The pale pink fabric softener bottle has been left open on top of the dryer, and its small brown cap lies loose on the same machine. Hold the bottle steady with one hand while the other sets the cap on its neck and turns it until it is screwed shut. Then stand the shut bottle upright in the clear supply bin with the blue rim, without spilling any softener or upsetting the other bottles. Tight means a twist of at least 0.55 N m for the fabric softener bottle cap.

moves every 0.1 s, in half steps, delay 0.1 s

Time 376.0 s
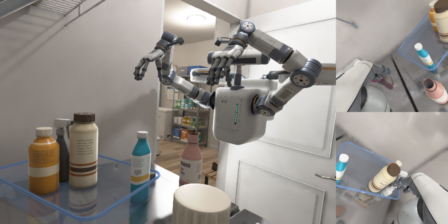C507 R479491484500600500424500435096t515488623i521606624m504606625r487607622l472604602e500483554 L546492433499600500575500566096t515512623i521394624m504394625r487393622l472396602e620480435

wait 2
Ri501500500r500489501l500498501
Ri502500500m501500500r500458494l502476507
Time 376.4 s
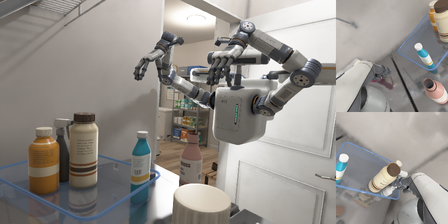C507 R479491484500600500424500435096t515488623i521606624m504606625r487606622l472604602e500483554 L546492433499600500575500566096t515512623i521394624m504394625r487393622l472396602e620480435

Ri502500500m502500500r502437467l506446496
Rm502500500r503451448l507440468
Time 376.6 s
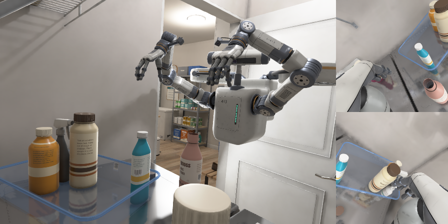C507 R479491484500600500424500435096t515488623i523605624m505606625r487575620l473588608e500483554 L546492433500600500575500566096t515512623i521394624m504394625r487393622l472396602e620480435

Rl505463455
Rl501490466
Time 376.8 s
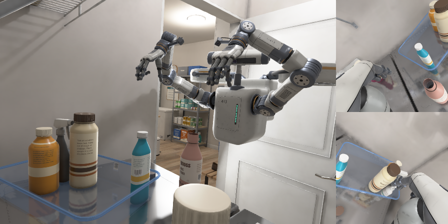C507 R479491484500600500424500435096t515488623i523605624m506606625r490540580l478541585e500483554 L546492433499600500575500566096t515512623i521394624m504394625r487393622l472396602e620480435

Rl500500486
Rr500500495l500501494
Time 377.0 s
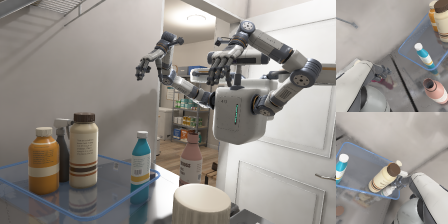C507 R479491484500600500424500435096t515488623i523606624m506606625r490540571l478538564e500483554 L546492433499600500575500566096t515512623i521394624m504394625r487393622l472396602e620480435

R500506500 L500504500
R500518500e500518500 L500518500e500518500
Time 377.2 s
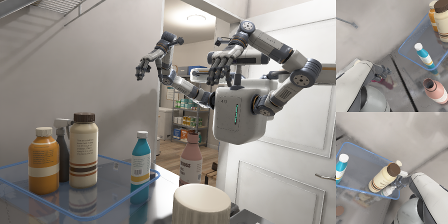C507 R479491484500600500424500435096t515488623i523606624m506606625r490540568l478539561e500483554 L546492433499600500575500566096t515512623i521394624m504394625r487393622l472396602e620480435

R500534500e501534498 L500534500e500536500
R500546500e500546500 L500548500e500546500
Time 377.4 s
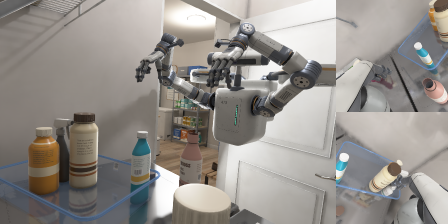C507 R479494484500600500424500435096t515488623i523606624m506606625r490540566l479539560e500485555 L546495433499600500575500566096t515512623i521394624m504394625r487393622l472396602e620482434

R500554500e498550503 L500554500e502548497
R500550500e498548503 L500552500e502548497
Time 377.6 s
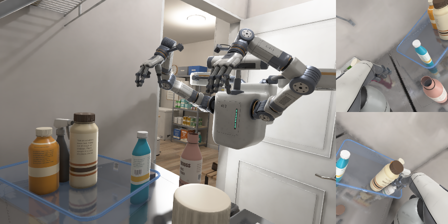C507 R479501484500600500424500435096t515488623i523606624m506606625r490540566l479539560e499493555 L546502433500600500575500566096t515512623i521394624m504394625r487393622l472396602e620489434

R500542500e500542500 L500542500e500542500
R500540500e500540500 L500540500e500540500
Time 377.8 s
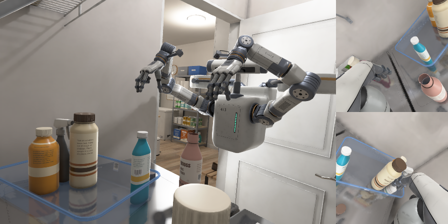C507 R479506484500600500424500435096t515488623i523606624m506606625r490540566l479539560e499497555 L546507433499600500575500566096t515512623i521394624m504394625r487393622l472396602e621494434

R500540500e500540500 L500538500e500540500
R500532500e502536497 L500532500e498536503
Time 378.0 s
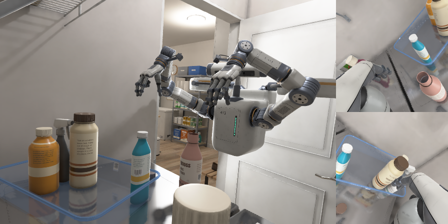C507 R479509484500600500424500435096t515488623i523606624m506606625r490540566l479539560e499499555 L546511433500600500575500566096t515512623i521394624m504394625r487393622l472396602e621496434

R500516500e505522496 L500518500e496524505
L500504500
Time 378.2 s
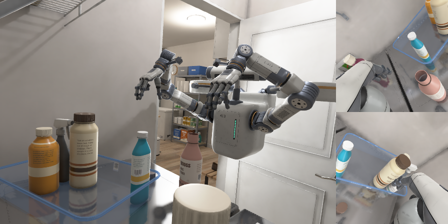C507 R479512484500600500424500435096t515488623i523606624m506606625r490540566l479539560e500503555 L546514433500600500575500566096t515512623i521394624m504394625r487393622l472396602e620500434

hold
hold
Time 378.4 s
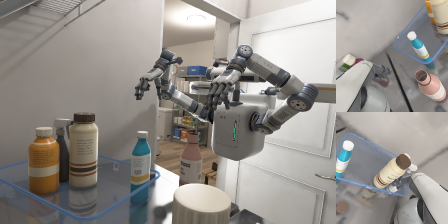C507 R479512484500600500424500435096t515488623i523606624m506606625r490540566l479539560e500504554 L546514433499600500575500566096t515512623i521394624m504394625r487393622l472396602e620501435

hold
R502524494503498500500t500502501i500497501m500498500 L501508498504496505500
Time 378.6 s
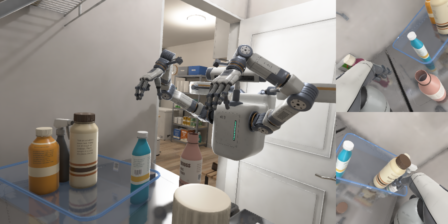C507 R479512484500600500424500435096t515488623i523606624m506606625r490540566l479539560e500504554 L546514433499600500575500566096t515512623i521394624m504394625r487393622l472396602e620501435

R505546486507498498500t500512501i500485501m500488500 L504516498509492512500
R507570478508498496500t500511501 L506524495514490518500
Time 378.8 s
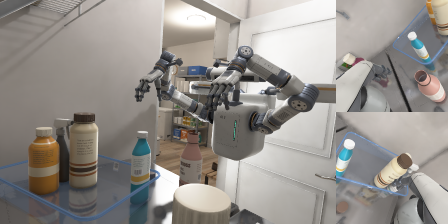C507 R480515484500600502424501435096t515489624i523603625m506605625r490540566l479539560e500505554 L546515433497600502574501567096t515512623i521394624m504394625r487393622l472396602e621502434

R509582472508500496500t500513501i501489500m500488500 L506532492518488523500
R510592470508502496500t500504501i500501500m500498500 L505536494517486528500
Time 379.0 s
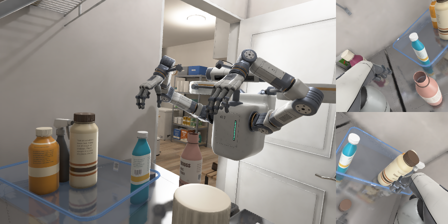C507 R480523481502600505425504434080t515499624i523591626m506595625r490540566l479539560e499508553 L546517433489599507571503570096t515512623i521394624m504394625r487393622l472396602e624505433

R510596470505502496500t500514501i500495501m500493500r500501498l500500498 L506536495517486528500
R512596471500504497500t500503500i500497500m500495500r500501500l501500500 L506538495518486526500
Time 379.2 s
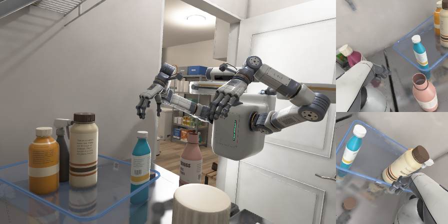C507 R482533478503600508424507435075t515503625i524591626m506593625r490540566l479539560e497512552 L546521432478597512567506574096t515512623i521394624m504394625r487393622l472396602e629510431

R510600473494504498500t500499499i500498499 L506540495517486528500
R510598473491502498500t500496499i500503499r500500501l500500501 L505540496517486528500
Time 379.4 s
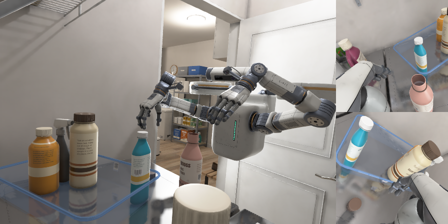C507 R483544475504600507423508436065t515508625i524587626m506588625r490541566l479539559e496516551 L546525432468593517562507578096t515512623i521394624m504394625r487393622l472396602e634514430

R510596473491498498500t500510499i500496500m500493499r500500498l500500499 L507538498517486528500
R510592473492496501500t500501500i500499500m501500500r500499500l499500500 L507538498517486528500
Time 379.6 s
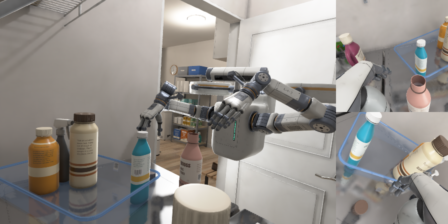C507 R484555472504600504423506436068t515505625i524589625m506587625r490541566l479539560e495522551 L546529432457588520557509582096t515512623i521394624m504394625r487393622l472396602e640519431

R509586474494498505500m500502500l501500500 L506538499517486528500
R510576477496500505500r500500501l500500501 L506540499517486528500
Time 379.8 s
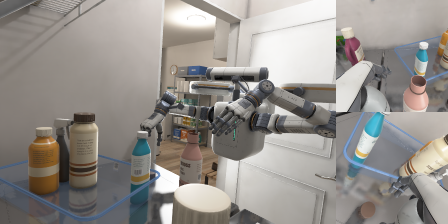C507 R485565469503600501424503435062t515509625i524586625m506585625r490540565l478539559e494527551 L547533432447582523552510585096t515512623i521394624m504394625r487393622l472396602e646524432

R510562480498500506500m500501500 L505540496517486528500
R504536488 L505538496517486528500
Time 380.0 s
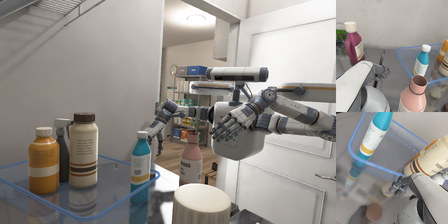C507 R486572466502600501424502435066t515507625i524587625m506587625r490540566l479539560e494531550 L547537431437574525546509588096t515512623i521394624m504394625r487393622l472396602e651528434

R501512496 L506538499518486529500
L506538499518486529500
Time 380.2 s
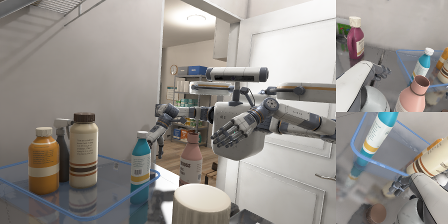C507 R486575465500600500424500435066t515506625i524587625m506587625r490540566l478539560e494533549 L547541431428565525540508591096t515512623i521394624m504394625r487393622l472396602e656531436

L504538498518486526500
L502536497516486525500
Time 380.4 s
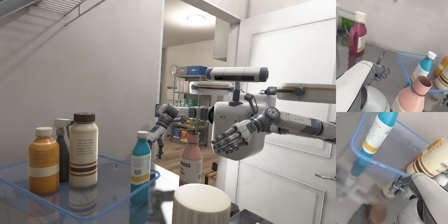C507 R486575465500600500424500435066t515506625i524587625m506587625r490540566l478539560e494533549 L547545431421555525535506594096t515512623i521394624m504394625r487393622l472396602e660533439

L501534498516488525500
L503532500515490524500
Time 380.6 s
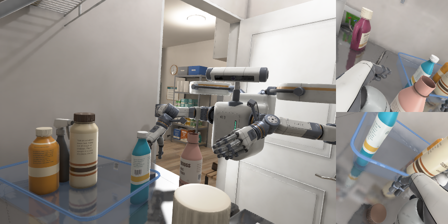C507 R486575465500600500424500435066t515506625i524587625m506587625r490540566l478539560e494533549 L547548430415546524529504596096t515512623i521394624m504394625r487393622l472396602e662535440

L502526497511492518500
L501514498507496510500
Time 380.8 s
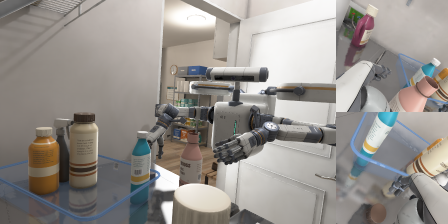C507 R486575465500600500424500435066t515506625i524587625m506587625r490540566l478539560e494533549 L547551430410537524526501597096t515512623i521394624m504394625r487393622l472396602e664535442

hold
hold
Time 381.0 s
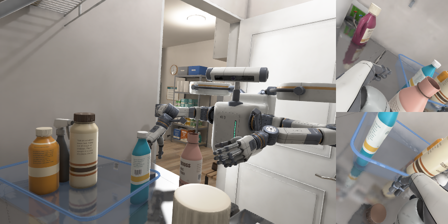C507 R486575465500600500424500435066t515506625i524587625m506587625r490540566l478539560e494533549 L547552430409534524525500597096t515512623i521394624m504394625r487393622l472396602e664536442

hold
R498524503t500501500i500498500m500499500 L480512503
R495548504t500507500i500496500m500496500r500500498l501500498 L457526508
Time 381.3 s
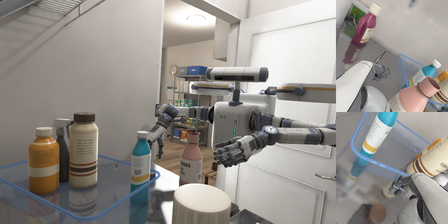C507 R486575465500600500424500435066t515506625i524587625m506587625r490540566l478539560e494533549 L547552430409534523525500597096t515512623i521394624m504394625r487393622l472396602e664536442

R495564504t500502500i500498500m500498500r499500500l500500499 L438536513
R496566502t500508499i500495500m500495499r500500499l500500498 L430540517e412498447
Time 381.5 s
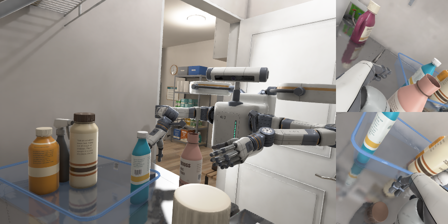C507 R486580466500600500424500435063t515508625i524585625m506586625r490540566l479539560e494535550 L543555431409534523525500597096t515512623i521394624m504394625r487393622l472396602e659536438

R499558502t500507500i500490500m500490500r500500501l500500501 L432538517
R500544500t500511500i500488500m500488500 L441532516t500495501i500505501m500506500r500506500l500504502
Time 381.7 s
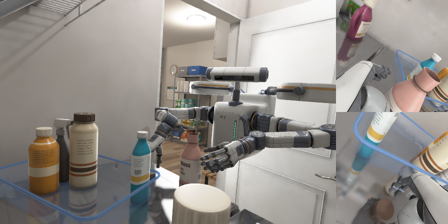C507 R485588466500600500424500435058t515511625i524584625m506584625r490540565l478539559e494538550 L535559433409534524525500597096t515512623i521394624m504394625r487393622l472396602e650536433

R500524500t500510500i500488500m500489500 L452528514t500489501i500512501m500512500r500512500l500509505e439522482
R500508500t500510500i500489500m500488500 L462520511t500488501i500514501m500512500r500512500e457524488
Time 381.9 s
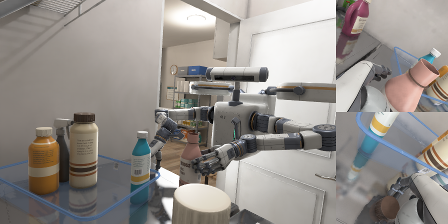C507 R485593466500600500424500435044t515517625i524576625m506576625r490540566l479539559e494541550 L528563434409534523525500597096t515511623i521396625m504395625r488395622l472397603e641536429

Rt501509498i500497499m500497499r500500499l500500499 L480510507t500487500i500511500m500512500r500512500l501506503e479518494
Rt502522495i499493498m499493497r500500497l501500497 L493502502t500488500i500499500m500512500r500512500l501509503
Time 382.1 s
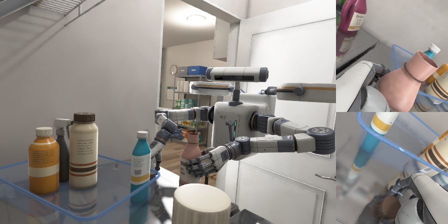C507 R485593466500600500424500435040t515518625i524572626m507573626r490540566l479539560e494541550 L524565436409534524525500597081t515502624i521406626m504405625r488404622l472403606e636539428

Rt503533490i498489496m499488495 Lt500492500m500512500r500507500l500510502
Rt503530491i498487497r500500497l501501497 Lt500489501i500506501m500502500r500501500l500505501
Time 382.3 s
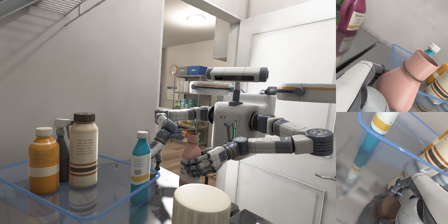C507 R485593466500600500424500435039t515519625i524572625m506573625r490540565l479539558e494541550 L523565436409534523525500597073t515497624i521409626m504409625r487409622l473407608e635540428

Rt503532490i498483496m500484495r500500497l501500497 Lt501475499i500515500m500503499r500503500
Rt502531490r500500497l500500498 Lt501464496i499519499m500506499r500504500l500498500
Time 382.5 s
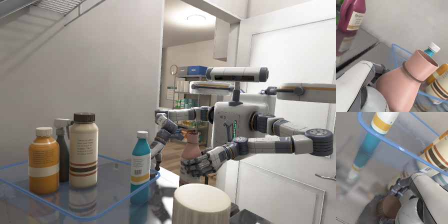C507 R485593466500600500424500435038t516520624i524573625m506573625r490540563l479539556e494541550 L523565436409534523525501597073t515498624i521408626m504411626r487410622l472413609e635540428

Rm500483495r500500497l500500498 Lt501466496i499515499m500509499l500500501
Li499516499m500510499l500503501
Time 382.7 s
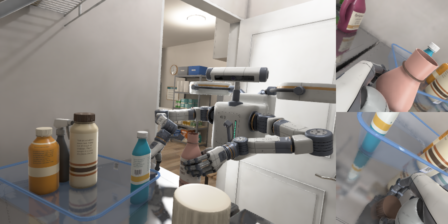C507 R485593466500600500424500435038t516520624i524572625m506573625r490540561l479539555e494541550 L523566436409534523525500597070t516495624i521411626m504409625r487409621l472411609e635540428

Rr500501497l500501498 Lr501506500l500502501
hold
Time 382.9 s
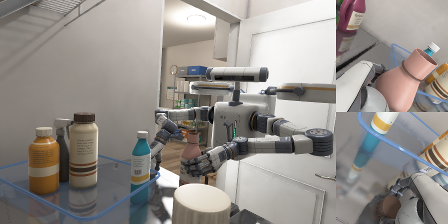C507 R485593466500600500424500435038t515520624i524572625m506573625r490540559l479540554e494541550 L523565436409534523525501597070t516495624i521410625m504409625r487408621l472412609e635540428

R500498500 L500498500
R503480500500490500500r499501499l500501499 L497488510501498498500i500517500l500499500
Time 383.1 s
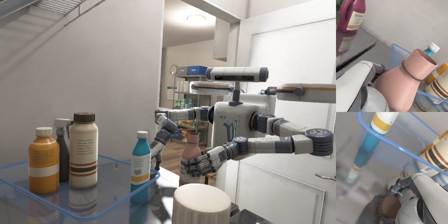C507 R485593466500600500424500435038t515520624i524572625m506573625r490541558l479540552e494541550 L523565436409534523525501597070t516495625i521411625m504410625r487409621l472412610e635540428

R507454498500480500500 L493478522500494500500e482510497
R508426496500474500500 L486474542500492503500e464524495
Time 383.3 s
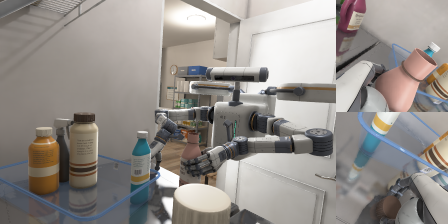C507 R486592466500600500426500433038t515520624i524572625m506573625r490541557l479541552e494540551 L523565436409535523524500597070t515495624i521411625m503409625r487408621l472411609e634540427

R511410496500474500500r500501499l500501499 L485484554502492501500e450536497
R512398497500474500500 L484496555500494500500e444542501
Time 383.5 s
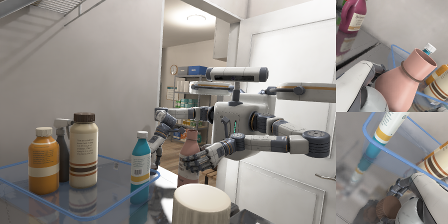C507 R486585466500600500433500426038t515520624i524572625m506573625r490541557l478541552e493537552 L522563440408534520521500598070t515495624i521411625m503409625r487408621l472411609e631542427

R512396497500474500500 L486508545500494500500e449540504
R514394495500474500500 L492516531e468534506
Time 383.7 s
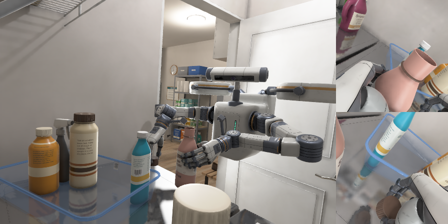C507 R488571465500600500442500419038t515520624i524572625m506573625r490542556l478542551e493530552 L519563447408535517518500598070t515495624i521411625m503409625r487408621l472411609e622549427

R515394494500474500500 L496518519e482526507
R516398495500474500500 L498510509e495516504
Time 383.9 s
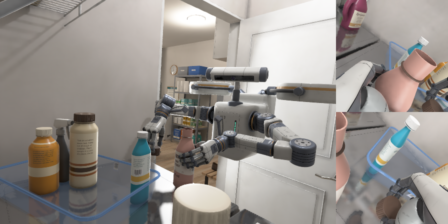C507 R489562464500600500448500414038t515520624i524572625m506573625r490542556l478542551e493527552 L519564450408534516517500598070t515495624i521411625m503409625r487408621l472411609e621551428

R520398493500474500500 L499502504e499506502
R532402487500474500500
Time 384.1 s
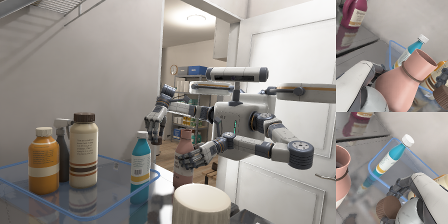C507 R491551464500600500457500410038t515520624i524572625m506573625r490542556l478542551e494523551 L518565451407534516517500599070t515495624i521411625m503409625r487408621l472411609e620553428

R548412479500474500500
R566428472500474500500
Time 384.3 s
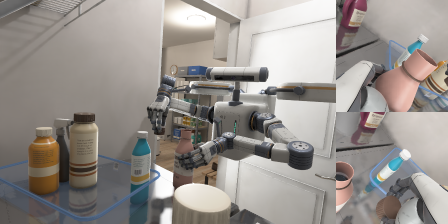C507 R494540463500600500466500406038t515520624i524572625m506573625r490542556l478542551e496518548 L518566451407534516517500599070t515495624i521411625m504409625r487408621l472411609e620553428

R577450468500474500500
R581478466500474500500
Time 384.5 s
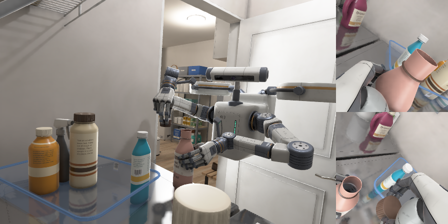C507 R501532460500600500475500403038t515520624i524572625m506573625r490542556l478542551e499514543 L518566451407534516517500598070t515495624i521411625m504409625r487408621l472411609e620553428

R578504466500474500500
R567516470500474500500
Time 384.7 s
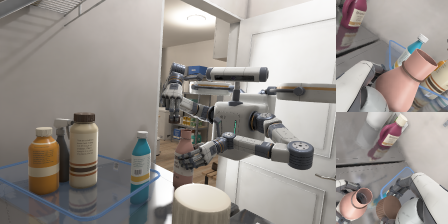C507 R509529456500600500485500401038t515520624i524572625m506573625r490542556l478542551e501512538 L518566451407534516517500598070t515495624i521411625m504409625r488408621l472411609e620553428

R551518478498478499500
R528512489498486499500
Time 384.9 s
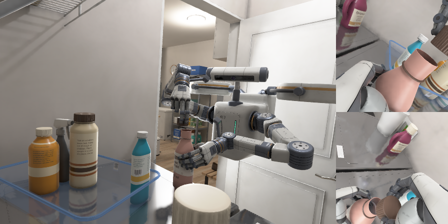C507 R517531452499600500495500400038t515520624i524572625m506573625r490542556l478542551e503512535 L518566451408534516517500598070t515495624i521411625m504409625r488408621l472411609e620553428

hold
hold
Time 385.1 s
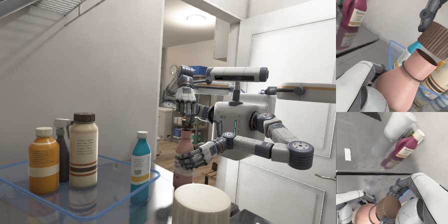C507 R521532451500600500500500400038t515520624i524572625m506573625r490542556l478542551e503513533 L518566451408534516517500598070t515495624i521411625m504409625r488408621l472411609e620553428

hold
hold
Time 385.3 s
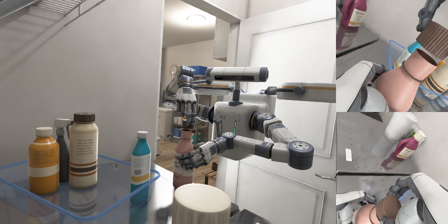C507 R521532451500600500501500400038t515520624i524572625m506573625r490542556l478542551e503513533 L518566451408534516517500598070t515495624i521411625m504409625r488408621l472411609e620553428

R496506505
R494512508
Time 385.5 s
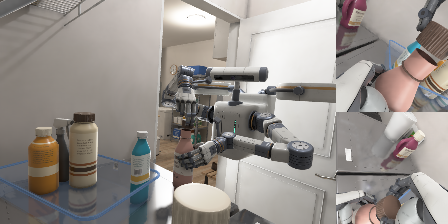C507 R521532451500600500501500400038t515520624i524572625m506573625r490542556l478542551e503513533 L518566451408534516517500598070t515495624i521411625m504409625r488408621l472411609e620553428

R495520506
R498526503
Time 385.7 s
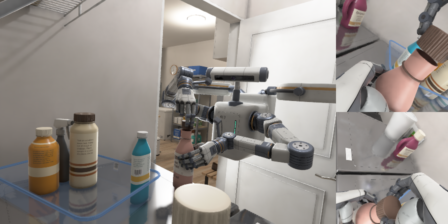C507 R520533452500600500501500400038t515520624i524572625m506573625r490542556l478542551e502514534 L518566451408534516517500598070t515495624i521411625m504409625r488408621l472411609e620553428

R499528502t504531490m499483494r500501500
R497532500
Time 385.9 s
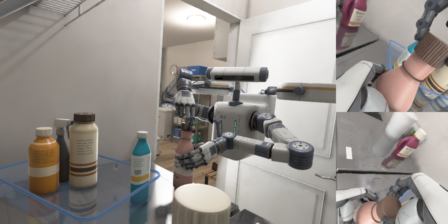C507 R520535452500600499501499400038t515520624i524572625m506573625r490542556l478542551e501516535 L518566451408534516517500598070t515495625i521410625m504409625r488408621l472411609e620553428

R496534499
R498518499501506498500
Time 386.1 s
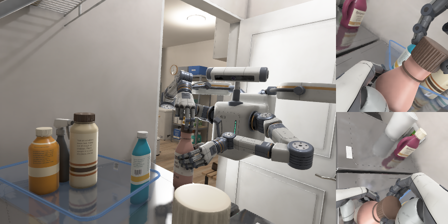C507 R520539452499600499501499400038t515520624i524571625m506572625r490543556l478542551e501517536 L518566451408534516518500598070t515495624i521411626m504409625r488408621l472411609e620553428

R500506500501544498500
R501504498502584501500
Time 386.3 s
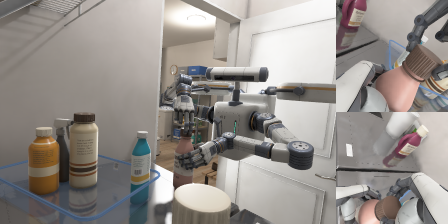C507 R519541452500600500499500400037t515520624i524571625m506572625r490543556l478542551e500518536 L518566451408534517518500598070t515495624i521411626m504409625r488408621l472411609e620553428

R501504498502602501500
R501504498500604500500
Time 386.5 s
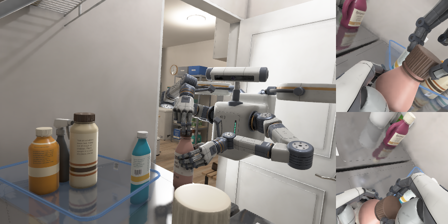C507 R519541452500600500470500405037t515520624i524571625m506573625r490543556l478542551e502514535 L518566451408534516518500598070t515495624i521411626m504409625r488408621l472411609e620553428

R501504498500608500500
R501506498503608500500e568462436
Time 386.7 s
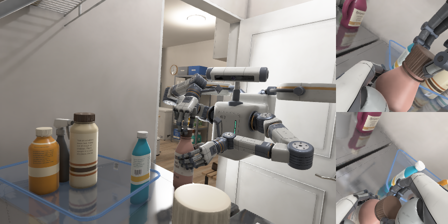C507 R519541452500600500436500423037t515520624i524571625m506573625r490543556l478542551e506509531 L518566451408534516518500598070t515495624i521411626m504409625r488408621l472411609e620553428

R501506498503606500500e584456438
R500506500503604500500 Lt503467495m501510499l499499500
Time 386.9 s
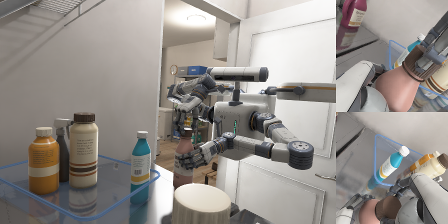C507 R519541452500600499411500454037t515520624i524571625m506573625r490543556l478542551e513505524 L518566451408534516517500598070t515495624i521411626m504409625r488408621l472411609e620553428

R500506500503594500500
R500508500503582500500e573512440
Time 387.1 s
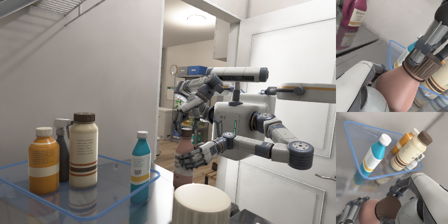C507 R519541452500600499400500491037t515520624i524571625m506572625r490543556l478542551e522502518 L518566451408534516517500598070t515495624i521411626m504409625r488408621l472411609e620553428

R503508500503566500500e572508454 Lt502468496l501501500
R503506500503538500500e549504474
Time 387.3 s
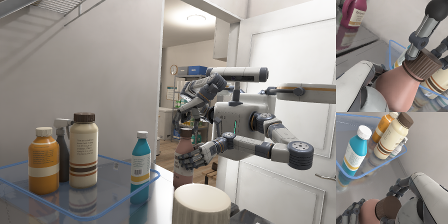C507 R519541452500600500404500528037t515520624i524571625m506572625r490543556l478542551e534503510 L518566451408534516517500598069t515495624i521411626m504409625r488408621l472410609e620553428

hold
Lt502467496l500502500
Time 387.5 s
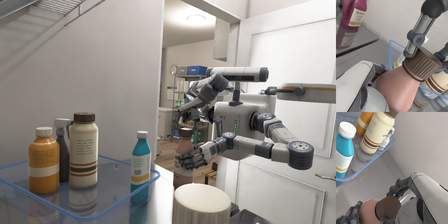C507 R519541452499600500407499538037t515520624i524571625m506572625r490543556l478542551e536503509 L518566451408534516517500598070t515495624i521411626m504409625r488408621l472411609e620553428

hold
Rt502521495i499490498m500490497
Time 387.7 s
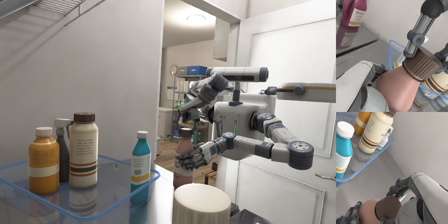C507 R519541452499600500408499539037t515520624i524571625m506572625r490543556l478542551e536503509 L518566451408534516517500598070t515495624i521411626m504409625r488408621l472411609e620553428

Rt500505499i500498499m500497499
Rt500499500i500502500m500501500 Ll500503501
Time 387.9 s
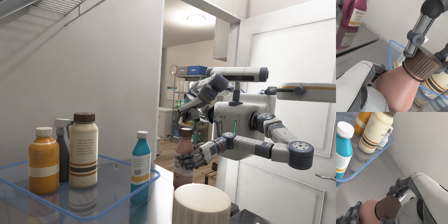C507 R519541452499600500408499539038t515520624i524571625m506573625r490543556l478542551e536503509 L518566451408534516518500598070t515495624i521411626m504409625r488408621l472412609e620553428

Rt500497500i500503500m500503500
Rt500494500i500506500m500506500r500500501l500500501
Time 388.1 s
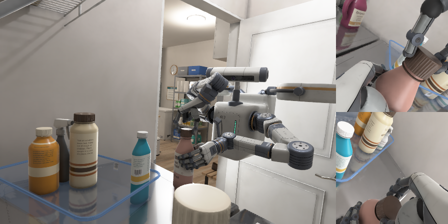C507 R519541452499600500408499539040t515518624i524573625m506574625r490543556l478542551e536503509 L518566451408534516518500598070t515495624i521411626m504409625r488408621l472412609e620553428

Ri500507500m500507500r500498503l500498504
Rt500497500i500504500m500503500r500497504l501497504
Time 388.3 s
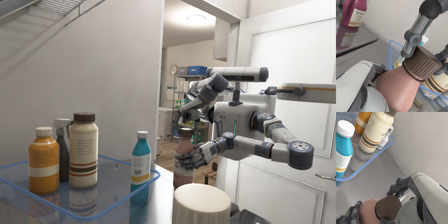C507 R519541452500600500408500538045t515516624i524576625m506576625r490543556l478542551e536503509 L518566451408534516517500598070t516495624i521411626m504409625r488408621l472412609e620553428

Rt500500501r500497504l500499503
R500500500498490499500t500498500i500503500m500502500r500499506l500500502
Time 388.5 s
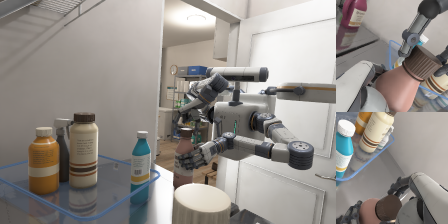C507 R519541452500600500408500538052t515513624i524580625m506580625r490541559l478540554e536503509 L518566451408534516517500598070t516495624i521411626m504410625r488408621l472412609e620553428

R500502500498462499500
R499500502500434500500l501500502
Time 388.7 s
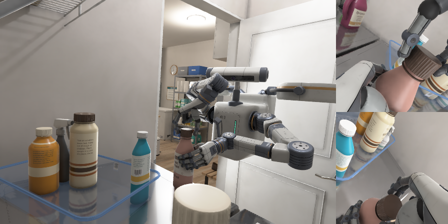C507 R519542451500600500407500535053t515513625i524580625m506580625r490539562l478540555e535503509 L518566451408534516517500598070t516495624i521411626m504410625r488408621l472412609e620553428

R499500502500416500500r500500502
R502502501498404499500r500500501l500500502
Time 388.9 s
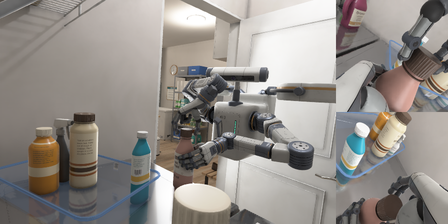C507 R519542451500600500401500513056t515511624i524582625m506582625r490540565l478540556e529500514 L518566451408534516517500598070t516495624i521411626m504410625r488408621l472412609e620553428

R502502501498396499500l500500502
R500502503500394500500
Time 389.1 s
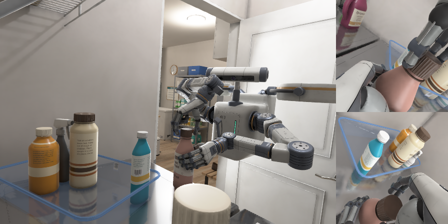C507 R519542451500600500403500478056t515511624i524582625m506582625r490540566l478540557e521498522 L518566451408534516517500598070t516495624i521411626m504410625r488408621l472412609e620553428

R500504503500394500500t500503500i500498500m500499500l501499501
R500504503498396499500t501511500i499495500m500495500r500501499l501499499 Ll501501500
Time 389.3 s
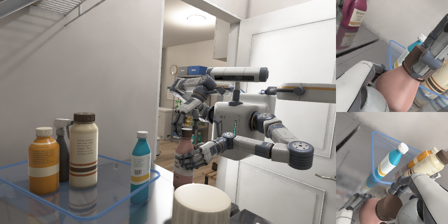C507 R519542452500600501419500441056t515511624i524582625m506582625r490540566l478540559e513500530 L518566451408534516517500598070t516495624i521411626m504409625r488408621l472412609e620553428

R499502502498418499500t500504500i499498500m500498500r500501500l500499501
R497500500499460502500t500512499i499494500m500494499r500501498l500500499
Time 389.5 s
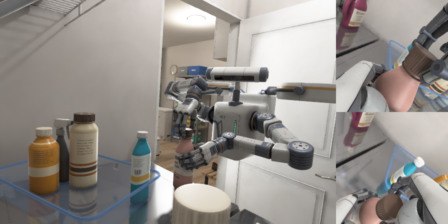C507 R519543452500600500447500415051t515515624i524580625m506581625r490540566l479539559e506504536 L518566451408534516517500598070t516495624i521411626m504409625r488408621l472412609e620553428

R501500498500490500500t499497500i500499500m500499500r500500501l500500501
hold
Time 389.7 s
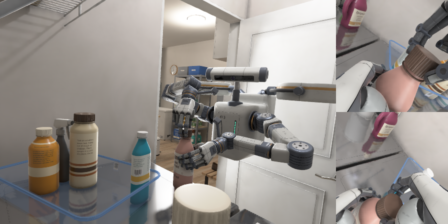C507 R519543452500600500463500407045t515519624i523578625m506578625r490541565l479539559e504507538 L518566451408535516517500598070t516495624i521411626m504409625r488408621l473412609e620553428

Rt500497500i501500500m500496501
Ri501500500
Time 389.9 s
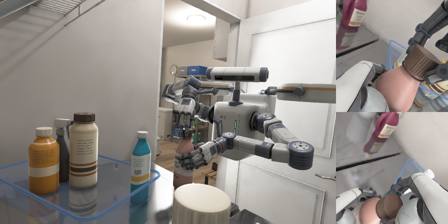C507 R519543452500600500464500407046t515517624i523578625m506577625r490540566l479539559e504507538 L518566451408534516517500598070t516495624i521411626m504409625r488408621l473412609e620553428

Rm500495500
Rt500505500i500498500m500498499
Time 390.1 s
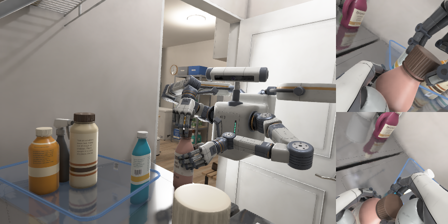C507 R519543452500600500463500407045t515516624i524578625m506575626r490540566l479539560e504507538 L518566451408534516517500598070t516495624i521411626m504409625r488408621l473412609e620553428

Rt501517497i499492499m500493497r500500497l500500498
Rt502528494i498486498m500488496l501500497
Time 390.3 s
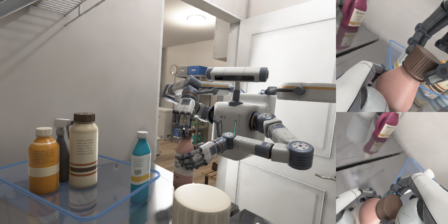C507 R519543452500600500463500407044t515517624i524577625m506574625r490540566l479539560e504507538 L518566451408534516517500598070t516495624i521411626m504409625r488408621l473412609e620553428

R500500500500524500500t503529492i498487497m500485495r500500497
R500502500500566500500t503530491i499485497m500483495r500500497l501501497 Ll500502501
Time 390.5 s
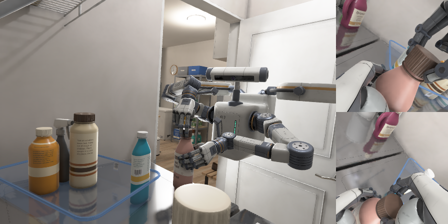C507 R519543452500600500463500407038t515521624i524574625m506574625r490540564l479539558e504507538 L518566451408534516517500598070t516495624i521411626m504409625r488408621l473412609e620553428

R500502500502596501500t502526492i499487497m500484495r500500497
R500502500502606501500t502522494i499489498m500486496r500500497l500500498
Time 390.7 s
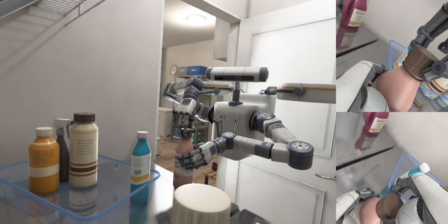C507 R519543452500600500444500417038t515521624i524574625m506573625r490540562l479539556e507504535 L518566451408534516517500598070t516495624i521411626m504409625r488408621l472412609e620553428

R498502499500606500500t502525493i498488498m500485496r500500497l500500498
R498502499500606500500t503529492i498487497m499484495l500500498 Ll500501500
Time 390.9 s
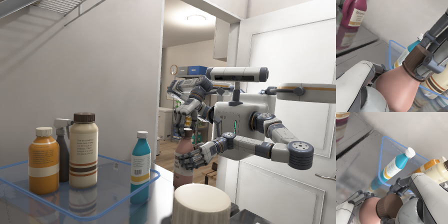C507 R519543452500600500417500445038t515521624i524573625m506573625r490540561l479540555e513500529 L518566451408534516517500598070t516495624i521411626m504409625r488408621l472412609e620553428

R500502500502602501500t503531491i498486497m499483495r500501497l500501498e569518424
R500504500502594501500l500501498
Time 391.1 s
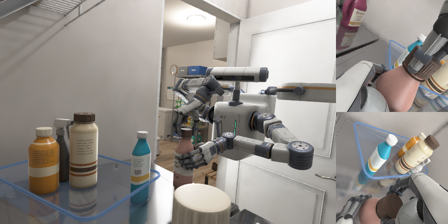C507 R519543452500600500400500491037t515520624i524573625m506573625r490540559l479540553e525501517 L518566451408534516517500598070t516495624i521411626m504409625r488408621l472412609e620553428

R500504500500582500500t502521495i498491498m500489497
R500504500500550500500t501507499i499497500m500496499r500500501l500500501
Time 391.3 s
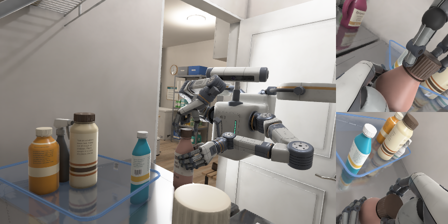C507 R519543452500600500401500517037t515520624i524572625m506572625r490541557l479540552e528502514 L518566451408534516517500598070t516495624i521411626m504409625r488408621l472412609e620553428

Rt500499500i500501500m500501500
Rt500497500i501503500m500503500r500499501
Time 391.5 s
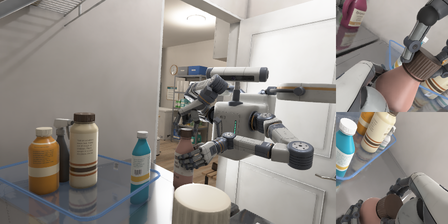C507 R519543452500600500407500538038t515520624i524573625m506573625r491541557l478541552e534504509 L518566451408534516517500598070t515495624i521411626m504409625r488408621l472412609e620553428

Rt500496500i500505500m500505500l500499500
R500502500t500495500i500507500m500506500r500499504l501498502
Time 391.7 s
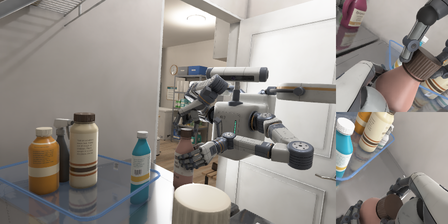C507 R519543452500600500408500538042t515518624i524574625m506574625r491541558l478540553e534505509 L518566451408534516517500598070t515495624i521411626m504409625r488408621l472412609e620553428

R500500500500500500500i499503500m501504500l501498503
Rt501499500
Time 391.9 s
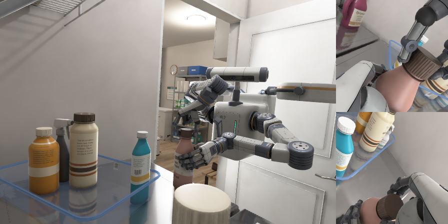C507 R519543452500600500408500538048t514515624i524578625m506578625r491540559l478539553e534505509 L518566451408534516517500598070t516495624i521411626m504409625r488408621l472412609e620553428

R500500500500494500500t501497500i500502500m500503500r500500502l500501504
R500500500500464500500r500500502l500501503e472478527
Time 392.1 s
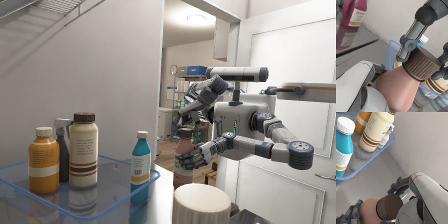C507 R519543452500600500408500538051t515513624i524580625m506580625r491540562l479538556e534505509 L518566451408534516517500598070t516495624i521411626m504409625r488408621l472412609e620553428

R498498499500434500500t500498500m500502500r500500502l500500503
R499498502500418500500i500501500r499500502l500500502
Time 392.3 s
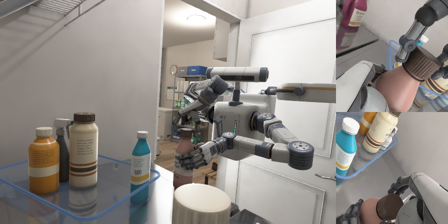C507 R519543452500600500404500528055t515512624i524581625m506582625r491540563l479539558e531503511 L518566451408534516517500598070t516495624i521411626m504409625r488408621l472412609e620553428

R500498500498410499500
R500498500498406499500r500501501
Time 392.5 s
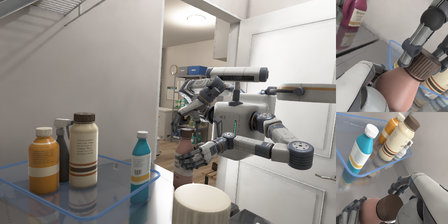C507 R519543452500600500400500498056t515511624i524582625m506582625r490540565l479539559e525500517 L518566451408534516517500598070t516495624i521411626m504409625r488408621l472412609e620553428

R502500501500408500500r500501501
R502500501500410500500
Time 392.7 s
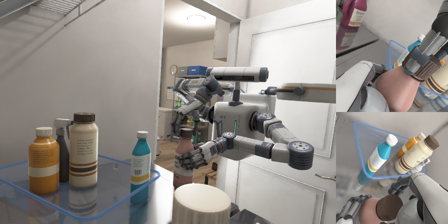C507 R519543452500600500407500463056t515511624i524582625m506582625r490540565l479539560e517499525 L518566451408534516517500598070t516495624i521411626m504409625r488408621l472412609e620553428

R500498500498410499500t500504500i500496500m500496500
R499498502498408499500t500506500i500497500m500498500l500500499
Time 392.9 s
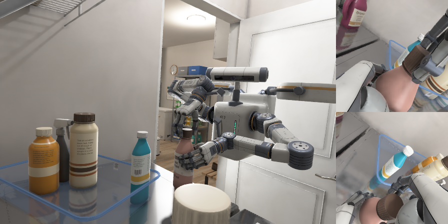C507 R519543452500600500425500434056t515511624i524582625m506582625r490540566l479539560e511501531 L518566451408534516517500598070t516495624i521411626m504409625r488408621l472412609e620553428

R499500502500410500500t500502500m500498500l501500500
R500500500500440500500t500505500i500497500m500497500l500500499
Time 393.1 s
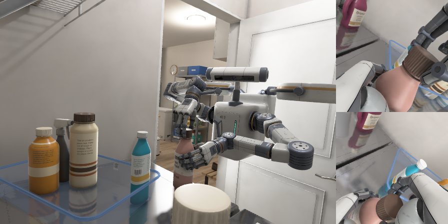C507 R519543452500600500451500413051t515514624i524579625m506580625r490540566l479539560e505506536 L518566451408534516517500598070t516495624i521411626m504409625r488408621l472412609e620553428

R498500499500476500500t499500500i500499500m500499500l501500500
hold
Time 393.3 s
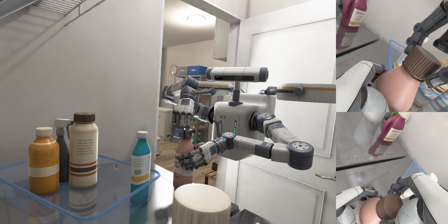C507 R519543452500600500475500403048t515516624i524578625m506579625r490540566l479539559e502509538 L518566451408534516517500598070t516495624i521411626m504409625r488408621l472412609e620553428

R500500500500500500500t500502500i500497500m500496500
Rt500504500i500495500m500495500
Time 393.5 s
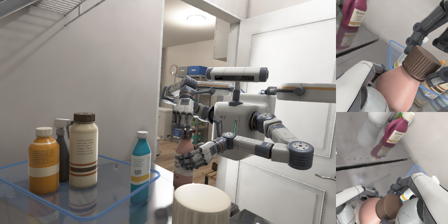C507 R519543452500600500477500403047t515516624i524578625m506578625r490540566l479539559e502510538 L518566451408534516517500598070t516495624i521411626m504409625r488408621l472412609e620553428

Rm500495500
Rt500499500i499500500m500495500
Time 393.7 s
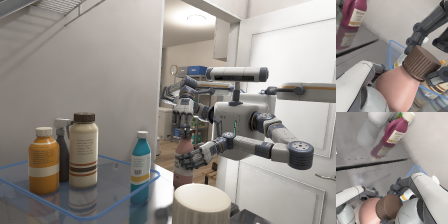C507 R519543452500600500477500403043t515518624i524575625m506575625r490540566l479539559e502510538 L518566451408534516517500598070t516495624i521411626m504409625r488408621l472412609e620553428

Rt500503500i499498500m500498500
Rt501516497i499492499m500494498r500500498l500500498
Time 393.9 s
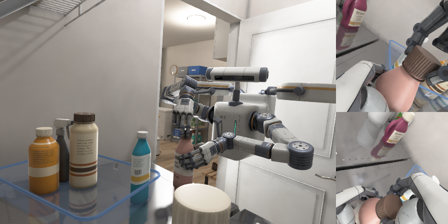C507 R519543452500600500477500403042t515518624i524575625m506574626r490540566l479539559e502510538 L518566451408534516517500598070t516495624i521411626m504409625r488408621l472412609e620553428

Rt503528493i499487497m500489496r500500497
Rt503530491i499486497m500487495r500500497l500500497
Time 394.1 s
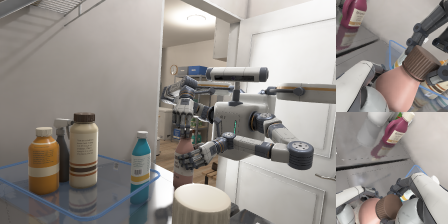C507 R519543452500600500477500403040t515519624i523574625m506573626r490540566l479539559e502510538 L518566451408534516517500598070t516495624i521411626m504409625r488408621l472412609e620553428

R502500501500502500500t502521495i499490498m500490497r500500497
R502500501500534500500r500500497l501501498
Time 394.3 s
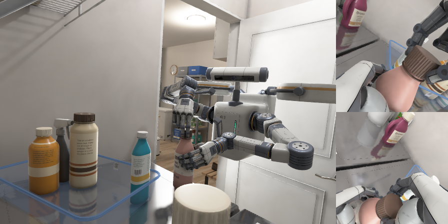C507 R519543452500600500477500403038t515520624i524574625m507573625r490540563l479539557e502510538 L518566451408534516517500598070t516495624i521411626m504409625r488408621l472412609e620553428

R502502501500572500500r500500497l501501498
R501502498500594500500t503522495i499489498r500500497l500501498
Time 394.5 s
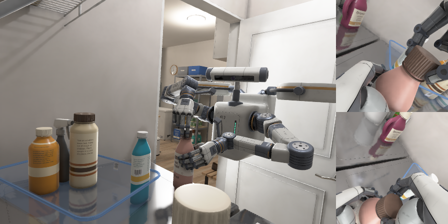C507 R519543452500600500467500406038t514520624i524574625m507573625r490540562l479540556e503508538 L518566451408534516517500598070t515495624i521411626m504410625r488408621l472412609e620553428

R501502498502600501500t504525493i499487497m499488496l500500498
R498502499503600500500t504528492i498486497m499486495r500501497l500500498
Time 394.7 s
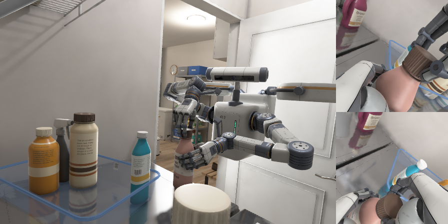C507 R519543452500600500437500422038t514520624i524574625m507573625r490540560l479540554e507504534 L518566451408534516517500598070t515495624i521411626m504409625r488408621l472412609e620553428

R500502500501600498500t504530491i498485496l500501498
R500502500502582501500t505530491
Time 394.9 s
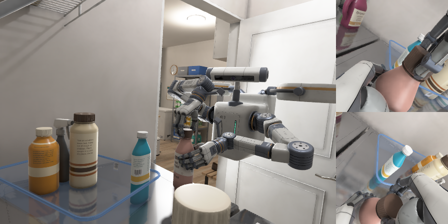C507 R519543452501600500409501458038t512520624i524573625m506573625r490541558l479540553e517500524 L518566451408534517518500598069t515495624i521411626m504409625r488408621l472412609e620553428

R500502500502560501500t510530491i498486497m499485495r500501499l500501499
R499502502500546500500t514530491i498487497l500501499
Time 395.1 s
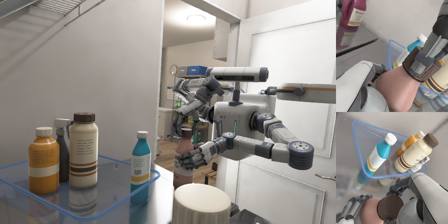C507 R519543452500600500402500479037t507521623i524572625m507574625r490541557l478541552e520500521 L518566451408534517518500598069t515495624i522411626m504410625r488408621l472411609e620553428

R499502502500544500500t517530491r499501499
R499502502503544500500t519530491m498483494r499501499
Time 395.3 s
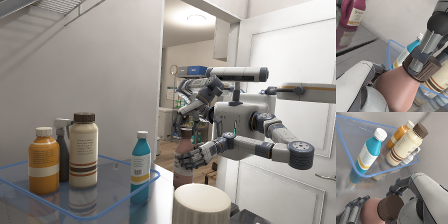C507 R519543452500600499400500496036t505521623i525571625m507574625r490542557l478542551e524500518 L518566452408534518519500598069t514495624i522411626m505410625r488408621l472411609e620553428

R499502502503544500500t521530491i497489497
R500502503500532500500t523531490
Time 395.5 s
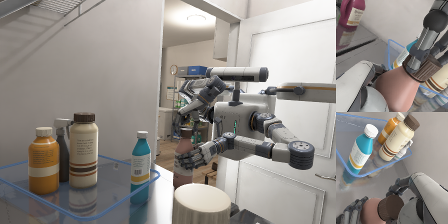C507 R519543452500600500401500511036t504521623i525570625m508574625r490542556l478542551e527501515 L518566452408534518519500598069t514495624i522411626m505410625r488408621l472411609e620553428

R500502503500516500500
Rt525530490i495487497
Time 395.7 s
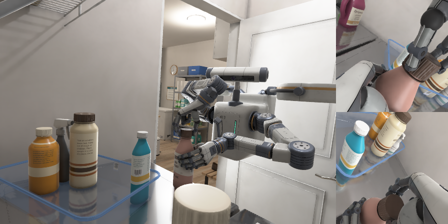C507 R519543452500600500402500522036t504522623i526571625m506574625r490542556l478542551e530502513 L518566452408534518520500598069t514495624i522411626m505410625r488408621l472411609e621553428

hold
Rt521526493i496489497m499486495
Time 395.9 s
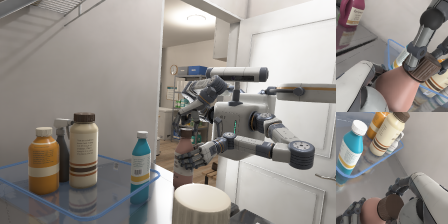C507 R519543452500600500403500523036t505522623i526571625m506574625r490542556l478542551e530502512 L518566452408534519520500598069t514495624i522411626m505410625r488408621l472411609e621553428

Rt507512498i498495499m500494498 Lt505467496i498517499
Rt497500500i501501500m500501500
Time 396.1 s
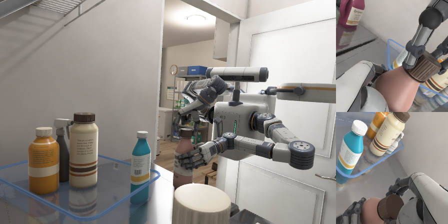C507 R519543452500600500403500523037t508521623i526571625m506574625r490542556l478542551e530502512 L518566452408534519520500598069t514495624i522411626m505410625r488408621l472411609e621553428

R500502500t497498499i501503500m500502500
Rt499496499i500505500m500505500
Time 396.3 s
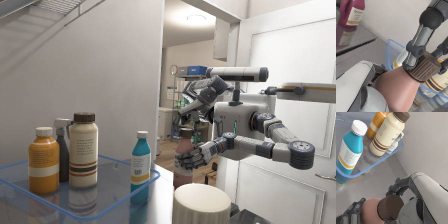C507 R519543452500600500403500523038t506520623i526571625m506574625r490542556l478542551e530502512 L518566451408534518519500598069t515495624i521411626m505410625r488408621l472411609e621553428

Rt504490500i499510500m500509500r500500503l501498502
Rt507492501i498508500m500505500r500499504l500499503
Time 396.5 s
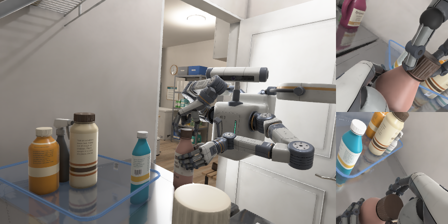C507 R519543452500600500403500525043t505518623i527574625m506576625r490542556l478542551e530502512 L518566451408534517518500598069t516495624i521411625m504410625r488409621l472412609e620553428

Rt507496501i498504500r501497504l501498505
R500498500t505498501i498503500m500502500r500499505l500499504
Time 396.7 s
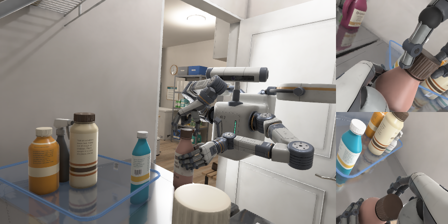C507 R519543452500600500403500525055t509511623i526581625m506582625r490542559l478541553e531503512 L518566451408534516517500598069t516495624i521411625m504410625r488409621l472412609e620553428

R497482500t503491501i499510501m500510501
R493462500m500510500r500500504l500500502
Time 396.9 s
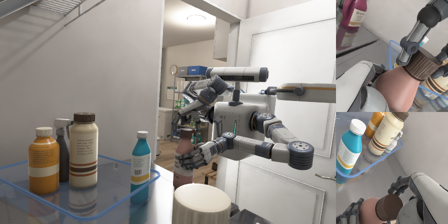C507 R519543452500600500403500525057t513510624i524582625m506582625r490540561l478540556e531502512 L518566451408534516517500598069t516495624i521411625m504410625r488409621l472412609e620553428

R490442497499498502500t501494500r500500502 Lt501467496
R490426497499496504500t501498500r500500502l500500502
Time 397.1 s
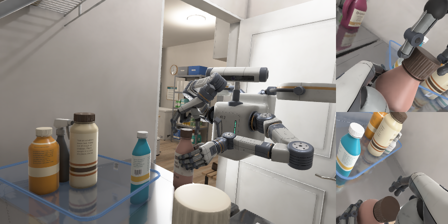C507 R518538452500600500403500525073t514503625i524591626m506591625r490540564l478540557e533500512 L518566451408534516517500598069t516495624i521411625m504410625r488409621l472412609e620553428

R491420498500488510500 L490486503
R491424498500478517500l501500501 L474470505e469508504
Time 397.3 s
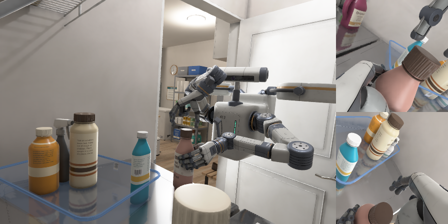C507 R517532452499600500403499524075t514502624i524591626m506592625r490540565l478540558e535499512 L518566451408534516517500598069t516495624i521411625m504410625r488409621l472412609e620553428

R491426498500474523500 L453448510499498502500e446520509
R493426500499474524500l501499501e507476518 L442440514500496500500e423510512
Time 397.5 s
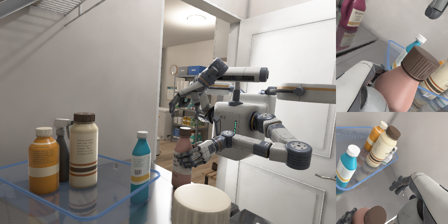C507 R516523451493600500402493516075t515502625i524591626m506592625r490541566l478540559e538496513 L516563452408534516517500598069t515495624i520411625m504410625r487409621l472412609e617554428

R496424499499472524500e503478520 L431436516e409490514
R496426499499472522500 L422440517500496500500e406476519
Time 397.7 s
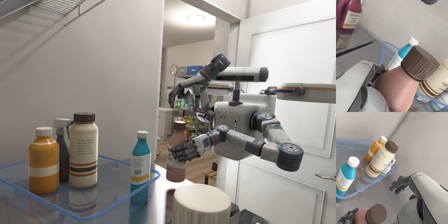C507 R514513451482598498402482504075t515502625i524591626m506592625r490541566l479539560e539492516 L508555453407535515516500599069t515495624i520411625m504410625r487409621l472412609e604554431

R496424499499474522500 L416444519e404472528
R494426501498474523500 L413450522499496502500e409472534
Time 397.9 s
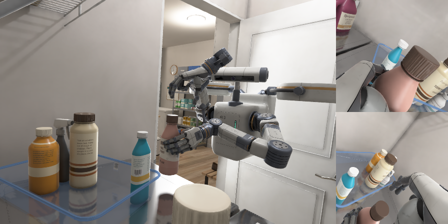C507 R514507451476597497403476496075t515502625i524591626m506592625r490540566l479539560e539490517 L501551455407535514515499599069t515495624i520411625m504410625r487409621l472412609e599553432

R494428501498474523500 L413458522e418474539
R496432499499474522500 L409462522499496502500e421470546
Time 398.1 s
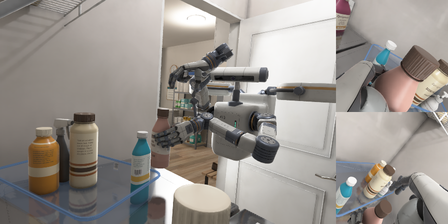C507 R513498451468595494406467487075t515502625i524591626m506592625r490540566l479539560e540487520 L491546457407535513514499599069t515495624i520411625m504410625r487409621l472412609e589550435

R498454499499484514500 L412466521e428472549
R500482500 L420470520500498500500e438474549
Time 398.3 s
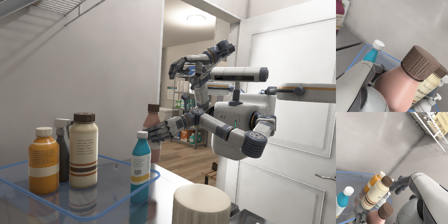C507 R512491451461592490411460478075t515502625i524591626m506592625r490540566l479539560e540485523 L481542459407534512513500599069t515495624i520411625m504410625r487409621l472412609e580547440

L449480512500498500500e459478534
L483490502
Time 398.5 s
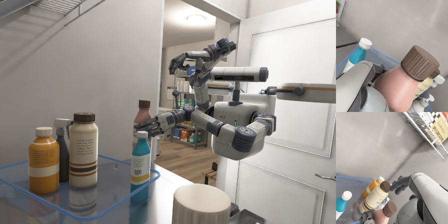C507 R512488451459591489413458476075t515502625i524591626m506592625r490540566l479539560e541484523 L472539461407535511512500599069t515495624i520411625m504410625r487409621l472412609e573544446

L501496498
hold
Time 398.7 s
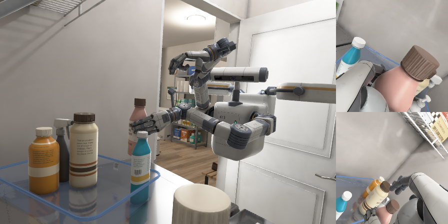C507 R511488451459591489412458476075t515502625i524591626m506592625r490540566l479539560e541484523 L470538462407535511511499599069t515495624i520411625m504410625r487409621l472412609e571543447

hold
L500498500
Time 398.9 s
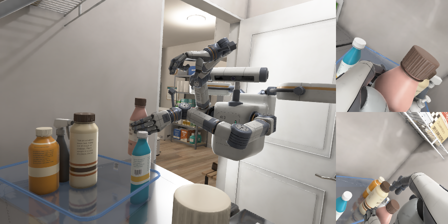C507 R512488451459591489413458476075t515502625i524591626m506592625r490540566l479539560e541484523 L470538462407534511511500599069t515495624i520411625m504410625r487409621l472412609e571543447

L495496494
L481496478
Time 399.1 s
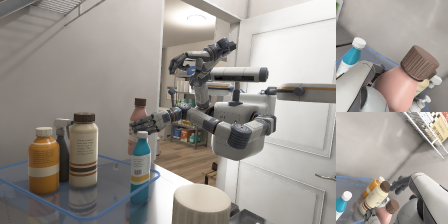C507 R512488451459591489412458476075t515502625i524591626m506592625r490540566l479539560e541484523 L470538462407534511511500599069t515495624i520411625m504410625r487409621l472412609e571543447

L464494461500500497500
L449492444
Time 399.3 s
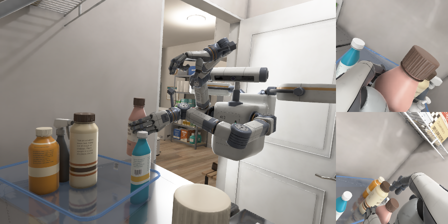C507 R512488451459591489412458476075t515502625i524591626m506592625r490540566l479539560e541484523 L467538458407535511511500599069t515495624i520411625m504410625r487409621l472412609e570542448

L439490434500500497500e479474522
L436492432500500497500e470472533
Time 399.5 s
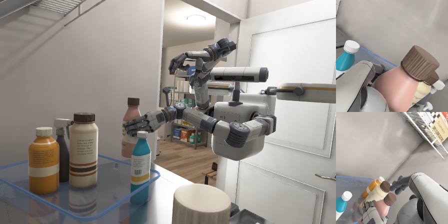C507 R512488451459591489412458476075t515502625i524591626m506592625r490540566l479539560e541484523 L463537454407536511511500599069t515495624i520411625m504410625r487409621l472412609e569541449

L439498434500500497500e468464539
Re499500502 L449528444e470470543
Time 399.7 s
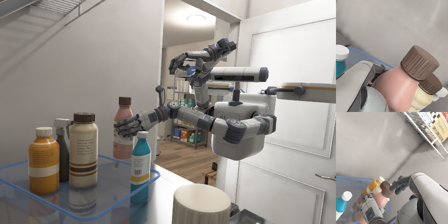C507 R512488451459591489412458476075t515502625i524591626m506592625r490540566l479539560e541484523 L455536446408537511512499599069t515495624i520411625m504410625r487409621l472412609e566538453

L461554456500498497500e473486542
L479578474e483512530
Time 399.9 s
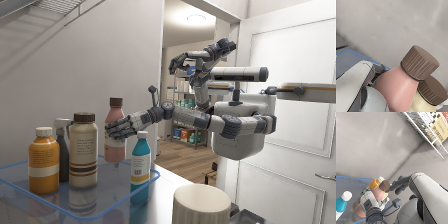C507 R512488451459591489412458476075t515502625i524591626m506592625r490540566l479539560e541484523 L450539440408538511512499599069t515495624i520411625m504410625r487409621l472412609e563535457

L494586491t502467496i501517500l499501500e493532512
L500584500e500536507
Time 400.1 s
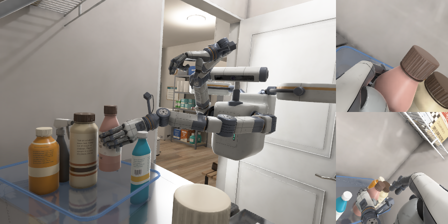C507 R511489451459591489412458476075t515502625i524591626m506592625r490540566l479539560e541484523 L447547437408538511511499599069t515495624i520411625m504410625r487409621l472412609e561536461

L502568501
L502548501500500500500
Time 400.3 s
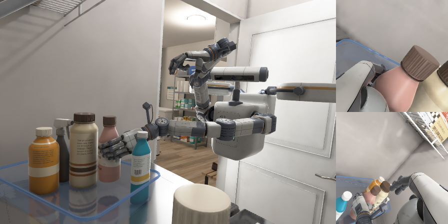C507 R512489451459591489412458476075t515502625i524591626m506592625r490540566l479539560e541484523 L447556436408538511511499599069t515495624i521411625m504410625r487409621l471412609e561540461

L502530501
L502516501
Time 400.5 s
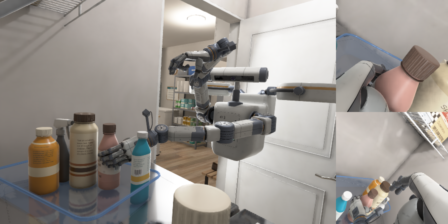C507 R511489451459591489412458476075t515502625i524591626m506592625r490540566l479539560e541484523 L447562436408538511511499599069t515495624i521411625m504410625r487409621l471412609e560543462

L502510501
hold
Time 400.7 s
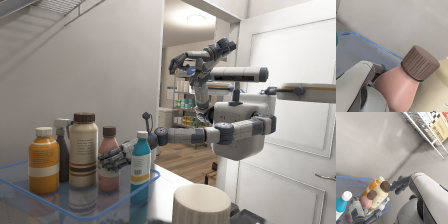C507 R512488451459591489412458476075t515502625i524591626m506592625r490540566l479539560e541484523 L447564436408538511511499599069t515495624i521411625m504410625r488409621l471412609e560544463

hold
hold
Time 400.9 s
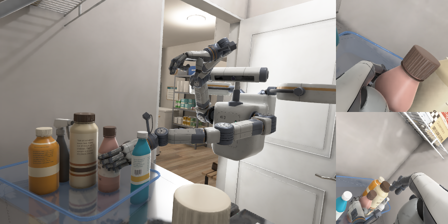C507 R512488451459591489413458476075t515502625i524591626m506592625r490540566l479539560e541484523 L447564437408538511511500599069t516495624i522411625m505410625r488409621l471412609e560544463

L500506500t500483499i499509500m500505500r500503500l500501500
Lt499500500i499500500m499500500r499500500l500499500
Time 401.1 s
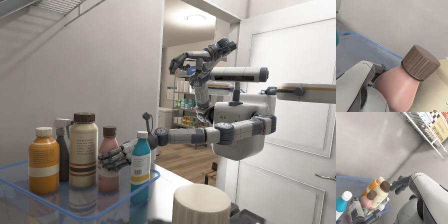C507 R512488451459591489412458476075t515502625i524591626m506592625r490540566l479539560e541484523 L447564437408538511511500599069t516495624i522411625m505410625r488409621l471412609e560544463

Lt500502500i500498500m500498500r500498500l500497500
Lt500503500i500496500m500496500r500496500l500496500
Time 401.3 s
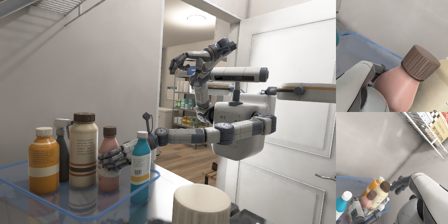C507 R512488451459591489412458476075t515502625i524591626m506592625r490540566l479539560e541484523 L447564437408538510511500599071t516496624i522410625m505409625r488408621l471412609e560544463

Lt500510500i500489500m500489500r500491500l500490496
Lt499510500i500492500m500493500r500494500
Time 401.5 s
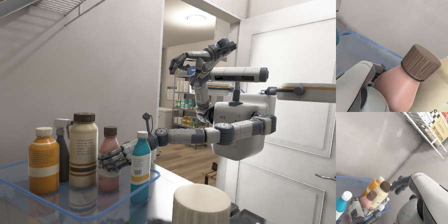C507 R512488451459591489412458476075t515502625i524591626m506592625r490540566l479539560e541484523 L447565437408538511511499599075t516498624i522408625m504407625r488406621l471409609e560544463

Lt499506500i500497500m500497500l500493497
Lt499500500
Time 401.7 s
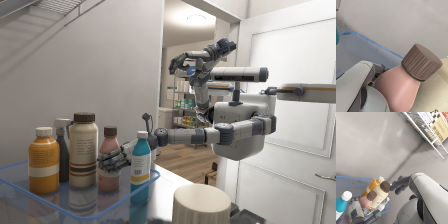C507 R512488451459591489412458476075t515502625i524591626m506592625r490540566l479539560e541484523 L447565436408538511511499599091t516506624i522400626m504400625r488400621l471403606e560545463

L502490501500496500500t500502500i500496500m500496500r500496500l500496498
L504470501500488500500
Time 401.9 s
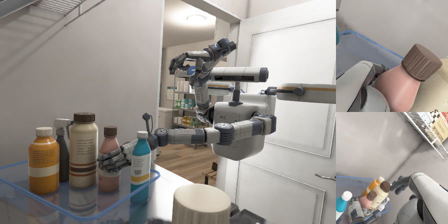C507 R512488451459591489412458476075t515502625i524591626m506592625r490540566l479539560e541484523 L447565437408538511511499599091t515507624i522401626m504401625r488400621l471401605e560545463

L509448502500478500500
L514428505500470500500
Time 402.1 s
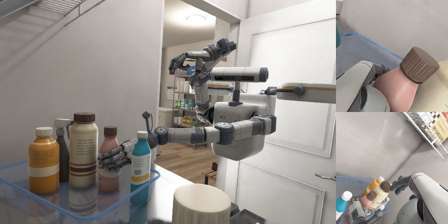C507 R512488451459591489412458476075t515502625i524591626m506592625r490540566l479539560e541484523 L447563436408538507507499600096t515509624i522397625m504397625r488397621l471398604e560543463

L523432512500472500500i499500500l501500500
L538450526500482500500
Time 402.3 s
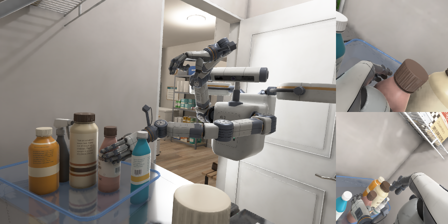C507 R512488451459591489412458476075t515502625i524591626m506592625r490540566l479539560e541484523 L449555437408538497496499600096t515510624i522397625m504397625r488397621l471397603e559540464

R500500500 L551466536500490500500
L561472548
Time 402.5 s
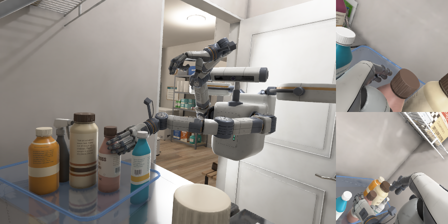C507 R512488451459591489412458476075t515502625i524591626m506592625r490540566l479539560e541484523 L453549439408538490489499599096t515510624i521397625m504396625r488397621l472397603e560538462

L568474566e527494458
L568474576500500500500e519488472
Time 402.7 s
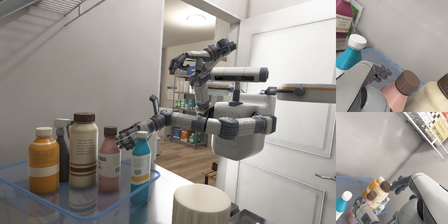C507 R512489451459591489412458476075t515502625i524591626m506592625r490540566l479539560e541484523 L459546444408538488487499599096t515510624i521397625m504396625r488397621l472397603e563537457

L560474577e510486487
L539482554
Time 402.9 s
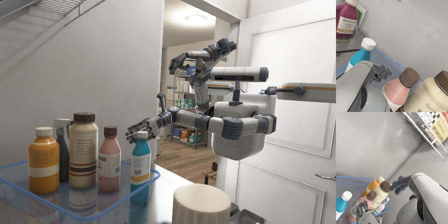C507 R512488451459591489412458476075t515502625i524591626m506592625r490540566l479539560e540484523 L466543452408538488487499599096t515510624i521397625m504396625r488397621l472397603e565536453

hold
L500500503
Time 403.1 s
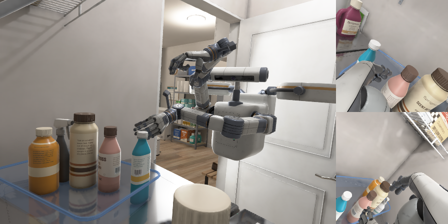C507 R512488451459591489412458476075t515502625i524591626m506592625r490540566l479539560e541484523 L471541459408538488486499599096t515510624i521397625m504396625r488397621l472397603e566535453

hold
hold
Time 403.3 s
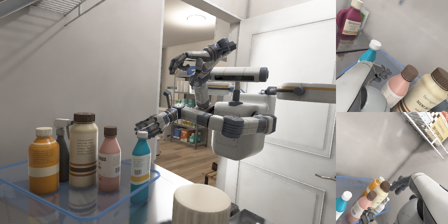C507 R512488451459591489412458476075t515502625i524591626m506592625r490540566l479539560e541484523 L471541459408538488486499599096t515510624i521397625m504396625r488397621l472397603e566535453

hold
hold
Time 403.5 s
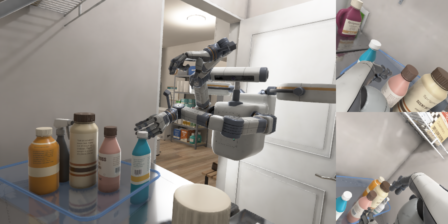C507 R512488451459591489412458476075t515502625i524591626m506592625r490540566l479539560e541484523 L471541459408538488487499599096t515510624i521397625m504396625r488397621l472397603e566535453

hold
hold
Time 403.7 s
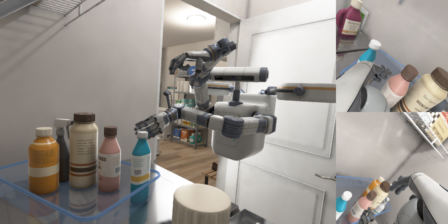C507 R512488451459591489412458476075t515502625i524591626m506592625r490540566l479539560e541484523 L471541459408538488487499599096t515510624i521397625m504396625r488397621l472397603e566535453

hold
hold
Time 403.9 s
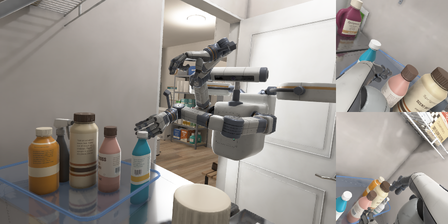C507 R512488451459591489412458476075t515502625i524591626m506592625r490540566l479539560e541484523 L471541459408538488487499599096t515510624i521397625m504396625r488397621l472397603e566535453

hold
hold
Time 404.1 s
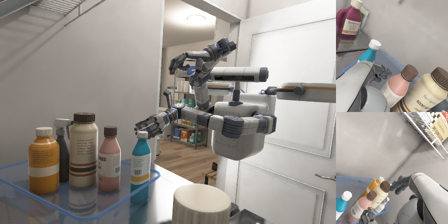C507 R512488451459591489412458476075t515502625i524591626m506592625r490540566l479539560e541484523 L471541459408538488487499599096t515510624i521397625m504396625r488397621l472397603e566535453

done
